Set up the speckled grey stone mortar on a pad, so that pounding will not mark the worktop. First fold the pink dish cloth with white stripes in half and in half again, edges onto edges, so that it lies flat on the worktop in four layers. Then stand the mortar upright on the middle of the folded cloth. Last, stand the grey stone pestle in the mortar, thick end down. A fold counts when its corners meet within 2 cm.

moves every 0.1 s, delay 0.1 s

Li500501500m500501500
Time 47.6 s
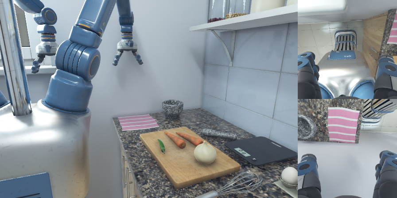C515 R471516510500600500405500470115t500428616i515570617m485570617e469435438 L389520468500600500595500530114t500572616i515429617m485429617e357429408

R501503500500502500500t500505500i500494500m500494500 L504503501500502500500t500495500i500506500m500506500
R504508499499506500500t500511500i500488500m500488500 L510508503501506500500t500488500i500512500m500512500
R507515499499510501500t500511500 L517514506501510500500t500488500i500512500m500512500
R510520499499514501500t500510499i500490499m500490499 L523519509502514499500t500489499i500511499m500511499
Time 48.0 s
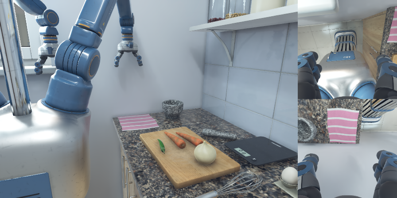C515 R472519510500600499403500476105t500435617i515563618m485563618e469435439 L392523469500600501597500524105t500565617i515437618m485437618e359429409

R511523499499517501500t500510499i500490499m500490499 L527521511502517499500t500490499i500511499m500511499
R511525499498518502500t500511500i500489500m500489500 L528522511502518499500t500489500i500511500m500511500
R511525498498518502500t500511500i500488500m500488500 L528524510502518499500t500488500i500512500m500512500
R511525499498517501500t500512500i500488500m500488500 L529524511502517499500t500488500i500512500m500512500
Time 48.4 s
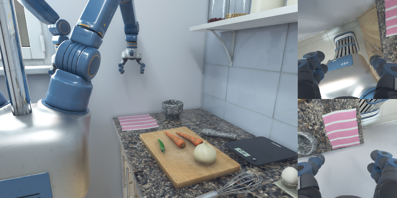C515 R477529510497600497400497501082t500447616i515551617m485551617e470438443 L403532474502600503600498498081t500553616i515450617m485450617e367433418

R511525499499517501500t500511500i500488500m500488500 L529523511502517499500t500488500i500512500m500512500
R511525499499518501500t500512500i500488500m500488500 L529523511503518499500t500488500i500512500m500512500
R511525498498518501500t500512500i500488500m500488500 L528523510503518498500t500488500i500512500m500512500
R511524498498517501500t500512500i500489500m500489500 L528523511502517498500t500495500i500503500m500503500
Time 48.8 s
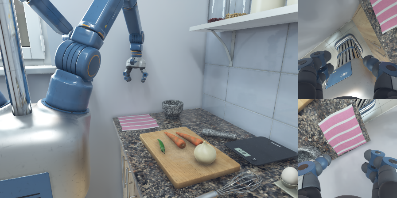C515 R482541510494600496404496528057t500459616i515539618m485539618e472441449 L416543479504600506596498471055t500540616i515462618m485462618e376439427

R511524499499517501500t500504499i500496499m500496499 L529523511502517499500t500492498i500506499m500506499
R511525499499518502500t500512496i500490497m500490497 L529523511502518499500t500497500i500503500m500503500
R512525498498518502500t500502500i500498500m500498500 L529523511503518499500t500495499i500504499m500504499
R512525498498518501500t500509497i500493498m500493498 L528524511503518499500t500487496i500511497m500511497
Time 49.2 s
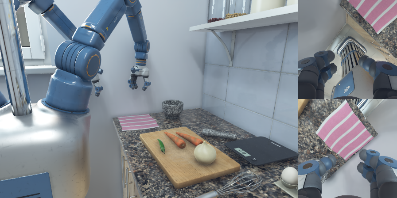C515 R487552509491599495415495553038t500469615i515530616m485530616e475446455 L429554484507600507585498447042t500533616i515468617m485468617e384448436

R511525499499518501500t500499501i500500501m500500501 L528524510502518499500t500499500i500501500m500501500
R510525499499517501500t500505499i500496499m500496499 L528523511502517499500t500492497i500507498m500507498
R511524498498517501500t500497501i500502501m500502501 L529523511502517499500t500504502i500498501m500498501
R511524498498518501500t500497501 L529523510502518498500
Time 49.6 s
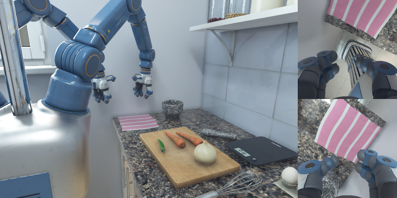C515 R492563509488599495433495574032t500473614i515527616m485527616e478452461 L442564489510599507567499426030t500526614i515473616m485473616e391460444

R511525498499518501500 L528523510502518498500
R511525499499517501500t500498501 L528523511503517499500i500498501m500498501
R511524499499517501500 L528523511503517499500
R511523498499517502500 L527522510502517499500
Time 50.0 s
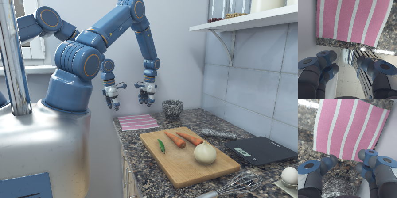C515 R497574508485599497455496589037t500470616i515529617m485529617e481460466 L454575494513599508545501411036t500530616i515471617m485471617e397474450

R509519499499514501500 L522518508502513499500
R506513499499510501500 L515513506502509499500
R503507499499505500500 L509507503501506499500
R501502499500502500500
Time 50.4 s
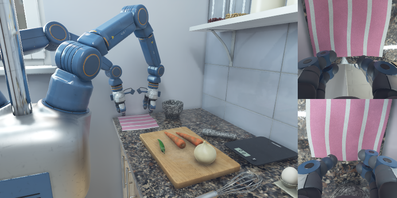C515 R500582508482598498473497596037t500469616i515529617m485529617e484466469 L463582497516599507528502404036t500530616i515471617m485471617e402487452

hold
hold
hold
R500502500 L500501500
R502511500 L501511501500501500500
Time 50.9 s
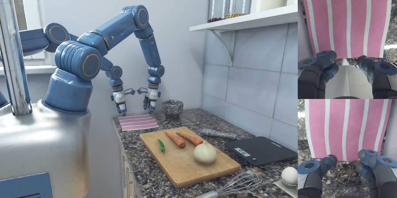C515 R500582508482598498474497596037t500469616i515529617m485529617e485467469 L463582498516598507527502404036t500530616i515471617m485471617e402489453

R504521501500501500500 L501521502
R504526502 L502527502500501500500
R503527501500501500500 L502527502
R501521500 L500521501
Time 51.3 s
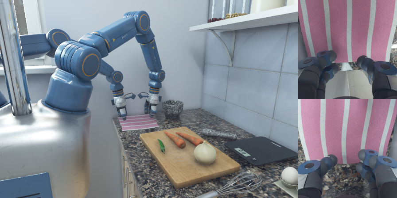C515 R501590508482598498475497597037t500469616i515529617m485529617e487473472 L464590498516598507525502403036t500530616i515471617m485471617e404495453

R500514500 L499514500
R500507500 L500507499
hold
hold
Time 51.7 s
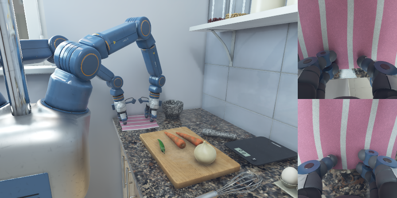C515 R502595508483599498475497597037t500470615i515529617m485529617e488478473 L464595499517598507525503403036t500530616i515471617m485471617e405501453

R500505500t500502501i500498501m500499501 L500506499t500498500i500502500m500501501
Rt500504501i500496501m500497501 L500505499t500496500i500505500m500503500
Rt500504500
R500505500t500505500i500494500m500496501 Lt500496500i500505500m500504500
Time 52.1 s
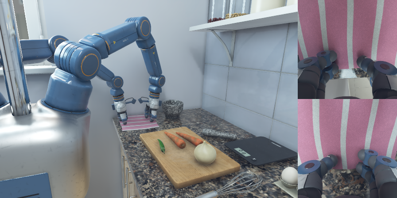C515 R502595508483599498475498597036t500470616i515528618m485528617e488478473 L464595499516598507525503403034t500529616i515472617m485471617e405500453

Rt500506499i500494499m499495500 Lt500496500i500505500
Rt500505500i500493499m499495500 Lt500496500i500505500m499503501
Rt500505500i500494500m499495500 Lt500496500i500505500m499503501
Rt500505500i500495500m499496500 Lt500496500i500505500m499503501
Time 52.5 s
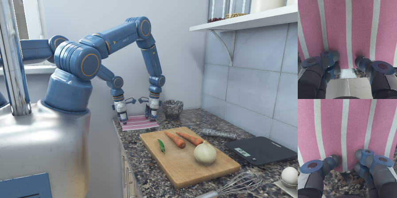C515 R502595509483599499475497597026t500475616i515522617m486524617e488478473 L464595498517598507525502403027t500525616i515477617m485475617e405500453

Rt500505500i500495500m499496500 Lt500496500i500505500m499503501
Rt500505500i500494500m499496501 L500504499t500496501i500505500m499504501
R499503501t500505500i500494500 Lt500496501i500506500
Rt500505500i500493503m499496501 L500503499t500495500i500506501m499504500
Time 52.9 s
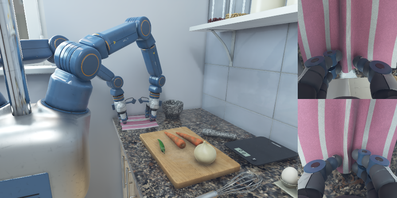C515 R502595508483599498475497597016t500479616i515517618m486520617e488478473 L464595499516598508525503403019t500521616i515482618m485478617e405500453

R500502499t500505500i500493501m499496500 Lt500494499i500507502m499505500
Rt500505500i500492500m499496501 L500503499t500494499i500508501m499505500
Rt500505500i500492497m499495502 Lt500495500
Rt500505500i500494497m499495504 L500502498t500495500i500507498m499504500
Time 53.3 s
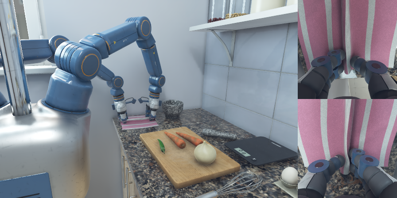C515 R502595509483599499475497597006t500485616i515512621m485515617e488478473 L464595499516598507525503403008t500516616i515487621m485483617e405500453

Rt500505500m499494502 Lt500495500m499504502
Rt500506500 Lt500495500m499505503
Rt500506500m499502500 Lt500495500m499505503
Rt500507499m499503500 Lt500495500m500505501
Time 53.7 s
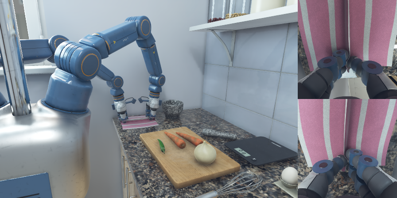C515 R502595509483599499475497597000t500489617i515507619m486508619e488477473 L464595499516598507525503403000t500511616i515493619m485488618e405500453

Rt500502498m499504500 Lt500494499m500504500
Rt500509495i500497499m500495498 Lt500495499i500498501m500499501
Rt500516488i499489494m500487492 Lt500489493i500507497m500507497
Rt500522482i499483489m500480487 Lt500482485i500515491m500514492
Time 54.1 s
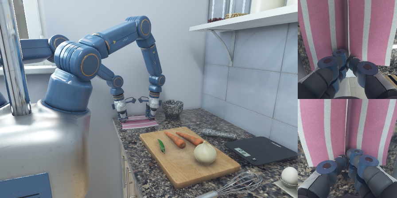C515 R502595509483599499475496597000t500491617i516508619m485508620e488477473 L464594499516598507525503403000t500509618i516492620m485492619e405500453

Rt500520483i499484490m500482488 Lt500479482i500519489m500517490
Rt500519485m500484490 Lt500481484i499516490
Ri498487492 Lm500515491
Lt500479485m500515491
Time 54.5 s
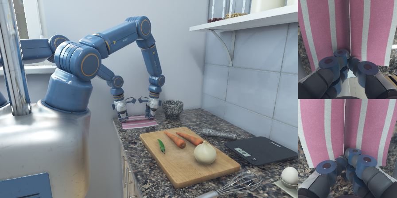C515 R501595509483598499475497597000t500493616i517505618m484506618e488477473 L464595499516598507525503403000t500508617i516495618m484494619e405500453

Rm501485491 Li499514491
R502500499t500518488i498489493m501486491 L499500499t500482488i499512493m500512493
R501493499t500516490i498491495m501488493 L498494500t500484489i499510494m501511494
R501488500t500514492i498493496m502490494 L499488501t500485491i499509495m501509495
R500485501 L499486500t500486492
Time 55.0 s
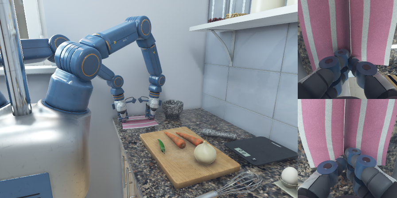C515 R501594509482598498475497597000t500494616i518505618m482506618e487476473 L464594499516598507525503403000t500507617i517494618m482495618e405499453

R500488501t500512493i497492496 L499489500t500488493i499508496m503506497
Rt500511493i497493496m503491495 L499495500m503507496
Lt500492495i498506497m504504498
R501499500 Lm504503498
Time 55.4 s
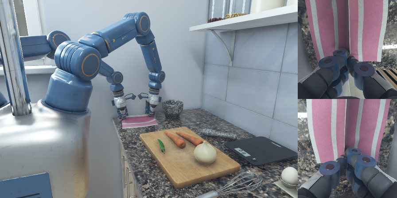C515 R501590509482598498475497597000t500494617i518505618m482505618e486473472 L464590499516598507525502403000t500506617i517493619m481495618e404496453

Rt500510494m503492496 Lm504504498
Ri497494497 Li498507496
Lt500491494i498508496m504505497
hold
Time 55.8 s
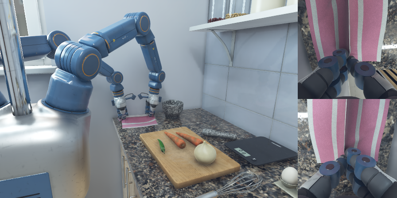C515 R501589509482598498475497597000t500494617i518505618m481505618e486473472 L464590499516598507525502403000t500506617i517493619m481495618e404496453

Lt500490494m504505497e494502504
Le488505508
Le487508510
Le487510510
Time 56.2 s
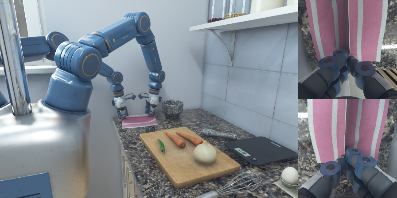C515 R501590509482598498475497597000t500494617i518506619m481505618e486473472 L464590499516598507525502403000t500506617i517493619m481495618e402497455

Le487510509
Le487512509
Le486513508
L499499500e489514508
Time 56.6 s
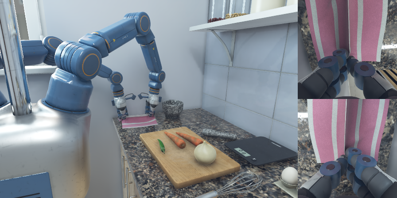C515 R501590509482598498475497597000t500494617i518506619m481505618e486473472 L464590499516598507525502403000t500506617i517493619m481495618e396501459

R500494503503500500500 L499494502503500501500e493505505
R499487506506500501500 L499487506506500502500
R498480509510500503500 L497480510510500502500
R498473513513500503500 L496473513513500503500t500492495m504505498
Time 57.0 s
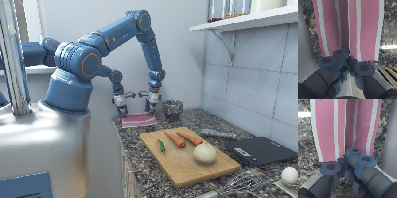C515 R501586511481598504475491596000t500494617i518506619m481505618e487471470 L463586501514598513525509404000t500506617i517493619m481495618e393503461

R497469515515500504500 L496469514515500504500i498507496m504504498
R497468515516500504500 L496469514516500504500
R499479506516500504500 L498479506515501504500t500491494i498508496m504505497
R502494495515500504500 L501494495514500504500t500490494
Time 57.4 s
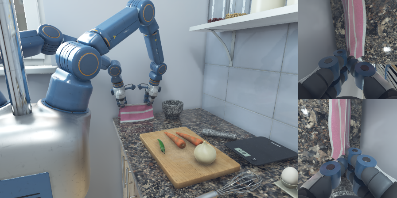C515 R499573517476594526477469592000t500494617i518506619m481505618e491463460 L462573507509593535524532408000t500506617i517493619m481495618e394490458

R505507486513500503500 L503508486513500503500
R506515480511500503500 L505516480511500503500e520496486
R506519479509500502500 L505520478508500502500
R506519479507500501500 L505521478506500502500
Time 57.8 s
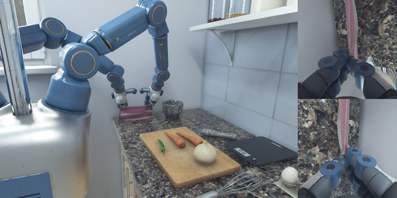C515 R501578510471586542479452585000t500494617i518506619m481505618e502465448 L463577501505586551522549415000t500506617i517493619m481495618e401484452

R505520480506500501500 L504521479505500501500
R505521480505500501500 L504521479505500501500
R506520480505500501500 L505521479505500502500
R506520480505500501500 L504522479504500502500
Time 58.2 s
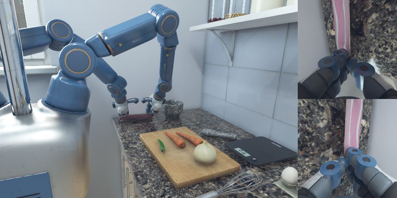C515 R503586502470582549479445581000t500494617i518506619m481505618e512474437 L466586492504582558521556420000t500506617i517493619m481495618e410487447

R504518482505500501500 L503519482504500501500
R503515485504500501500e510518481 L503516485503500501500
R502509491e505510491 L502510490e510505490
R501503497
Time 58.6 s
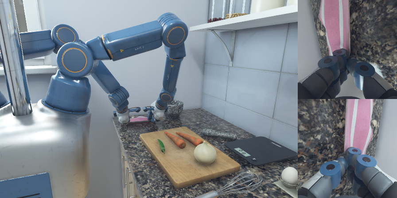C515 R505594494469578554480439577000t500494617i518506619m481505618e519484426 L467594485502579562519560423000t500506617i517493619m481495618e417491441

L499500499500500500500
hold
hold
L500500500
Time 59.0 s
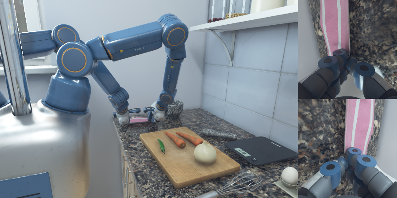C515 R505594494469578554480439577000t500494617i518506619m481505618e520485425 L467594484502578562519561423000t500506617i517493619m481495618e418492440

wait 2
Rt500509495i498494497
Rt500501498i498499499m504498499 L500499499t500498498i498502499m504500500
R501498499t500488500i497511501m504511501 Lt500510500i498491500m504489501
Rt500480500i497520499m504519500 L500498499t500520500i498483499m504481500
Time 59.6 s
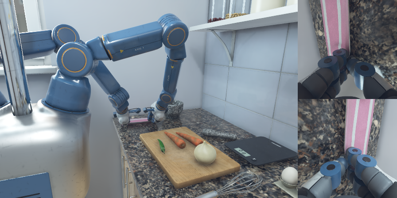C515 R505594494469578554480439577000t500493617i518507619m482506619e519485425 L467594484502578562519561423000t500507617i517492620m481494618e418492440

R500498500t500478498i496521499m504521499 Lt500521500i498481499m504480500
Rt500483499m501518500 Lt500518499m502483500
R499499500t500491499i499511499m500511499 L500499500t500509499i500490499m501490500
R499499499t500493500i500505500 L500499499t500506499m500496499
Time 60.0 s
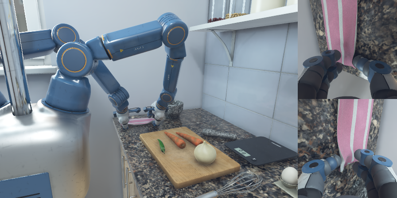C515 R505593494469578554480439577025t500476615i515523618m485523618e519484425 L467593484502578562519561423024t500524616i515477618m485477618e418491440

Rt500494500 Lt500505500i500498499
R500499499m500501500 L501499499
Rt500495501 L501498498
R501499498 L501497497t500503501
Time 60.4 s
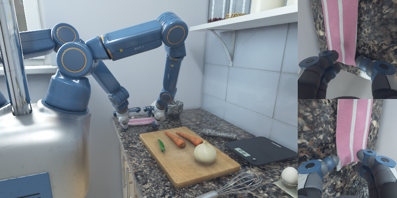C515 R505593494469578554480439577032t500472615i515526618m485527617e519484425 L467593484502578562519560423030t500527615i515474617m485475617e418491440

R502496493 L502494491
R503492488t500497502 L503489484t500499500
R503487485t500500501 L499485481t500498500
R503485484500499500500t500502500 L493483482498500500500
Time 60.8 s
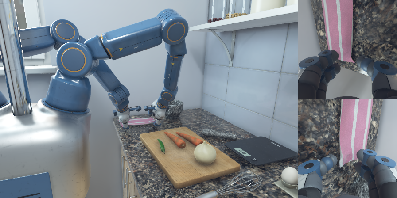C515 R506590490469578554480439577036t500469616i515526618m485527617e519481423 L468589479502578562519560423032t500529616i515474617m485475617e418488438

R503486489500495498500t500503500 L479481487494499500500
R501489496499491496500 L465479491491499500500
R500489500498488494500t500502500 L456477492489499500500
R499487502497485493500 L452475493488499501500
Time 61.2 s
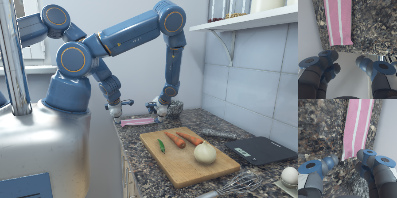C515 R507585487467580550471441575033t500471616i515526618m485527617e516474422 L457580473502584554520553417030t500527616i515474617m485475617e412475439

R499486502497484492500 L451475496487499501500
R499486503498485492500 L450476499487498500500
R497487504498485492500 L450478504488498500500e442477513
R495489504497484492500 L450478508488499501500
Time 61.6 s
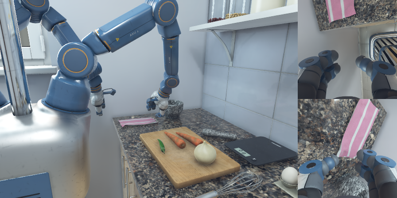C515 R507579488467586539447449568032t500472616i515526618m485527617e510466429 L436570472501592538522537410030t500527616i515474617m485475617e391460444

R494491504497484492500 L450479510487499501500
R493493505497484492500 L450479512487499500500
R491495505497484492500 L450480512488499500500
R490496506498484492500 L451480512488499501500
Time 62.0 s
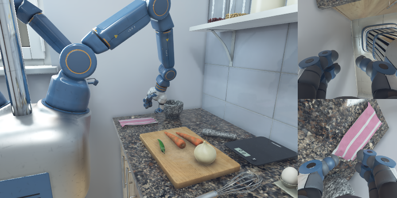C515 R504575490470592526424461552032t500472616i515526618m485527617e503460438 L411559477501598518523518404030t500527616i515474617m485475617e358453447

R489498506498485492500 L453480512488499501500
R488500506497485492500 L456481511489499500500e455503496
R487500506497484492500 L466486508492499500500
R487500506498484492500 L476491506494500500500
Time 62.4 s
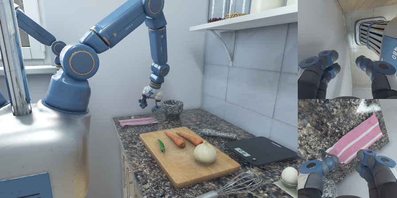C515 R499574492476595517411471535032t500472616i515526618m485527617e499458443 L394552481501600504525504403030t500527616i515474617m485475617e342453445

R488501506498485492500 L489495503
R487501506497484492500 L497498501499500501500
R486501507497484492500
R486501507498485492500
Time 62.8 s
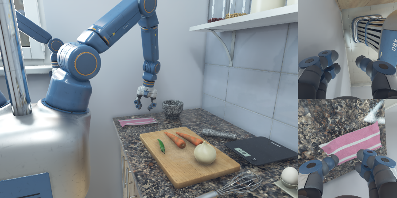C515 R493575495484598509402483513032t500472616i515526618m485527617e493456450 L390550482500600500525500403030t500527616i515474617m485475617e337453444

R487500506498485492500
R487500506497484492500
R487501506497485492500
R488501505498486493500
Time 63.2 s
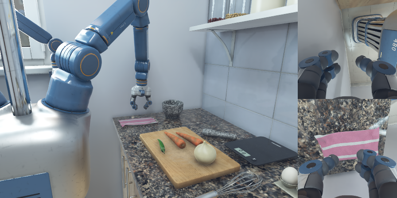C515 R486575498496600502401497487032t500472616i515526618m485527617e483454458 L390550482500600500525500403030t500527616i515474617m485475617e337453444

R491500504498489495500
R494500502499493496500
R497500501
hold
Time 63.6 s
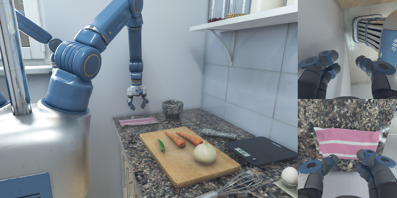C515 R483576500502600501403502476032t500472616i515526618m485527617e479454461 L390550482500600500525500403030t500527616i515474617m485475617e337453444

hold
R508507497499500504500
R516515494498500507500
R522521491498501510500
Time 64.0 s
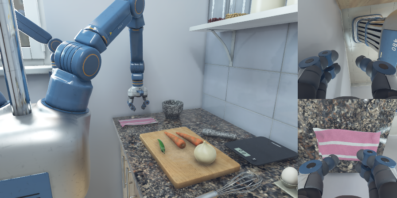C515 R486578499499600500403499476032t500472616i515526618m485527617e481455461 L389550482500600500525500403030t500527616i515474617m485475617e337453444

R524524490498501512500
R522522490498501511500
R518518491498501509500
R511513493499500505500
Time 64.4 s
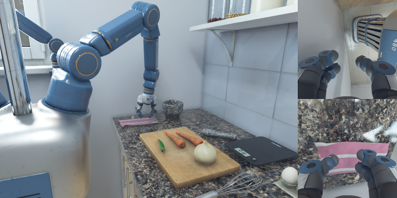C515 R495587495483598496404482477032t500472616i515526618m485527617e496466458 L390550482500600500525500403030t500527616i515474617m485475617e337453444

R505510493
R502507493500500500500
R502506493
R502504494
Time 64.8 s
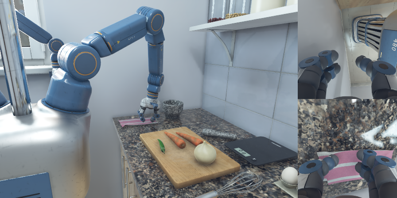C515 R498592492480598495405479477032t500472616i515526618m485527617e501472456 L390550482500600500525500403030t500527616i515474617m485475617e337453444

R501502494
R501501495
R501502495
R501502495
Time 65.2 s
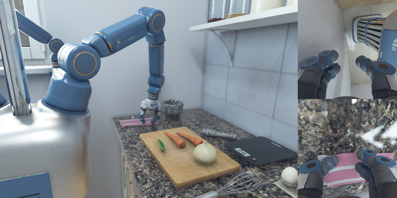C515 R498593490480598495405479477032t500472616i515526618m485527617e501472456 L390550482500600500525500403030t500527616i515474617m485475617e337453444

R501502495
R501503495
R501503496
R501500498
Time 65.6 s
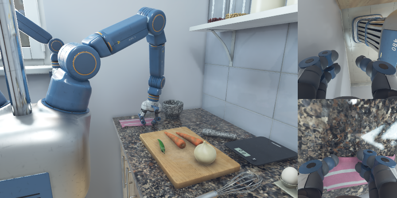C515 R499594488480598495405479477032t500472616i515526618m485527617e502472455 L390550482500600500525500403030t500527616i515474617m485475617e337453444

R500496498
R499489500
R496481502500500499500
R489477507501500496500
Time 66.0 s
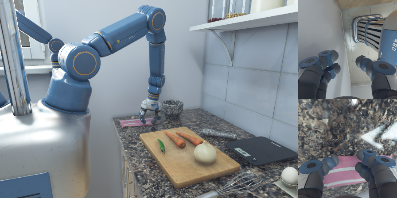C515 R499591488480598495405479478032t500472616i515526618m485527617e501471454 L390550482500600500525500403030t500527616i515474617m485475617e337453444

R481477512502499492500
R475476515502499489500
R474476517503499488500
R478480515503499490500
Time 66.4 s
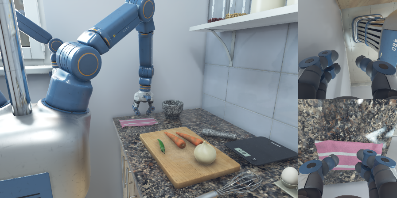C515 R490581493493600498403493476032t500472616i515526618m485527617e491460457 L390550482500600500525500403030t500527616i515474617m485475617e337453444

R484486510502500493500
R492493505500500496500
hold
R500500500500500500500
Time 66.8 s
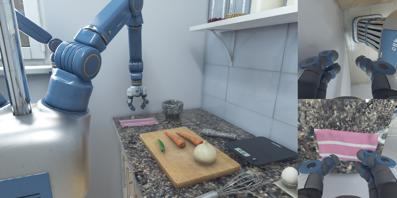C515 R484575497502600501403502475032t500472616i515526618m485527617e480453460 L390550482500600500525500403030t500527616i515474617m485475617e337453444

hold
R500501499
R501509500500501500500
R501520501500502500500
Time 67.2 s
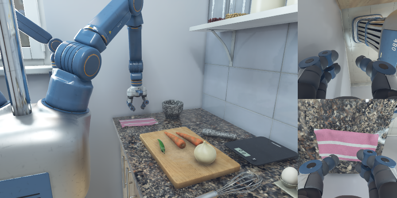C515 R484576497502600501403502476032t500472616i515526618m485527617e479453460 L390550482500600500525500403030t500527616i515474617m485475617e337453444

R501529501500502500500
R501533501500503500500
R500530501
R500524500
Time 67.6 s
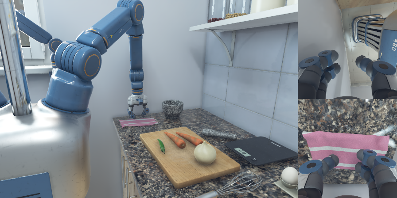C515 R484589497502600500402502479032t500472616i515526618m485527617e480461468 L390550482500600500525500403030t500527616i515474617m485475617e337453444

R500518500
R500512500
R500506500
hold
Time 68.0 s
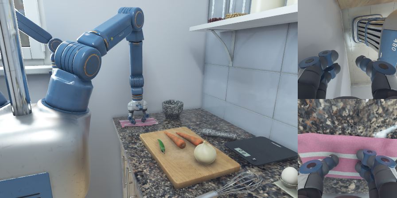C515 R484596498502600501402502479032t500472616i515526617m485526617e480468473 L390550482500600500525500403030t500527616i515474617m485475617e337453444

Ri500501500
hold
Rt500503500i500498500m500498500
R501504499t500505500i500496500m500496500
Rt500505500
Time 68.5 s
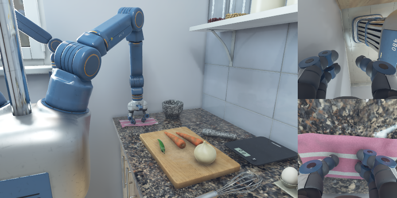C515 R484596498502600501402502480030t500473616i515526617m485526617e480468473 L390550482500600500525500403030t500527616i515474617m485475617e337453444

R500504499t500505500i500496501m500496501
Rt500505500i500496501m500496501
Ri500496500m500496500
Rt500504498i500497499m500497499
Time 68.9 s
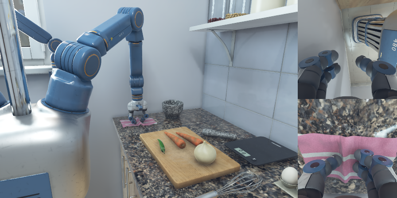C515 R484596498502600501402502479020t500479616i515521617m485521617e480468473 L389550482500600500525500403030t500527616i515474617m485475617e337453444

R501503499t500512493i500491495m500490495
Rt500518488i500486492m500486492
Rt500514492i500489494m500489494
R500498499t500506497i500494498m500495498
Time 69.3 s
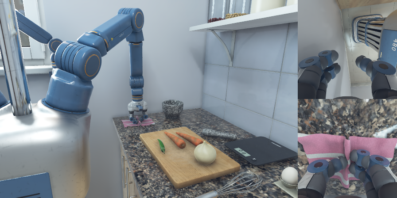C515 R484597498502600501402502479000t500491609i515511613m485511613e480468473 L390550482500600500525500403030t500527616i515474617m485475617e337453444

R500494499t500500501i500499500m500499500
R500492500t500499502i500500501m500500501
R500494500t500498502i500501501m500501501
Rt500496503i500503502m500502502
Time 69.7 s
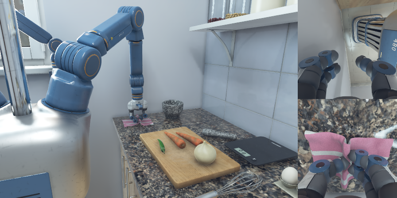C515 R484594498502600501402502479000t500491610i516511613m485512613e480467472 L390550482500600500525500403030t500527616i515474617m485475617e337453444

Rt500496503i500503502m500503502
Rt500496503i500504502m500503502
Rt500496502i500503502m500503502
Rt500493502i500505502m500504502
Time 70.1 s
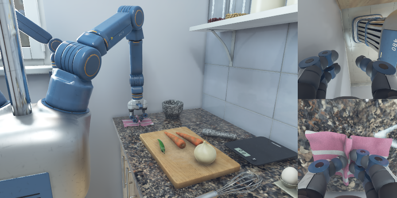C515 R484594498502600500402502479005t500487614i516514615m485514615e480466472 L390550482500600500525500403030t500527616i515474617m485475617e337453444

Rt500491502i500507502m500507502
R499498499t500487501i500511501m500511501
R498497499t500488501i500512501m500512501
hold
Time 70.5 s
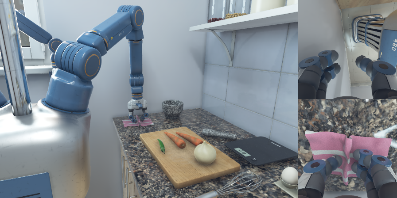C515 R484594497502600501402502479022t500477615i516521617m485521617e480466472 L390550482500600500525500403030t500527616i515474617m485475617e337453444

hold
R500501500
R500502500
hold
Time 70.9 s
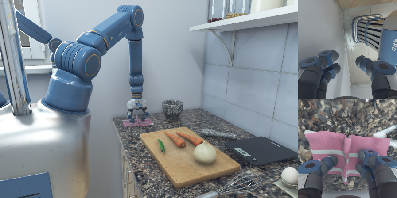C515 R484594497502600501402502479035t500471616i516528618m485528618e479466472 L390550482500600500525500403030t500527616i515474617m485475617e337453444

R500501499
R500503499
R500505500
R500505500
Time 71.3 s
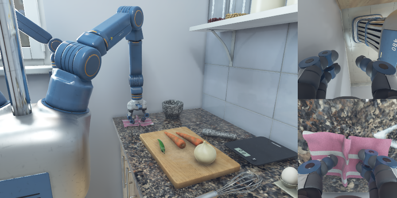C515 R484595497502600500402502479036t500470616i516529618m485528618e479467473 L390550482500600500525500403030t500527616i515474617m485475617e337453444

R500505500
Ri499500500
Rm499501500
hold
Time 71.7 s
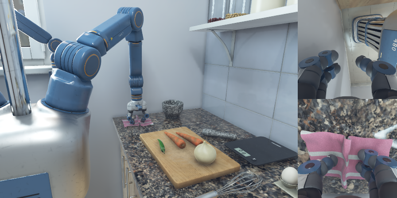C515 R483596497502600501402502479035t500470616i516528617m485528617e479468473 L389550482500600500525500403030t500527616i515474617m485475617e337453444

hold
R501504499t500504500i499497500m499497500
Rt500505500i499496500m500496500
hold
Rt500505500i500496500m500496500
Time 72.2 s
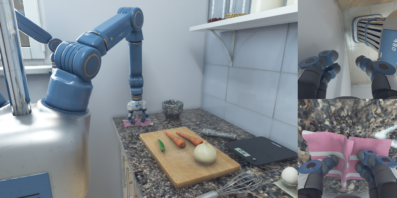C515 R484596497502600501402502479030t500473616i515526617m485526617e479468473 L390550482500600500525500403030t500527616i515474617m485475617e337453444

Ri500496501m500496501
Rt500504501
Rt500504501i500496501m500496501
Rt500505500i500496500m500496500
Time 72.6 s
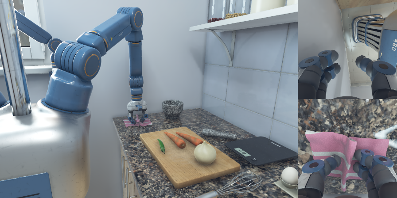C515 R484596497502600501402503479022t500477616i515522617m485522617e479468473 L389550482500600500525500403030t500527616i515474617m485475617e337453444

Rt500506500i500495500m500495500
Rt500506500i500495500m500495500
R499503499t500505500i500496500m500495500
R499502499t500505500i500496500m500495500
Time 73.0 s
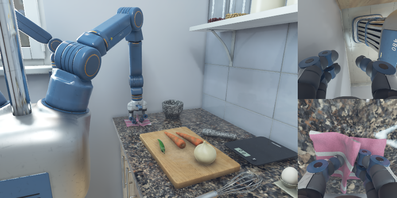C515 R484596497503600501402503480011t500483616i515517617m485517617e479468473 L390550482500600500525500403030t500527616i515474617m485475617e337453444

Rt500505500i500494503m500494503
Rt500505500i500494503m500494503
R500502499t500505500i500493501m500493501
Rt500505500i500495500
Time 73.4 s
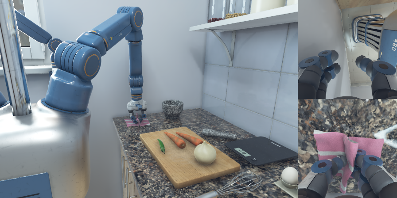C515 R484595497502600501402502479000t500488616i515510620m485509620e479467473 L389550482500600500525500403030t500527616i515474617m485475617e337453444

Rt500506500m500497499
Rt500502499i500501501
hold
hold
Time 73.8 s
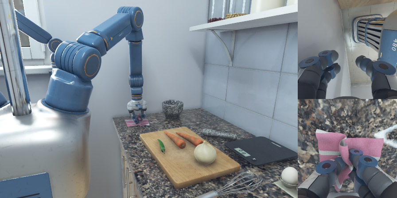C515 R484595497502600501402502480000t500490618i515508620m485508620e479467473 L390550482500600500525500403030t500527616i515474617m485475617e337453444

hold
R501497499
R502491500t500507496i500498499
R502487500t500514491i500490495m500491495
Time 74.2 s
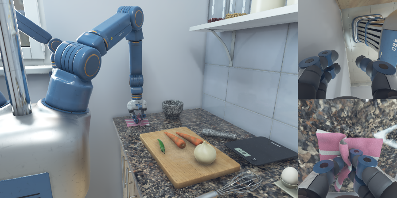C515 R484594497502600500402502479000t500489617i515509620m485508619e480467472 L390550482500600500525500403030t500527616i515474617m485475617e337453444

R501487500t500517488i500487492m500488493
R501491500t500514490i500489494m501490494e496493497
Rt500511493i499491496m501492496e496497501
Rt500509494i498493496m502493496
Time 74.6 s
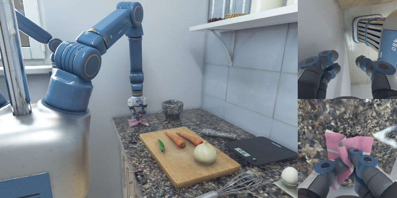C515 R484590497502600501402502479000t500492615i517507619m483507619e479463470 L390550482500600500525500403030t500527616i515474617m485475617e337453444

Rt500508495i498494497m502494497
hold
Rt500510495
Rt500509495
hold
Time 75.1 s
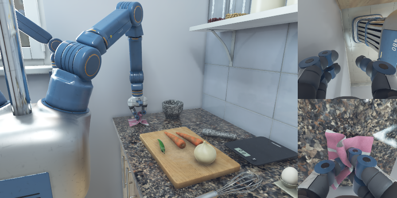C515 R485590497502600501402502479000t500492616i518507619m483507619e479463470 L390550482500600500525500403030t500527616i515474617m485475617e337453444

Re505501497
Re510502494
R500500499e513503493
Re514503492
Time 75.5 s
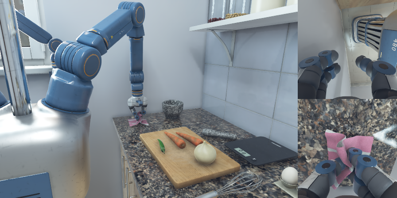C515 R484590497502600501402502479000t500492616i518507619m483507619e481463469 L390550482500600500525500403030t500527616i515474617m485475617e337453444

R501499500t500508495e512502492
R506494501501500496500e502497495
R511488502502500492500e490490499
R517482503502500489500e480484502
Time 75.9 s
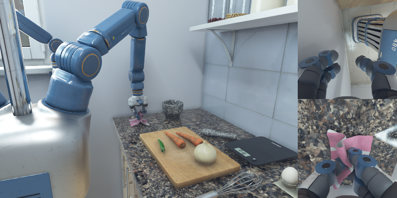C515 R486588498506600502402507479000t500492616i518507619m483507619e485464466 L390550482500600500525500403030t500527616i515474617m485475617e337453444

R522478505503500486500e475482502
R524476505503500484500
R522478503503501483500
R508490501503501484500
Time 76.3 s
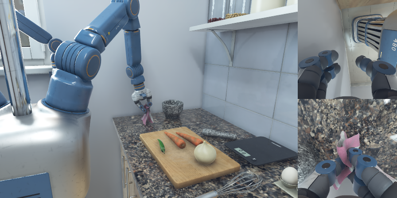C515 R497578500530595506407531481000t500492616i518507619m483507619e473455467 L390550482500600500525500403030t500527616i515474617m485475617e337453444

R492504498502500485500
R482514497502500487500
R478518497503500490500
R477519495502500492500
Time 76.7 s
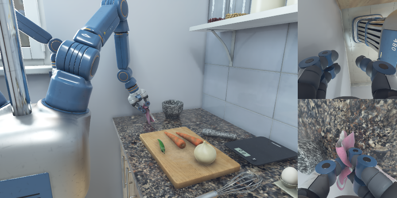C515 R492581499547588509414548482000t500492616i518507619m482507619e463457473 L390550482500600500525500403030t500527616i515474617m485475617e337453444

R476519495501500493500
R477519495501500494500
R478519496502500494500
R480516496501500495500
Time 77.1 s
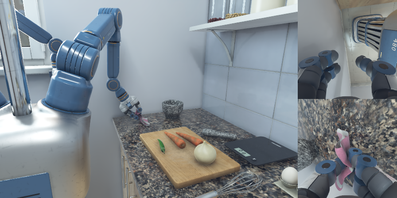C515 R482590497555582512419557483000t500492616i518507619m482507619e456467482 L390550482500600500525500403030t500527616i515474617m485475617e337453444

R485513496501501496500
R491507498
hold
hold
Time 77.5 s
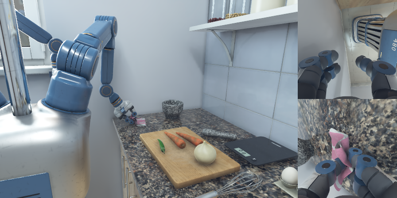C515 R476594496560579512422561484000t500492616i518507619m482507619e450474487 L390550482500600500525500403030t500527616i515474617m485475617e337453444

R501500499
R500500499
R495500498
R491500498
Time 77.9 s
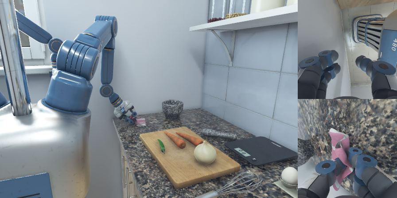C515 R476594496559580512422561484000t500492616i518507619m482507619e450474487 L390550482500600500525500403030t500527616i515474617m485475617e337453444

R489500498
R489501498
R493501498
hold
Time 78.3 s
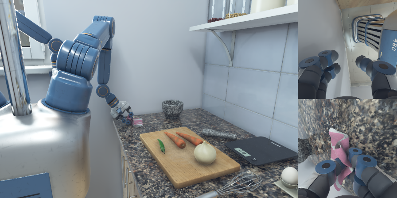C515 R471595495559580512422561484000t500492616i518507619m482507619e447474487 L390550482500600500525500403030t500527616i515474617m485475617e337453444

hold
hold
R500500500499500503500t500505496i498497498m502497498
R498500500499500506500t500495499i498505500m502505500
R498500499498500510500t500484501i498515500m502515500
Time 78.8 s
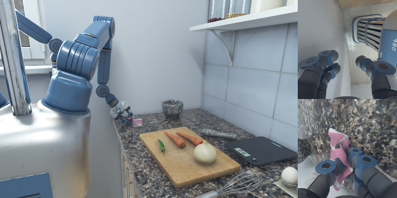C515 R471595495558581512421559484000t500492616i518507619m482507619e447474487 L390550482500600500525500403030t500527616i515474617m485475617e337453444

R498499499497500514500t500481501i498517499m502517499
R497498499497500517500t500482500i498519498m502519498
R497498498497500518500t500490499i499515499m501516500
R498498498496500518500m501511499
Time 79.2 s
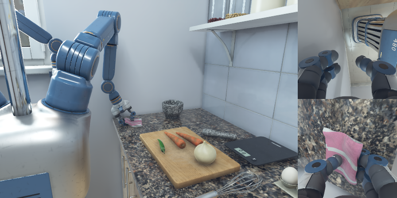C515 R470594495541591508411542482019t500477617i516518618m484518618e456468483 L390550482500600500525500403030t500527616i515474617m485475617e337453444

R498497499496500518500i500505500m500504500
R498496499497500517500i500501500e517492489
R498496500497500515500e529496487
R499497500497499515500
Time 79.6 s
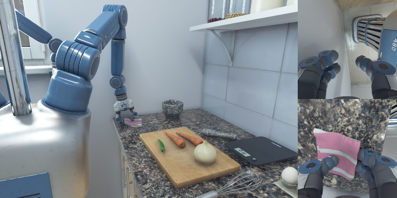C515 R469593494516599503403516480033t500472616i515527617m485527617e463464478 L390550482500600500525500403030t500527616i515474617m485475617e337453444

R499497500497499516500
R500496499497500515500
R501496499498500513500
R500497499499499509500
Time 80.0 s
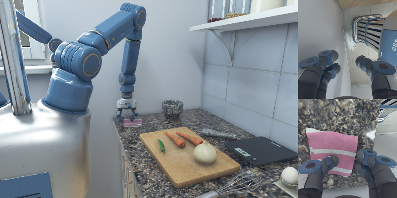C515 R469592494493600498402493480032t500472616i515527617m485527617e485466468 L390550482500600500525500403030t500527616i515474617m485475617e337453444

hold
hold
R499499500t500499500i500501500m500501500
R500491500t500493500i500507500m500506500
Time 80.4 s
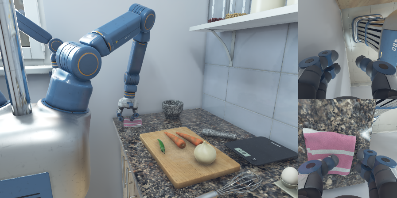C515 R469591494486599497403485480032t500472616i515527617m485527617e492468464 L390550482500600500525500403030t500527616i515474617m485475617e337453444

R501483500t500492500i500508500m500508500
R503478500500499499500
R506475501501496497500
R512471504502493495500m500502500
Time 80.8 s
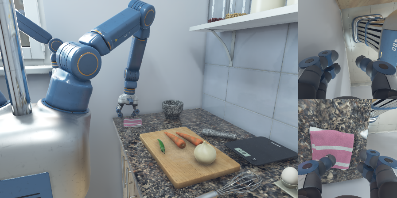C515 R469585494486599497403486479044t500466616i515533617m485533617e491464460 L390550482500600500525500403030t500527616i515474617m485475617e337453444

R516468507503490493500
R517470507504489492500
R516473506503490493500
R512479504502493494500
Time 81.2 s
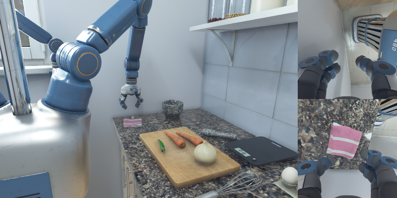C515 R476572497496600501406497465048t500464616i515534617m485534617e488454453 L390550482500600500525500403030t500527616i515474617m485475617e337453444

R508486502502496496500
R504494501501498498500
R502498501
hold
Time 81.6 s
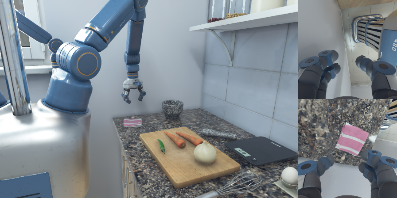C515 R479565498502600503409504458048t500464616i515534617m485534617e486450450 L390550482500600500525500403030t500527616i515474617m485475617e337453444

hold
R498511503498500503500
R496523506497500507500
R495533510495500509500
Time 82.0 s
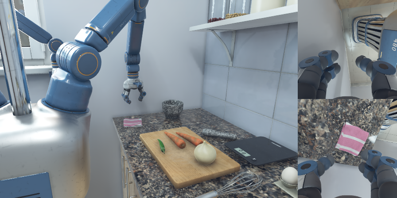C515 R479567499501600502409502458048t500464616i515535617m485534617e487451451 L390550482500600500525500403030t500527616i515474617m485475617e337453444

R495538513494500510500
R494540513494500511500
R494537510495500510500
R496529506497500507500
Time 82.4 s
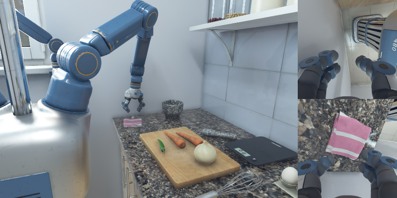C515 R476585505484598492411482459048t500464616i515535617m485534617e497474462 L390550482500600500525500403030t500527616i515474617m485475617e337453444

R498521502
R499512501
R500506500
R502503499
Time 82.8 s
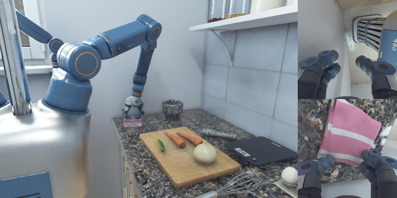C515 R475593506480597491411477459048t500464615i515535617m485534617e498479465 L390550482500600500525500403030t500527616i515474617m485475617e337453444

R504502499
R505502500t500499501
R505502500t500498501
R505502499t500497502
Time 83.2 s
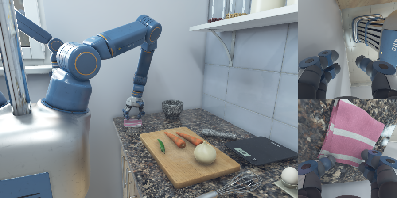C515 R477593506480598491411478459046t500466615i515535617m485534617e499480464 L390550482500600500525500403030t500527616i515474617m485475617e337453444

R506501499t500495502
R505499499
R503497499t500494502
R501491499t500495501
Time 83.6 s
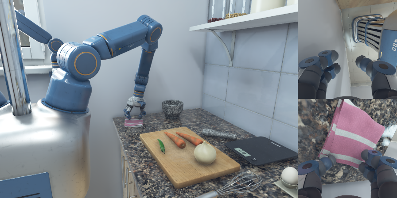C515 R479593506480598491411478459046t500466616i515535617m485534617e499480464 L390550482500600500525500403030t500527616i515474617m485475617e337453444

R501483499
R501475496502500497500t500500499
R500470491504500493500t500502499
R500466486506500489500
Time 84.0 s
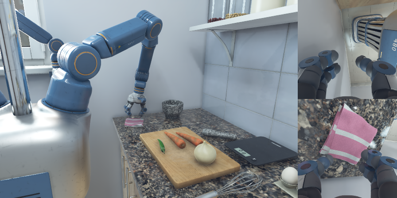C515 R479586506481598492411480459051t500461617i515535617m485534617e498474461 L390550482500600500525500403030t500527616i515474617m485475617e337453444

R500465484507500487500
R500472487506500489500
R501481491504500492500
R501491495502500496500
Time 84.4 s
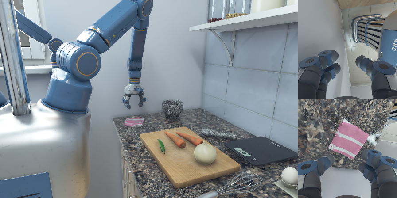C515 R479572500498600502409499458049t500463616i515535617m485534617e488455454 L389550482500600500525500403030t500527616i515474617m485475617e337453444

hold
R500500500
hold
R500500500500501500500t500503500i500497500m500497500
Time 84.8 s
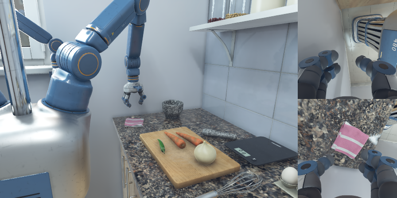C515 R479570499502600504409503458049t500463616i515535617m485534617e486452453 L390550482500600500525500403030t500527616i515474617m485475617e337453444

R501502501500504500500t500505500i500495500m500495500
R502504502500507500500t500505500m500495500
R503506504501511501500t500505500i500495500m500495500
R504508506502514501500t500505500i500495500m500495500
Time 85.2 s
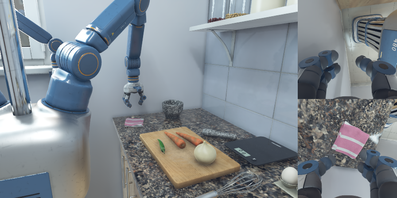C515 R480571499502600503407503464042t500467616i515531617m485531617e486453454 L390550482500600500525500403030t500527616i515474617m485475617e337453444

R504509507502516501500t500501500i500499500m500499500
R503509506502517502500t500507497i500495498m500494498
R504509506502517502500t500502500i500498500m500498500
R505509507502517501500t500505499i500496499m500495499e503508506
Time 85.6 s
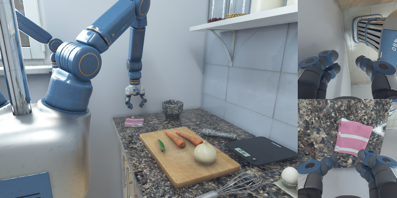C515 R481575502501600506401502487035t500471616i515528617m485528617e486456457 L390550482500600500525500403030t500527616i515474617m485475617e337453444

R504509507502517501500t500510496i500492497m500492497
R504509507502517501500t500500501i500500501m500500501
R504509506502517502500i500501501m500502501
R504509506502516502500
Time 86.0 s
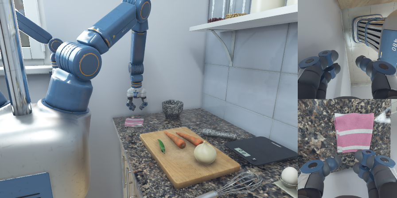C515 R483580505501600508401499516023t500477614i515523616m485522616e487460461 L390550482500600500525500403030t500527616i515474617m485475617e337453444

R504509506501516501500
R503508505501515501500
R503506504502511501500
R502504503501507500500
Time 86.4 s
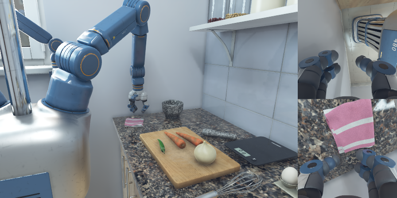C515 R485583508501599510407497537029t500474616i515525617m485525617e486462464 L390550482500600500525500403030t500527616i515474617m485475617e337453444

R501502501500504500500
hold
hold
hold
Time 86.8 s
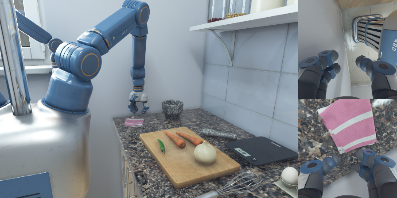C515 R485585509501599511410496543029t500473616i515525617m485525617e486463465 L390550482500600500525500403030t500527616i515474617m485475617e337453444

R498508497501500501500
R496518494
R496522494501500501500
R497520496
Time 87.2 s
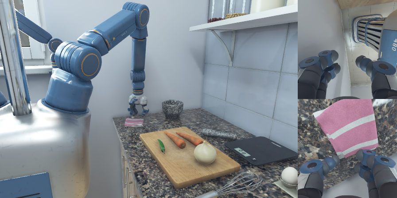C515 R484591507500599512410495543029t500473616i515525617m485525617e485466468 L390550482500600500525500403030t500527616i515474617m485475617e337453444

R498515498
R499509499
R500504499
Rt500499500
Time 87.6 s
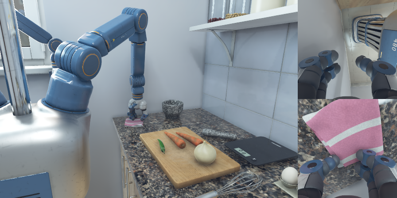C515 R484595506500599512410495543029t500474616i515525617m485525617e484469471 L390550482500600500525500403030t500527616i515474617m485475617e337453444

R500503500
hold
R499503500500500501500t500498501i500492500
Ri500491500
Ri500490500
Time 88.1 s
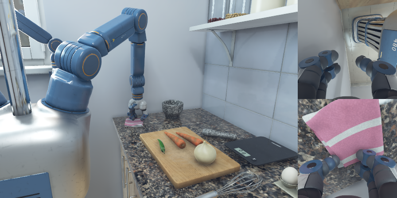C515 R484595506500599512410495543029t500474615i515525617m485525617e484469471 L390550482500600500525500403030t500527616i515474617m485475617e337453444

R500503499
hold
Ri500498500
hold
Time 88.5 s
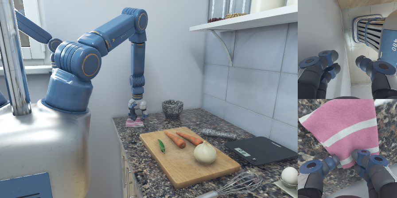C515 R484595506500599512410495543025t500473615i515516617m485525617e484469471 L390550482500600500525500403030t500527616i515474617m485475617e337453444

hold
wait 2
R498502500497500495500
R497501500494500489500
R497500501493500487500
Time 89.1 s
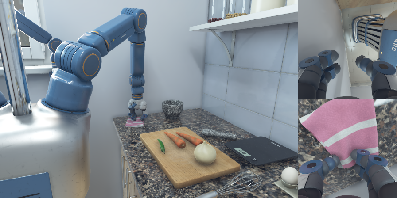C515 R483595506503599511410498543024t500473616i515515617m485525617e481469473 L390550482500600500525500403030t500527616i515474617m485475617e337453444

R498499501494500487500
R499499501496500490500
R500497501497500494500
R500494500
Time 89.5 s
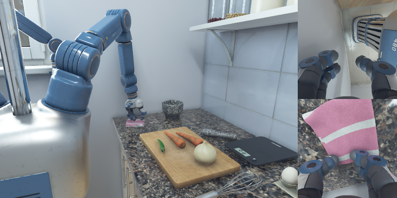C515 R482595507520598502411517543025t500472616i515514617m485525617e464468481 L390550482500600500525500403030t500527616i515474617m485475617e337453444

R500491500
R501489500501500501500
R502488500502500504500
R503485501503500507500
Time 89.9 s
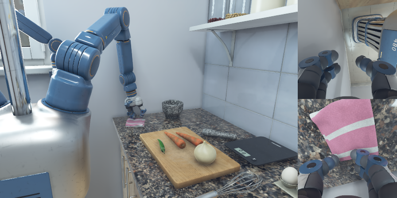C515 R482591507521598502411518542025t500472616i515515617m485525617e467465478 L390550482500600500525500403030t500527616i515474617m485475617e337453444

R504481501504500510500
R504479502505500511500
R504479502506500510500
R503484502505500508500
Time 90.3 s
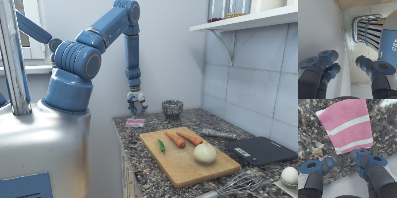C515 R484582508506599508410502543025t500472616i515515617m485525617e480459466 L390550482500600500525500403030t500527616i515474617m485475617e337453444

R502489501503500506500
R501494501
hold
R500500500
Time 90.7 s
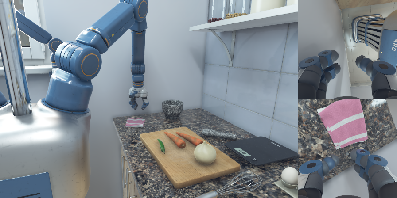C515 R485578508499599512410494543025t500472616i515515617m485525617e485458461 L390550482500600500525500403030t500527616i515474617m485475617e337453444

hold
Rt500503500i500507500m500497500
R501501499500503501500t500502499i500505499m500499499
R501502498499507503500t500505498i500503499m500497499
R501503497498511504500t500501500i500503500m500499500
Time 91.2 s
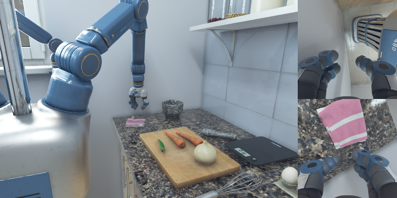C515 R485578508499599512411494545025t500474616i515518617m485524617e485458461 L390550482500600500525500403030t500527616i515474617m485475617e337453444

R502505495497515504500t500504499i500500499m500497500
R502505495497516504500t500507497i500496498m500494498
R502505495498517505500t500511494i500492496m500491496
R502505496498517505500t500508496i500493497
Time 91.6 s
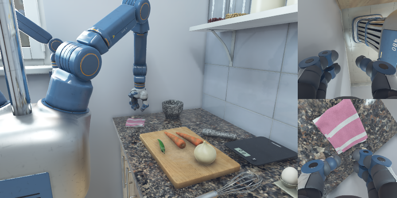C515 R486581507495599509424490565018t500479614i515518616m485520616e487461461 L390550482500600500525500403030t500527616i515474617m485475617e337453444

R502505496497517505500t500496503i500505502m500502502
R502505495497516505500m500505503
R502505495498516505500
R502505496498517505500
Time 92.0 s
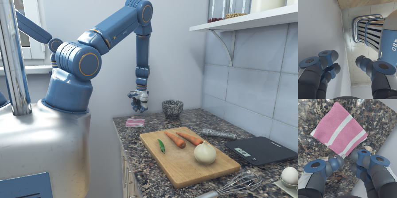C515 R486583505489599507444488582017t500479615i515518616m485519616e490463461 L390550482500600500525500403030t500527616i515474617m485475617e337453444

R502505496497517505500
R502505495497516505500
R502506495497516505500
R502506495497517505500
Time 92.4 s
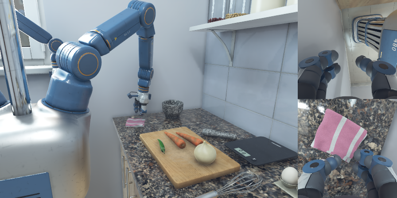C515 R487585503484598506465489593022t500477616i515521617m485521617e492465461 L390550482500600500525500403030t500527616i515474617m485475617e337453444

R502505495498517505500
R502504496498517505500
R502505496497516505500
R501505497498513504500
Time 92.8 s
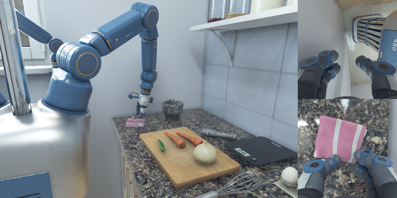C515 R488588501478597507491491599022t500477616i515521617m485521617e495467459 L390550482500600500525500403030t500527616i515474617m485475617e337453444

R501506497499511503500
R501511498499506502500
R501515498
R500513499
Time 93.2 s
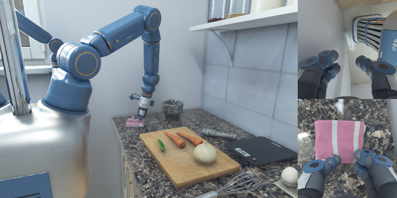C515 R489592500474596508507494600022t500477616i515521617m485521617e498472460 L390550482500600500525500403030t500527616i515474617m485475617e337453444

R500509500
R500504500
R500502499
hold
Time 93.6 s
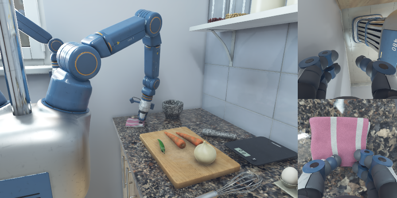C515 R489595500474596508507494600021t500477616i515521617m485521617e498474461 L390550482500600500525500403030t500527616i515474617m485475617e337453444

hold
Rt500487500
hold
hold
hold
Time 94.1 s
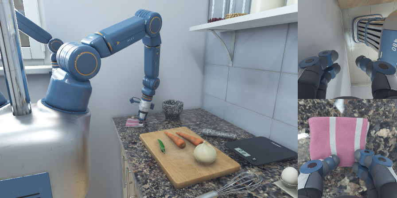C515 R489595500475596508507493600026t500472615i515521617m485521617e498474461 L390550482500600500525500403030t500527616i515474617m485475617e337453444

hold
hold
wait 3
R500496499t500498501i500512500m499515501
R500489499500500499500t500495501i500513500m499520500
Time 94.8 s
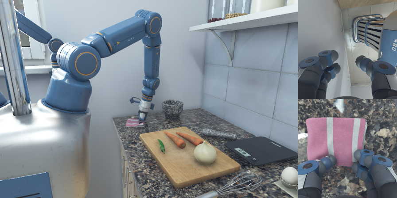C515 R489595500474596508507494600031t500468615i515521617m485520616e498473460 L390550482500600500525500403030t500527616i515474617m485475617e337453444

R499483500500500496500i500512500m499517500
R498478500500500493500t500498500m500508500
R496472500499500490500m500501500
R497469500499500489500
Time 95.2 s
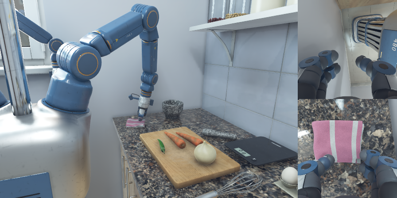C515 R488588500480598508507493600048t500464616i515533617m484536617e494466460 L390550482500600500525500403030t500527616i515474617m485475617e337453444

R498474500499500490500
R498482499499500493500
R499490500499500496500
hold
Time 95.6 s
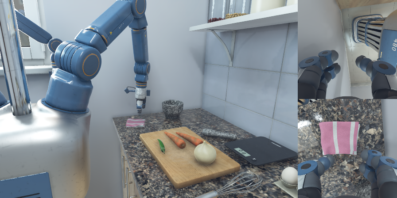C515 R487577500494600507506493600048t500464616i515534617m485535617e482455460 L390550482500600500525500403030t500527616i515474617m485475617e337453444

hold
hold
R501501500501496500500t500502500i500497500m500498500
R501503502501492500500t500508500i500492500m500492500
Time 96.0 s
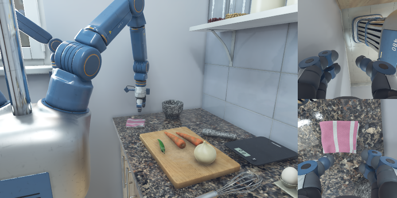C515 R487576500495600506506494600048t500464616i515534617m485535617e480454461 L390550482500600500525500403030t500527616i515474617m485475617e337453444

R502505504501488499500t500512500i500488500m500489500
R503505506501484498500m500489500
R503505506502483498500t500506498i500495498m500496499
R503505505502482498500t500501500i500498500m500499500
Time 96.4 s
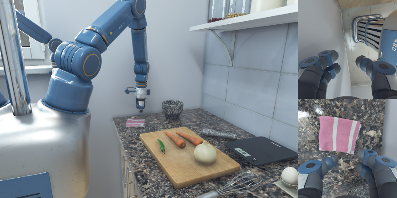C515 R488579502496600507485492599029t500474616i515525617m485526617e483457462 L390550482500600500525500403030t500527616i515474617m485475617e337453444

R504506506502482498500t500501500i500499500m500499500
R504506507502482498500t500509497i500493498m500492498
R504506506502482498500t500501500i500499500m500499500
R503505506502482498500t500503499i500497499m500498499
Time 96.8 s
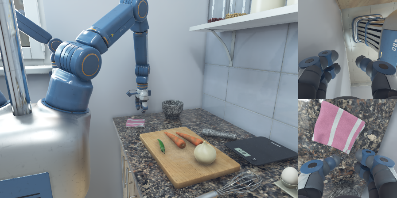C515 R490581505496600509458490590022t500478614i515522616m485522616e485460463 L390550482500600500525500403030t500527616i515474617m485475617e337453444

R503505505502483498500t500508496i500493497m500493497
R503505506502483499500t500500501i500500501m500500501
R504506506502482499500t500504499i500497499m500496499
R504506506502482498500t500494503i500504502m500503502
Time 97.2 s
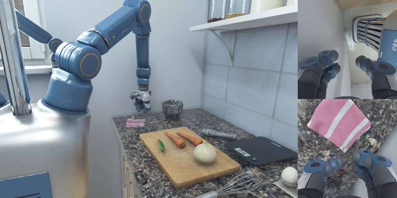C515 R491583508496599511438489578014t500482613i515518615m485519615e488463463 L390550482500600500525500403030t500527616i515474617m485475617e337453444

R503505506502483498500
R502505505502484498500
R502504503501488499500
R502502503501492499500
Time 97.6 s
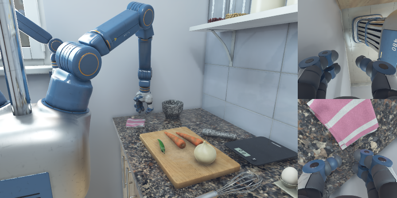C515 R492586510496599513419489558021t500477615i515521617m485521617e491466463 L390550482500600500525500403030t500527616i515474617m485475617e337453444

hold
R500500500500499500500
hold
R500500499
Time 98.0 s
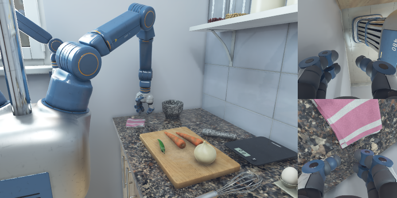C515 R493587511495599513415489552023t500476616i515522617m485522617e492467463 L390550482500600500525500403030t500527616i515474617m485475617e337453444

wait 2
Rt500512499
hold
Rt500512499
hold
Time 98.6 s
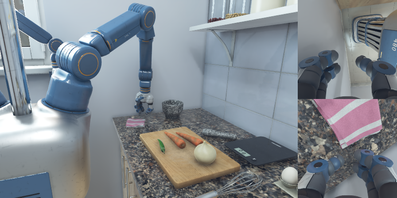C515 R493587511495599513415489552015t500485616i515522617m485522617e492467463 L390550482500600500525500403030t500527616i515474617m485475617e337453444

hold
hold
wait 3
R499504498501497501500
R499508497502493503500
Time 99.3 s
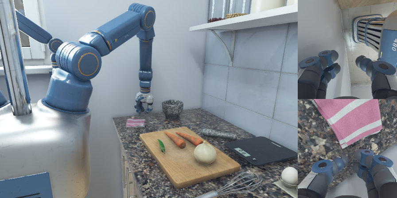C515 R493587511495599513415489552010t500490615i515522617m485522617e492467463 L390550482500600500525500403030t500527616i515474617m485475617e337453444

R499511496502490504500
R499512496502489505500
R498513496502492504500
R499512497502496502500
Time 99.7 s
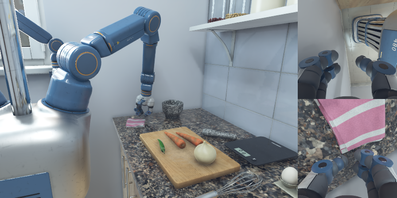C515 R492591509488598514410483540010t500490615i515522617m485522617e498473460 L390550482500600500525500403030t500527616i515474617m485475617e337453444

R499510499501498501500
R500508500
R500505500
hold
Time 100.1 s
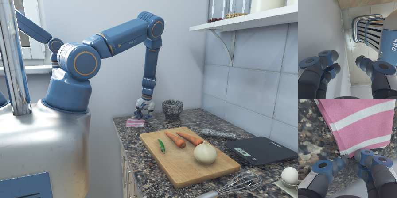C515 R492596509485598515409481536008t500491614i515522617m485522617e501477460 L390550482500600500525500403030t500527616i515474617m485475617e337453444

hold
Ri500492500
Ri500490499
hold
R501503499i500490499
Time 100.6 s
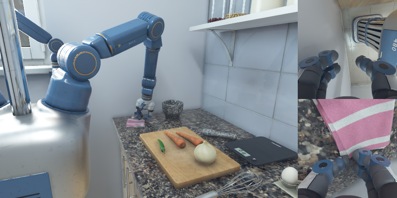C515 R492596509485598516409480536006t500491614i515517618m485522617e501477460 L390550482500600500525500403030t500527616i515474617m485475617e337453444

Ri500491498
Ri500491498
Ri500491498
Ri500494499
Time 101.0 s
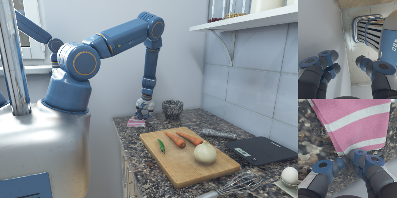C515 R492595509485598516409480536002t500491614i515509617m485522617e501477460 L389550482500600500525500403030t500527616i515474617m485475617e337453444

Ri500497500
Ri500500501
Ri500501502
hold
Ri500503502
R501501499
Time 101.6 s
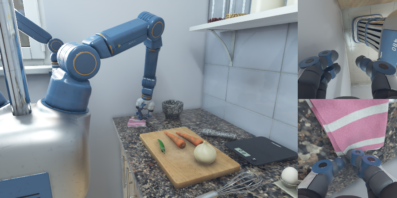C515 R492595509485598515409480536002t500490615i515508618m485522617e501477460 L389550482500600500525500403030t500527616i515474617m485475617e337453444

R501498499
R503497499
R505498500
R504499500
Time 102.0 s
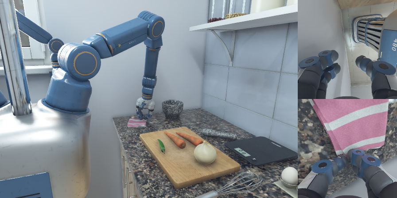C515 R492594509485598515409480536003t500490615i515510619m485522617e501476459 L390550482500600500525500403030t500527616i515474617m485475617e337453444

hold
hold
hold
R502499500
R505499501
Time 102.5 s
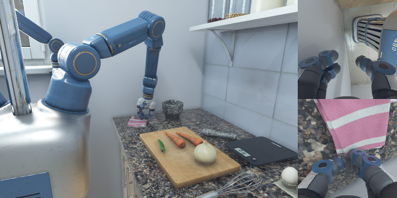C515 R493594509485598515409481536004t500490615i515511620m485522617e502476458 L390550482500600500525500403030t500527616i515474617m485475617e337453444

R506501502
R505501502
R503499501
R501496500
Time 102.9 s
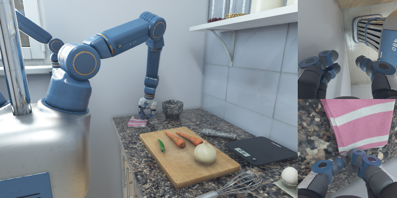C515 R496594510485598515409480536004t500490615i515511620m485522617e502477458 L390550482500600500525500403030t500527616i515474617m485475617e337453444

R500491500i500500501
R500486499
R500484499
R500485500
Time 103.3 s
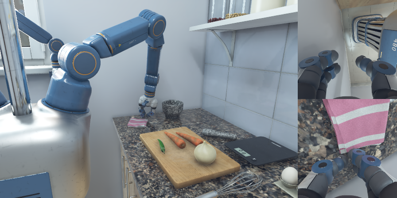C515 R496591510485598515409481536004t500490615i515511621m485522617e502474457 L390550482500600500525500403030t500527616i515474617m485475617e337453444

R500491500
hold
hold
R498497497499497499500t500492501i500503498m500495500
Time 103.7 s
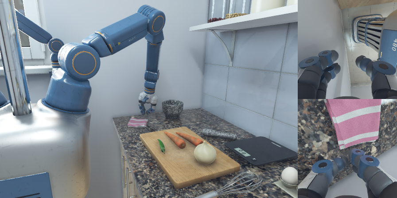C515 R496587510485598515409481536004t500490615i515511621m485522617e501471455 L390550482500600500525500403030t500527616i515474617m485475617e337453444

R495493494498494497500t500486501i500511497m500501500
R491489491497491496500t500482501i500515497m500506500
R489486489496489495500t500480500i500522498m500513500
R488484486496487494500t500484500i500519500m500513500
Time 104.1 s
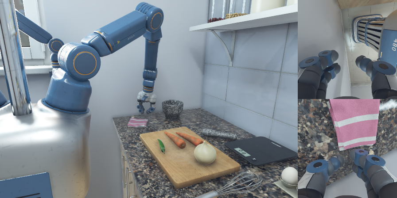C515 R493583507488599511405486527021t500477616i515518617m485523617e497466456 L390550482500600500525500403030t500527616i515474617m485475617e337453444

R487484486496486494500
R487485487496487494500
R489486488496489494500
R492489491496491496500
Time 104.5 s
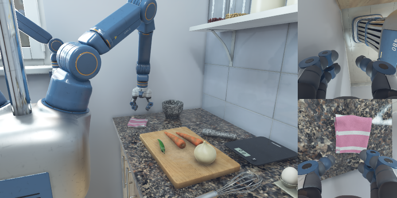C515 R488577502495600504401495510046t500465616i515533618m485533617e492459455 L390550482500600500525500403030t500527616i515474617m485475617e337453444

R494493494497494497500
R497497497499497499500
hold
hold
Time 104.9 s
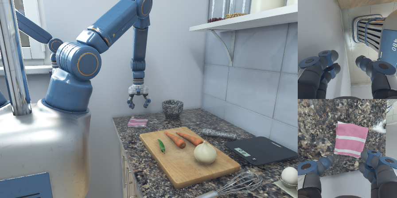C515 R486574499500600500400500500048t500464616i515534618m485534617e489456455 L390550482500600500525500403030t500527616i515474617m485475617e337453444

hold
hold
R504499501501497498500
R510498503501494496500
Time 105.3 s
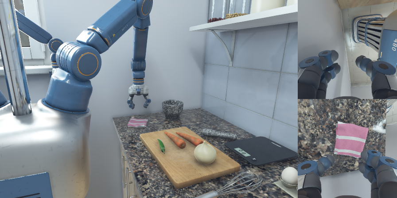C515 R486574499500600500400500499048t500464616i515534618m485534617e489456455 L390550482500600500525500403030t500527616i515474617m485475617e337453444

R516497505502491494500
R520497506503488493500
R522497506504486492500
R523497507504486492500
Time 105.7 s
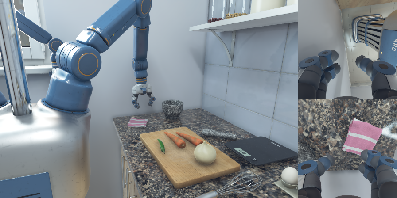C515 R493573501509599505402510484048t500464616i515534618m485534617e488455455 L390550482500600500525500403030t500527616i515474617m485475617e337453444

R523496507504486492500
R524496507504485491500e502500497
R524497507504485491500
R523497507504486492500
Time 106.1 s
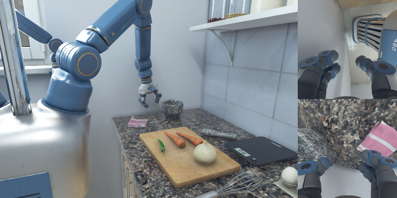C515 R505572505521597515411525461048t500464616i515534618m485534617e489455453 L390550482500600500525500403030t500527616i515474617m485475617e337453444

R524497507504486492500
R524497507504486491500
R524497507504486491500
R523496507504486492500
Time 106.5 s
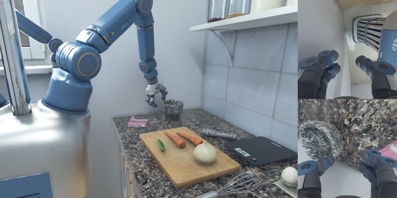C515 R514571508527593525424537447048t500464616i515534618m485534617e489455454 L390550482500600500525500403030t500527616i515474617m485475617e337453444

R522496506504486492500
R520497505503488492500
R516497505503491494500
R511498504502493496500
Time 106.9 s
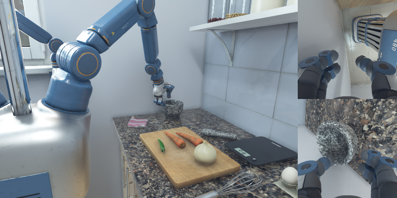C515 R523569511532588535440548436048t500464616i515534618m485534617e491456453 L390550482500600500525500403030t500527616i515474617m485475617e337453444

R506498502501496498500
hold
hold
hold
R500508499
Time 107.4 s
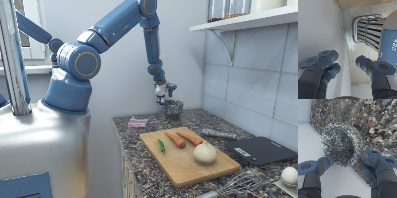C515 R525569512532587538444550434048t500464616i515534618m485534617e493457451 L390550482500600500525500403030t500527616i515474617m485475617e337453444

R501516498
R502523497500501500500
R503526497
R502525497500501500500
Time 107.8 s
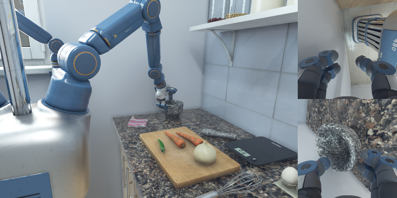C515 R526575511533587538444550434048t500464616i515534618m485534617e497462451 L390550482500600500525500403030t500527616i515474617m485475617e337453444

R501521497
R500516498
R500512499
R500507500
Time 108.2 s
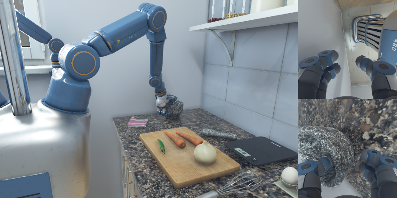C515 R526585510533587537443550435048t500464616i515534618m485534617e503470452 L390550482500600500525500403030t500527616i515474617m485475617e337453444

hold
hold
hold
Rt500505500i500494499m500495500
hold
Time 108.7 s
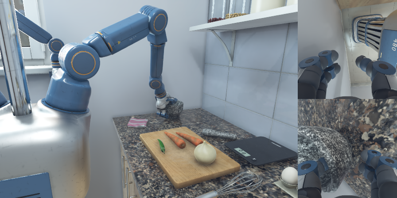C515 R526587510533587538443550435048t500464616i515534618m485534617e503472452 L390550482500600500525500403030t500527616i515474617m485475617e337453444

Ri500494500
Rt500505500i500495500m500495500
Rt500505500i500495500m500495500
Rt500505500i500495500m500495500
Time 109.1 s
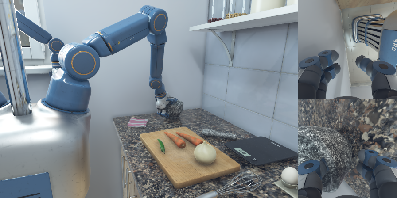C515 R526587510533587538443550435037t500469616i515528617m485529617e503472452 L390550482500600500525500403030t500527616i515474617m485475617e337453444

Rt500505500i500495500m500495500
Rt500505500i500495500m500495500
Rt500505500i500495500m500495500
Rt500505500i500495500m500495500
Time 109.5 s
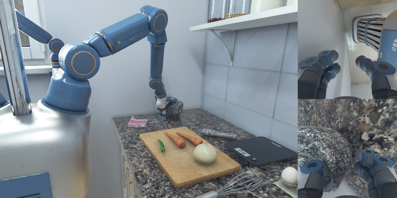C515 R526587510533587538443550435026t500475616i515523618m485524617e503472452 L390550482500600500525500403030t500527616i515474617m485475617e337453444

Rt500505500i500495500m500495500
Rt500505500i500494500m500495500
Rt500505500i500494500m500495500
Rt500499500i500494500m500495500
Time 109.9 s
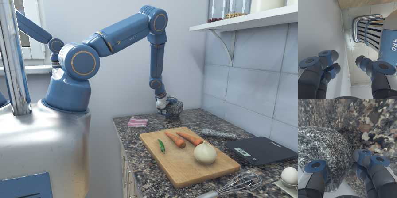C515 R526586510533587538443550435017t500480616i515518618m485519618e503472452 L390550482500600500525500403030t500527616i515474617m485475617e337453444

Rt500499500i500493503m500494500
Ri500493501m500493502
Ri500492499m500493502
Rt500502499i500493498m500497499
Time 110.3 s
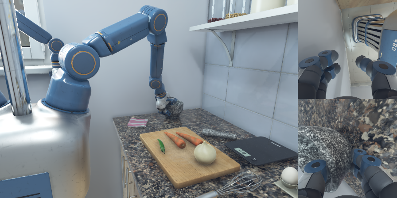C515 R526587510533587537443550435013t500478617i515513621m484515621e503472452 L390550482500600500525500403030t500527616i515474617m485475617e337453444

Rt500511494i500490494m500490492
Rt500520488i500484490m500485486
Rt500522485i500481487m500482485
Rt500523484i500480486m501482486
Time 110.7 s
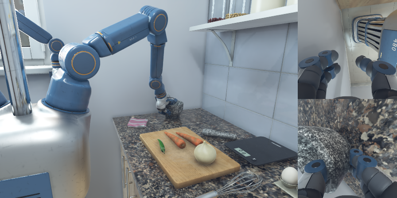C515 R526587510533587537443549434009t500480616i515510620m484512618e503472452 L390550482500600500525500403030t500527616i515474617m485475617e337453444

Rt500521486i499481487m501483488
Ri499480486m501482487
Rt500520485i499478485m501481486
hold
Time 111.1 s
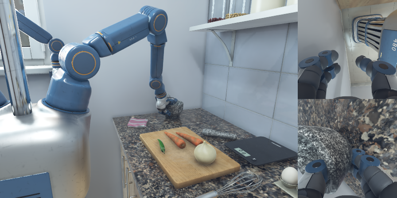C515 R526587510532587537443549434008t500482615i515511621m484513617e503472453 L390550482500600500525500403030t500527616i515474617m485475617e337453444

hold
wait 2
R501496500
R501495500
hold
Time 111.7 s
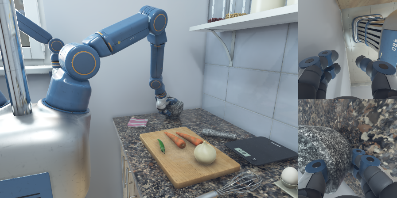C515 R526587510532587537443549434008t500482615i515511621m484513617e503472453 L390550482500600500525500403030t500527616i515474617m485475617e337453444

hold
R499487498503500497500
R496478496506500495500
R492473494507501494500
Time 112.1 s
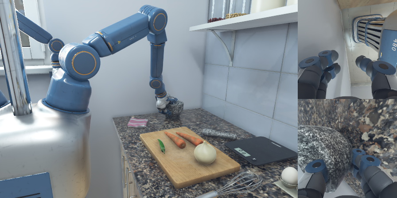C515 R526585510533587538443550434009t500481615i515511621m484513617e503470452 L390550482500600500525500403030t500527616i515474617m485475617e337453444

R487472494508501493500
R477473492506506495500
R468480491503511497500
R461488490502514498500
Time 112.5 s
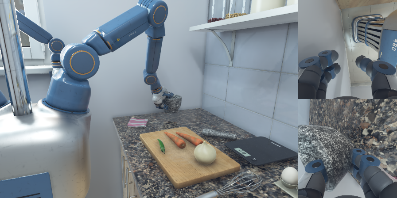C515 R521576507540581542444558441009t500481616i515512621m484512617e502464446 L390550482500600500525500403030t500527616i515474617m485475617e337453444

R455495488502516498500
R454496488502516498500e493509518
R454496488501516498500i498478485m502482487e494513520
R454497488501516498500e490514525
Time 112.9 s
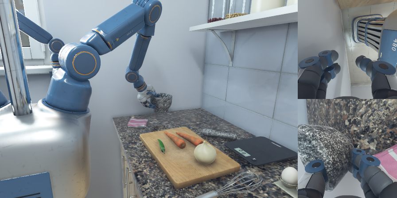C515 R502574502549581533432559455009t500481616i515512621m484512617e497463452 L390550482500600500525500403030t500527616i515474617m485475617e337453444

R454497488501515498500e485513528
R453496489501515498500
R455496488501516498500
R462500489501514497500
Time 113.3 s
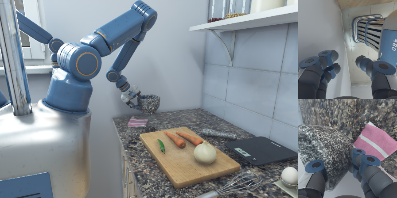C515 R483574498555581520424558472009t500481616i515512621m484512617e492468462 L390550482500600500525500403030t500527616i515474617m485475617e337453444

R470506492501512497500
R480512495501507498500
R489516496e496526516
R496514498e499523511
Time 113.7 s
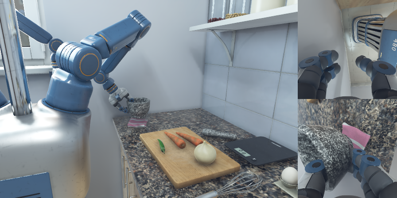C515 R470578494557581510420558486009t500481616i515512621m484512617e487475473 L390550482500600500525500403030t500527616i515474617m485475617e337453444

R499509498e496515508
R499505498500500497500e495510507
R498504498e497509506
R499500500e497505504
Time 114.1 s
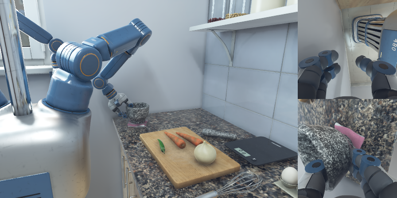C515 R469584494558581510420558486009t500481616i515512621m484512617e488483475 L390550482500600500525500403030t500527616i515474617m485475617e337453444

Re496501503
Ri497478485m503482487
R498496498501500497500
R498496498501500496500
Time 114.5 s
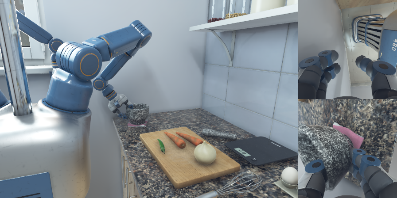C515 R469585494558581510420558486009t500481616i515512621m484512617e488484476 L390550482500600500525500403030t500527616i515474617m485475617e337453444

R499496499
hold
R499496499501500497500
hold
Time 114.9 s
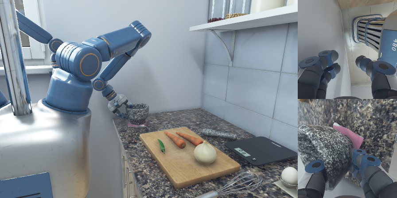C515 R469585494559580510421559486009t500481616i515512621m484512617e487484476 L390550482500600500525500403030t500527616i515474617m485475617e337453444

R500499499500500499500t500512493i498488493m502490494
Rt500501500i500499500m500499500
Rt500499500i500502497m500501500
Rt500499500i500503498m500501500
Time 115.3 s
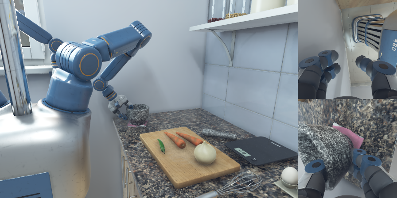C515 R469586494558581510420559486012t500479616i515514621m484514618e488484476 L390550482500600500525500403030t500527616i515474617m485475617e337453444

R499498499t500498499i500504498m500501499
Rt500498499i500502498m500501499
Rt500491499i500511497m501510498
Rt500484499i500518498m501516498
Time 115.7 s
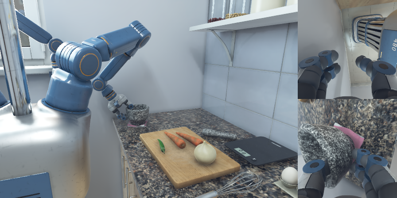C515 R469585494559580510421560486018t500477616i516517619m484517618e487484477 L390550482500600500525500403030t500527616i515474617m485475617e337453444

Rt500483500m501521498
Rt500490500i500513500m500515500
Rt500497500m500508501
hold
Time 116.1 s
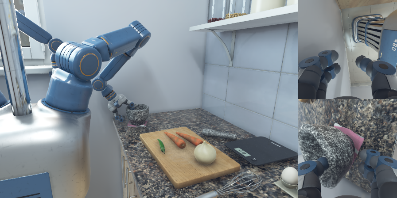C515 R469585494559580510421560486049t500462616i516533617m485534617e487484477 L390550482500600500525500403030t500527616i515474617m485475617e337453444

R500499500
R500498500
hold
R500498499
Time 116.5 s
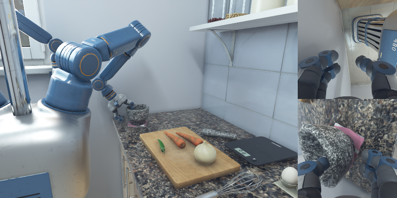C515 R469585494559580510421560486050t500463616i516535618m485536617e487484477 L390550482500600500525500403030t500527616i515474617m485475617e337453444

hold
hold
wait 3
R500501500
hold
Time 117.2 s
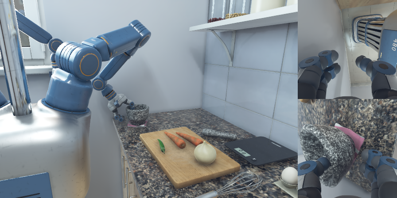C515 R469585494559580510421560486050t500463616i516535618m485536618e487484476 L390550482500600500525500403030t500527616i515474617m485475617e337453444

R500501500
hold
hold
hold
Re489490504
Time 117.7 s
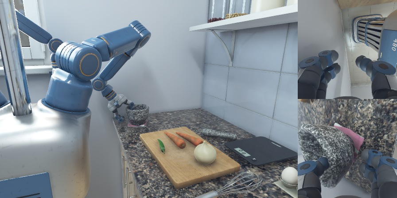C515 R469585494559580510421560486050t500463616i516535618m485536618e487484477 L390550482500600500525500403030t500527616i515474617m485475617e337453444

Re478481507
R499499500e473479507
Re472480507
Re472482506
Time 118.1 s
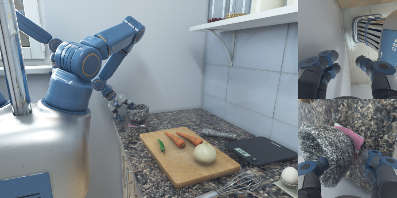C515 R469585494559580510421560486050t500463616i516535618m485536618e479478479 L390550482500600500525500403030t500527616i515474617m485475617e337453444

Re471484505
Re471485504
Re470487504
R500495499e476487501
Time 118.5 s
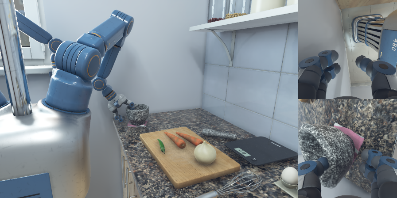C515 R469585494559580510421560486050t500463616i516535618m485536618e467471481 L390550482500600500525500403030t500527616i515474617m485475617e337453444

R500485500e489482493
R500474500
R501464499
R505461497500499500500
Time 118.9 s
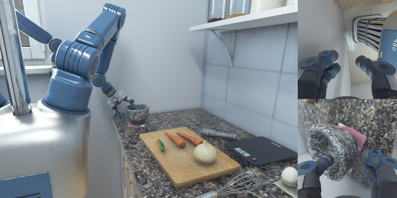C515 R469579494559580510421560486050t500463616i516535618m485536618e461463478 L390550482500600500525500403030t500527616i515474617m485475617e337453444

R515465494499497501500
R527476491497495503500
R540490486496492505500
R547499483496490505500
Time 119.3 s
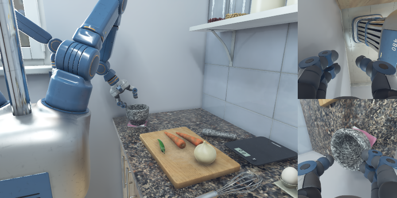C515 R475564492557581511421558482050t500463616i516535618m485536618e466449464 L389550482500600500525500403030t500527616i515474617m485475617e337453444

R548502483496490505500
R548502483495490505500
R548502483495490505500
R549502483496490505500
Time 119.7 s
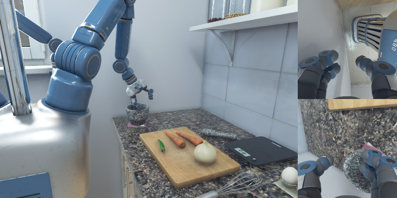C515 R496565485548587513420550466050t500463616i516535618m485536618e475445452 L390550482500600500525500403030t500527616i515474617m485475617e337453444

R549502483496490505500
R548502483496490505500
R548502483496491505500
R545503484495491505500
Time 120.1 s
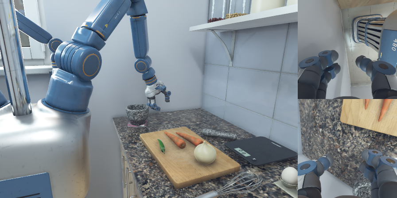C515 R518566478539591514423541450050t500463616i516535618m485536618e481444446 L390550482500600500525500403030t500527616i515474617m485475617e337453444

R539503487496492504500
R534501490498492503500
R536500488497492503500
R543501485496492504500
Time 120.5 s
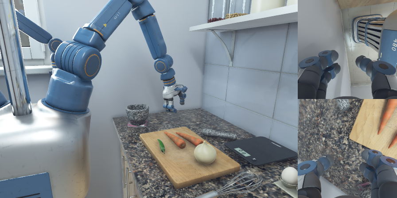C515 R537567471530594513429532438050t500463616i516535618m485536618e482451455 L390550482500600500525500403030t500527616i515474617m485475617e337453444

R548502484495491505500
R549502483495490505500
R548503483496490505500
R548503482496490505500
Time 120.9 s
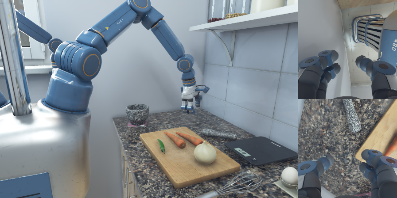C515 R558568464522597510437522426050t500463616i516535618m485536618e492464460 L390550482500600500525500403030t500527616i515474617m485475617e337453444

R548506483496490505500
R547510484496490505500
R545514486496490505500
R542518487496490504500
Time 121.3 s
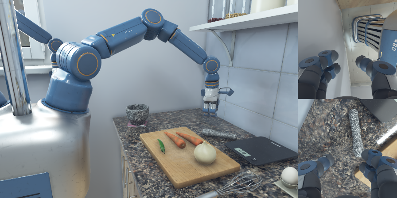C515 R577571458513599506446512417050t500463616i516535618m485536618e503478458 L390550482500600500525500403030t500527616i515474617m485475617e337453444

R534518489497492503500
R524514492498494503500
R515508496499496501500
hold
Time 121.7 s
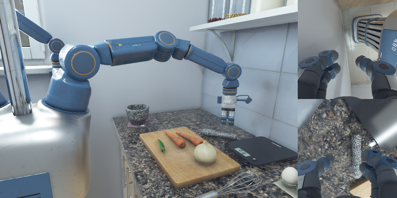C515 R592578453506600502456504410050t500463616i516535618m485536618e515500448 L390550482500600500525500403030t500527616i515474617m485475617e337453444

hold
hold
hold
hold
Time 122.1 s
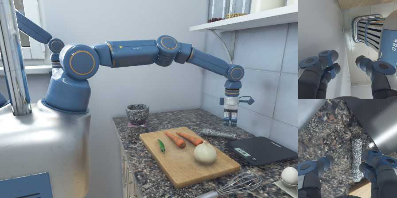C515 R593579453506600502457504410050t500463616i516535618m485536618e516502447 L390550482500600500525500403030t500527616i515474617m485475617e337453444

R494507496500497502500t500502500i500498500m500498500
R488515492499494503500t500503499i500497499m500497499
R485520490499492503500t500502500i500498500m500498500
R484522491499491504500t500504499i500496499m500497499
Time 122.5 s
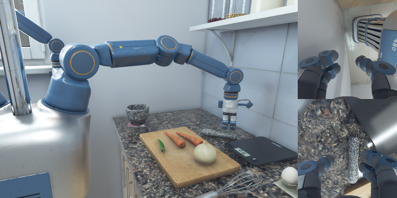C515 R590584450503600501463502407047t500464615i516534617m485534617e516502447 L390550482500600500525500403030t500527616i515474617m485475617e337453444

R489521494499494503500t500508498i500493498m500493498
R495519497t500500501i500501500m500500501
R498517498500499500500t500498501m500501501
R499515499m500503501
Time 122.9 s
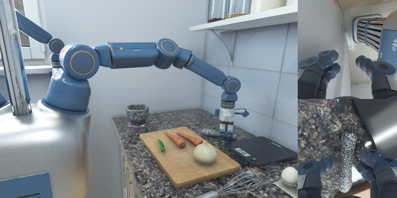C515 R586593448500600500470500405040t500468615i516531616m485531617e516505448 L390550482500600500525500403030t500527616i515474617m485475617e337453444

R500509500
R500503500
hold
hold
Rt500502500i500498500m500497500
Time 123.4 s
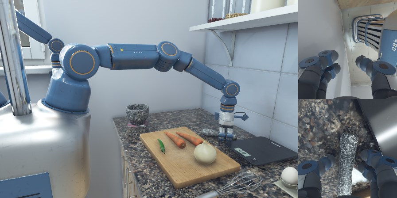C515 R586596448500600500470500405046t500465616i516534617m485533617e516508448 L390550482500600500525500403030t500527616i515474617m485475617e337453444

Rt500505500i500496500m500495500
hold
Rt500505500i500496500m500495500
Rt500505500i500496500m500495500
Rt500505500i500496500m500495500
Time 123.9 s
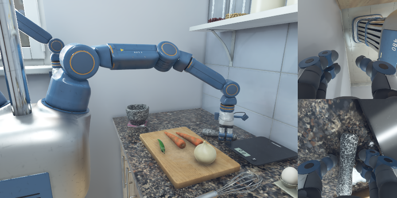C515 R586596448500600501470501405037t500470616i516530617m485528617e516508448 L390550482500600500525500403030t500527616i515474617m485475617e337453444

Rt500505500i500496500m500495500
Rt500505500i500495500m500495500
Rt500505500m500495500
Rt500505500i500495500m500495500
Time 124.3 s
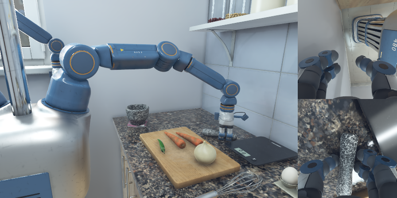C515 R586596448500600501470501405028t500474616i516526617m485523618e516508448 L390550482500600500525500403030t500527616i515474617m485475617e337453444

Rt500501500i500495500m500495500
Rt500499500i500495500m500499500
Rt500509495i500494497m500493496
Rt500518490i500488493m500487492
Rt500524484i500483489m500482488
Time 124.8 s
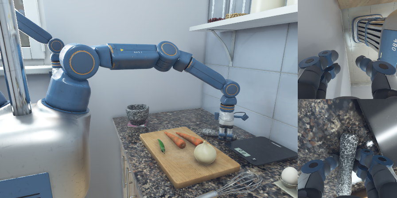C515 R586596448500600501470501405021t500477615i516521617m485519617e516508448 L390550482500600500525500403030t500527616i515474617m485475617e337453444

Rt500522485i500484490m500483489
Rt500521486m500483490
Ri499484491
hold
R500498500
R500490500
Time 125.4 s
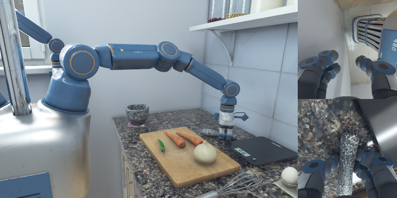C515 R586596448500600500470500405020t500478615i516521616m485519616e516508448 L390550482500600500525500403030t500527616i515474617m485475617e337453444

R500480501
R499473502
R495470504
R489469508500498496500
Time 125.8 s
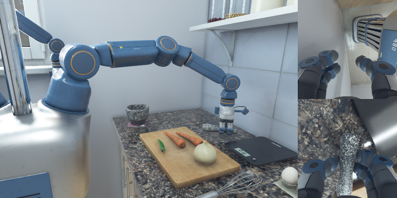C515 R585588449500600500470500405020t500478615i516521616m485519617e515503449 L390550482500600500525500403030t500527616i515474617m485475617e337453444

R482468511499496491500
R473467515499495489500
R467466518500494487500
R464467519500493486500
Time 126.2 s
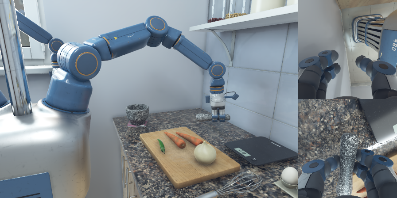C515 R574572456517598501478505403020t500478615i516521616m485519617e501476459 L390550482500600500525500403030t500527616i515474617m485475617e337453444

R463468518499493486500
R461471519499494487500
R460474520499494487500
R459478522499493486500
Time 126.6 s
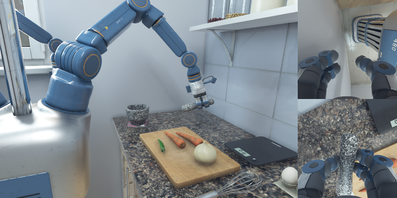C515 R560561463536593503488507401020t500478615i516521616m485519617e487458460 L390550482500600500525500403030t500527616i515474617m485475617e337453444

R457483523499493485500
R456488524500493486500
R456492525500493486500
R456495526499493486500
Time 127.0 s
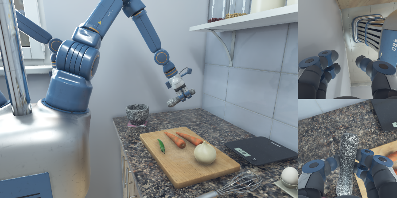C515 R540554473555583507500509400020t500478615i516521616m485519617e470445457 L390550482500600500525500403030t500527616i515474617m485475617e337453444

R456497526499494486500
R456497526500494486500
R455497526500493486500e457508521
R455497525499493486500
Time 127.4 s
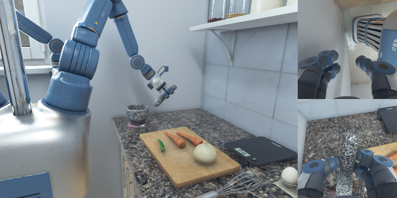C515 R518553486573567514514506401020t500478615i515521616m485519617e450445465 L390550482500600500525500403030t500527616i515474617m485475617e337453444

R455497525499494486500
R457497524500494487500
R461497522500494488500
R469498517500495491500
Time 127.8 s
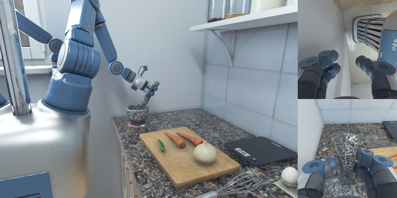C515 R501552495582553520523502403020t500478615i515521616m485519617e432450471 L390550482500600500525500403030t500527616i515474617m485475617e337453444

R479499511500497494500
R490499505500498497500
R497499502500499499500
hold
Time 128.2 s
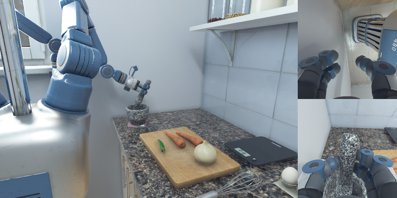C515 R493551499585546524527500404020t500478615i515521616m484519617e420455472 L390550482500600500525500403030t500527616i515474617m485475617e337453444

hold
R500510499
R500522500
R501529500
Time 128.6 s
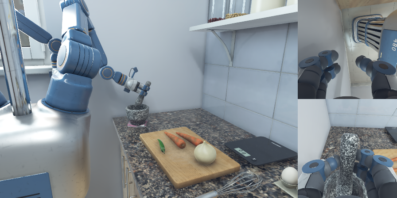C515 R493555499585546524527500404020t500478615i515521616m484519617e420457474 L390550482500600500525500403030t500527616i515474617m485475617e337453444

R500530499
R500524499
R500517499
R499512499
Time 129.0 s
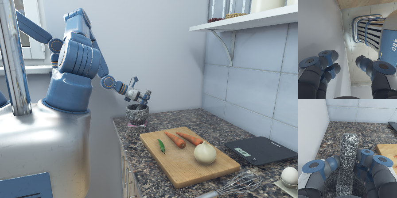C515 R494567499586546524527500404020t500478615i515521616m484519617e419469482 L390550482500600500525500403030t500527616i515474617m485475617e337453444

R499509499
R500505499
R500501500
hold
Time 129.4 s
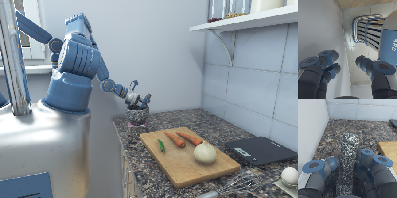C515 R493570499585546524527500404020t500478615i515521616m484519617e419473484 L390550482500600500525500403030t500527616i515474617m485475617e337453444

hold
Rt500516491i500488494m500486493
Rt500506497i500496498m500495498
Rt500499500i500501500m500501500
Rt500499500
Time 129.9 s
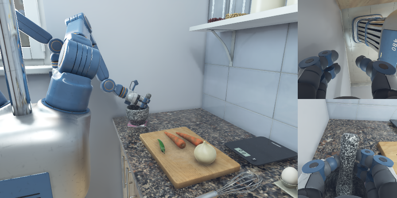C515 R493570499585546524527500404022t500477615i515522616m484520617e419473484 L390550482500600500525500403030t500527616i515474617m485475617e337453444

Rt500498500i500501500m500501500
Rt500498500i500502500m500502500
R500500499t500495500i500506500m501507500
Rt500489500i500510500m501513499
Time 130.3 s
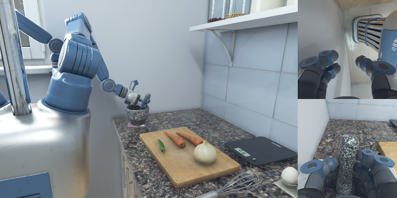C515 R493570499585546524527500404026t500474615i515524617m484522617e419473484 L390550482500600500525500403030t500527616i515474617m485475617e337453444

Rt500491500i500509501m501511500
hold
hold
hold
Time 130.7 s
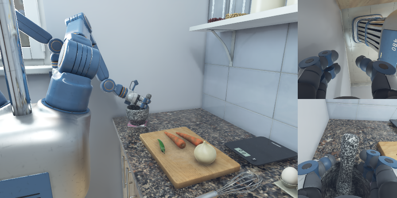C515 R493570499585546524527500404044t500466615i515532617m485532617e419473484 L390550482500600500525500403030t500527616i515474617m485475617e337453444

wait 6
R499499500
R494495498
R488491496
R485489495
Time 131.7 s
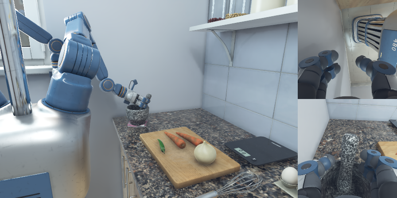C515 R492569499585546524527500404046t500465615i515533617m485534617e418472483 L390550482500600500525500403030t500527616i515474617m485475617e337453444

R484488496
R485485496
R486482496
R485475495
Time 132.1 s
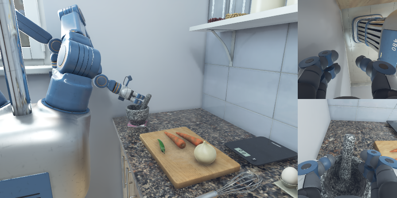C515 R485563497585546524527500404046t500465615i515533617m485534617e414466478 L390550482500600500525500403030t500527616i515474617m485475617e337453444

R483467495
R483465495
R484467495
R488473496
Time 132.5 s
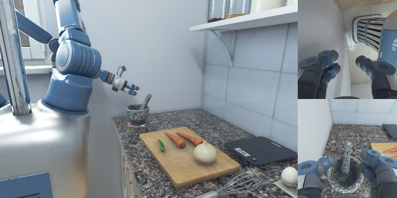C515 R477549495585547524527500404046t500465615i515533617m485534617e414452467 L390550482500600500525500403030t500527616i515474617m485475617e337453444

R492482497
R496491498
hold
R500499500
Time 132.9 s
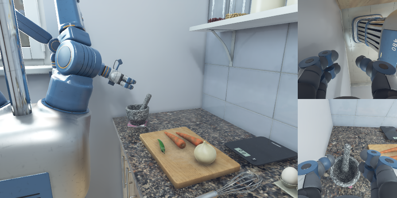C515 R474543494585546524527500404046t500465615i515533617m485534617e416444458 L390550482500600500525500403030t500527616i515474617m485475617e337453444

hold
hold
hold
R500500500
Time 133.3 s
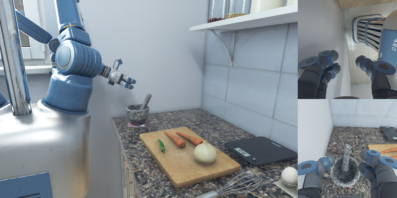C515 R474542494585546524527500404046t500465615i515533617m485534617e416444458 L390550482500600500525500403030t500527616i515474617m485475617e337453444

hold
hold
hold
hold
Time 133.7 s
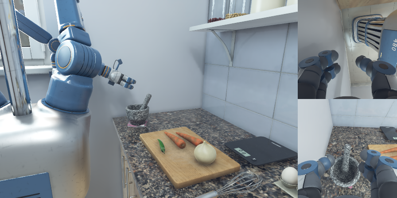C515 R474542494585546524527500404046t500465615i515533617m485534617e416444458 L390550482500600500525500403030t500527616i515474617m485475617e337453444

done
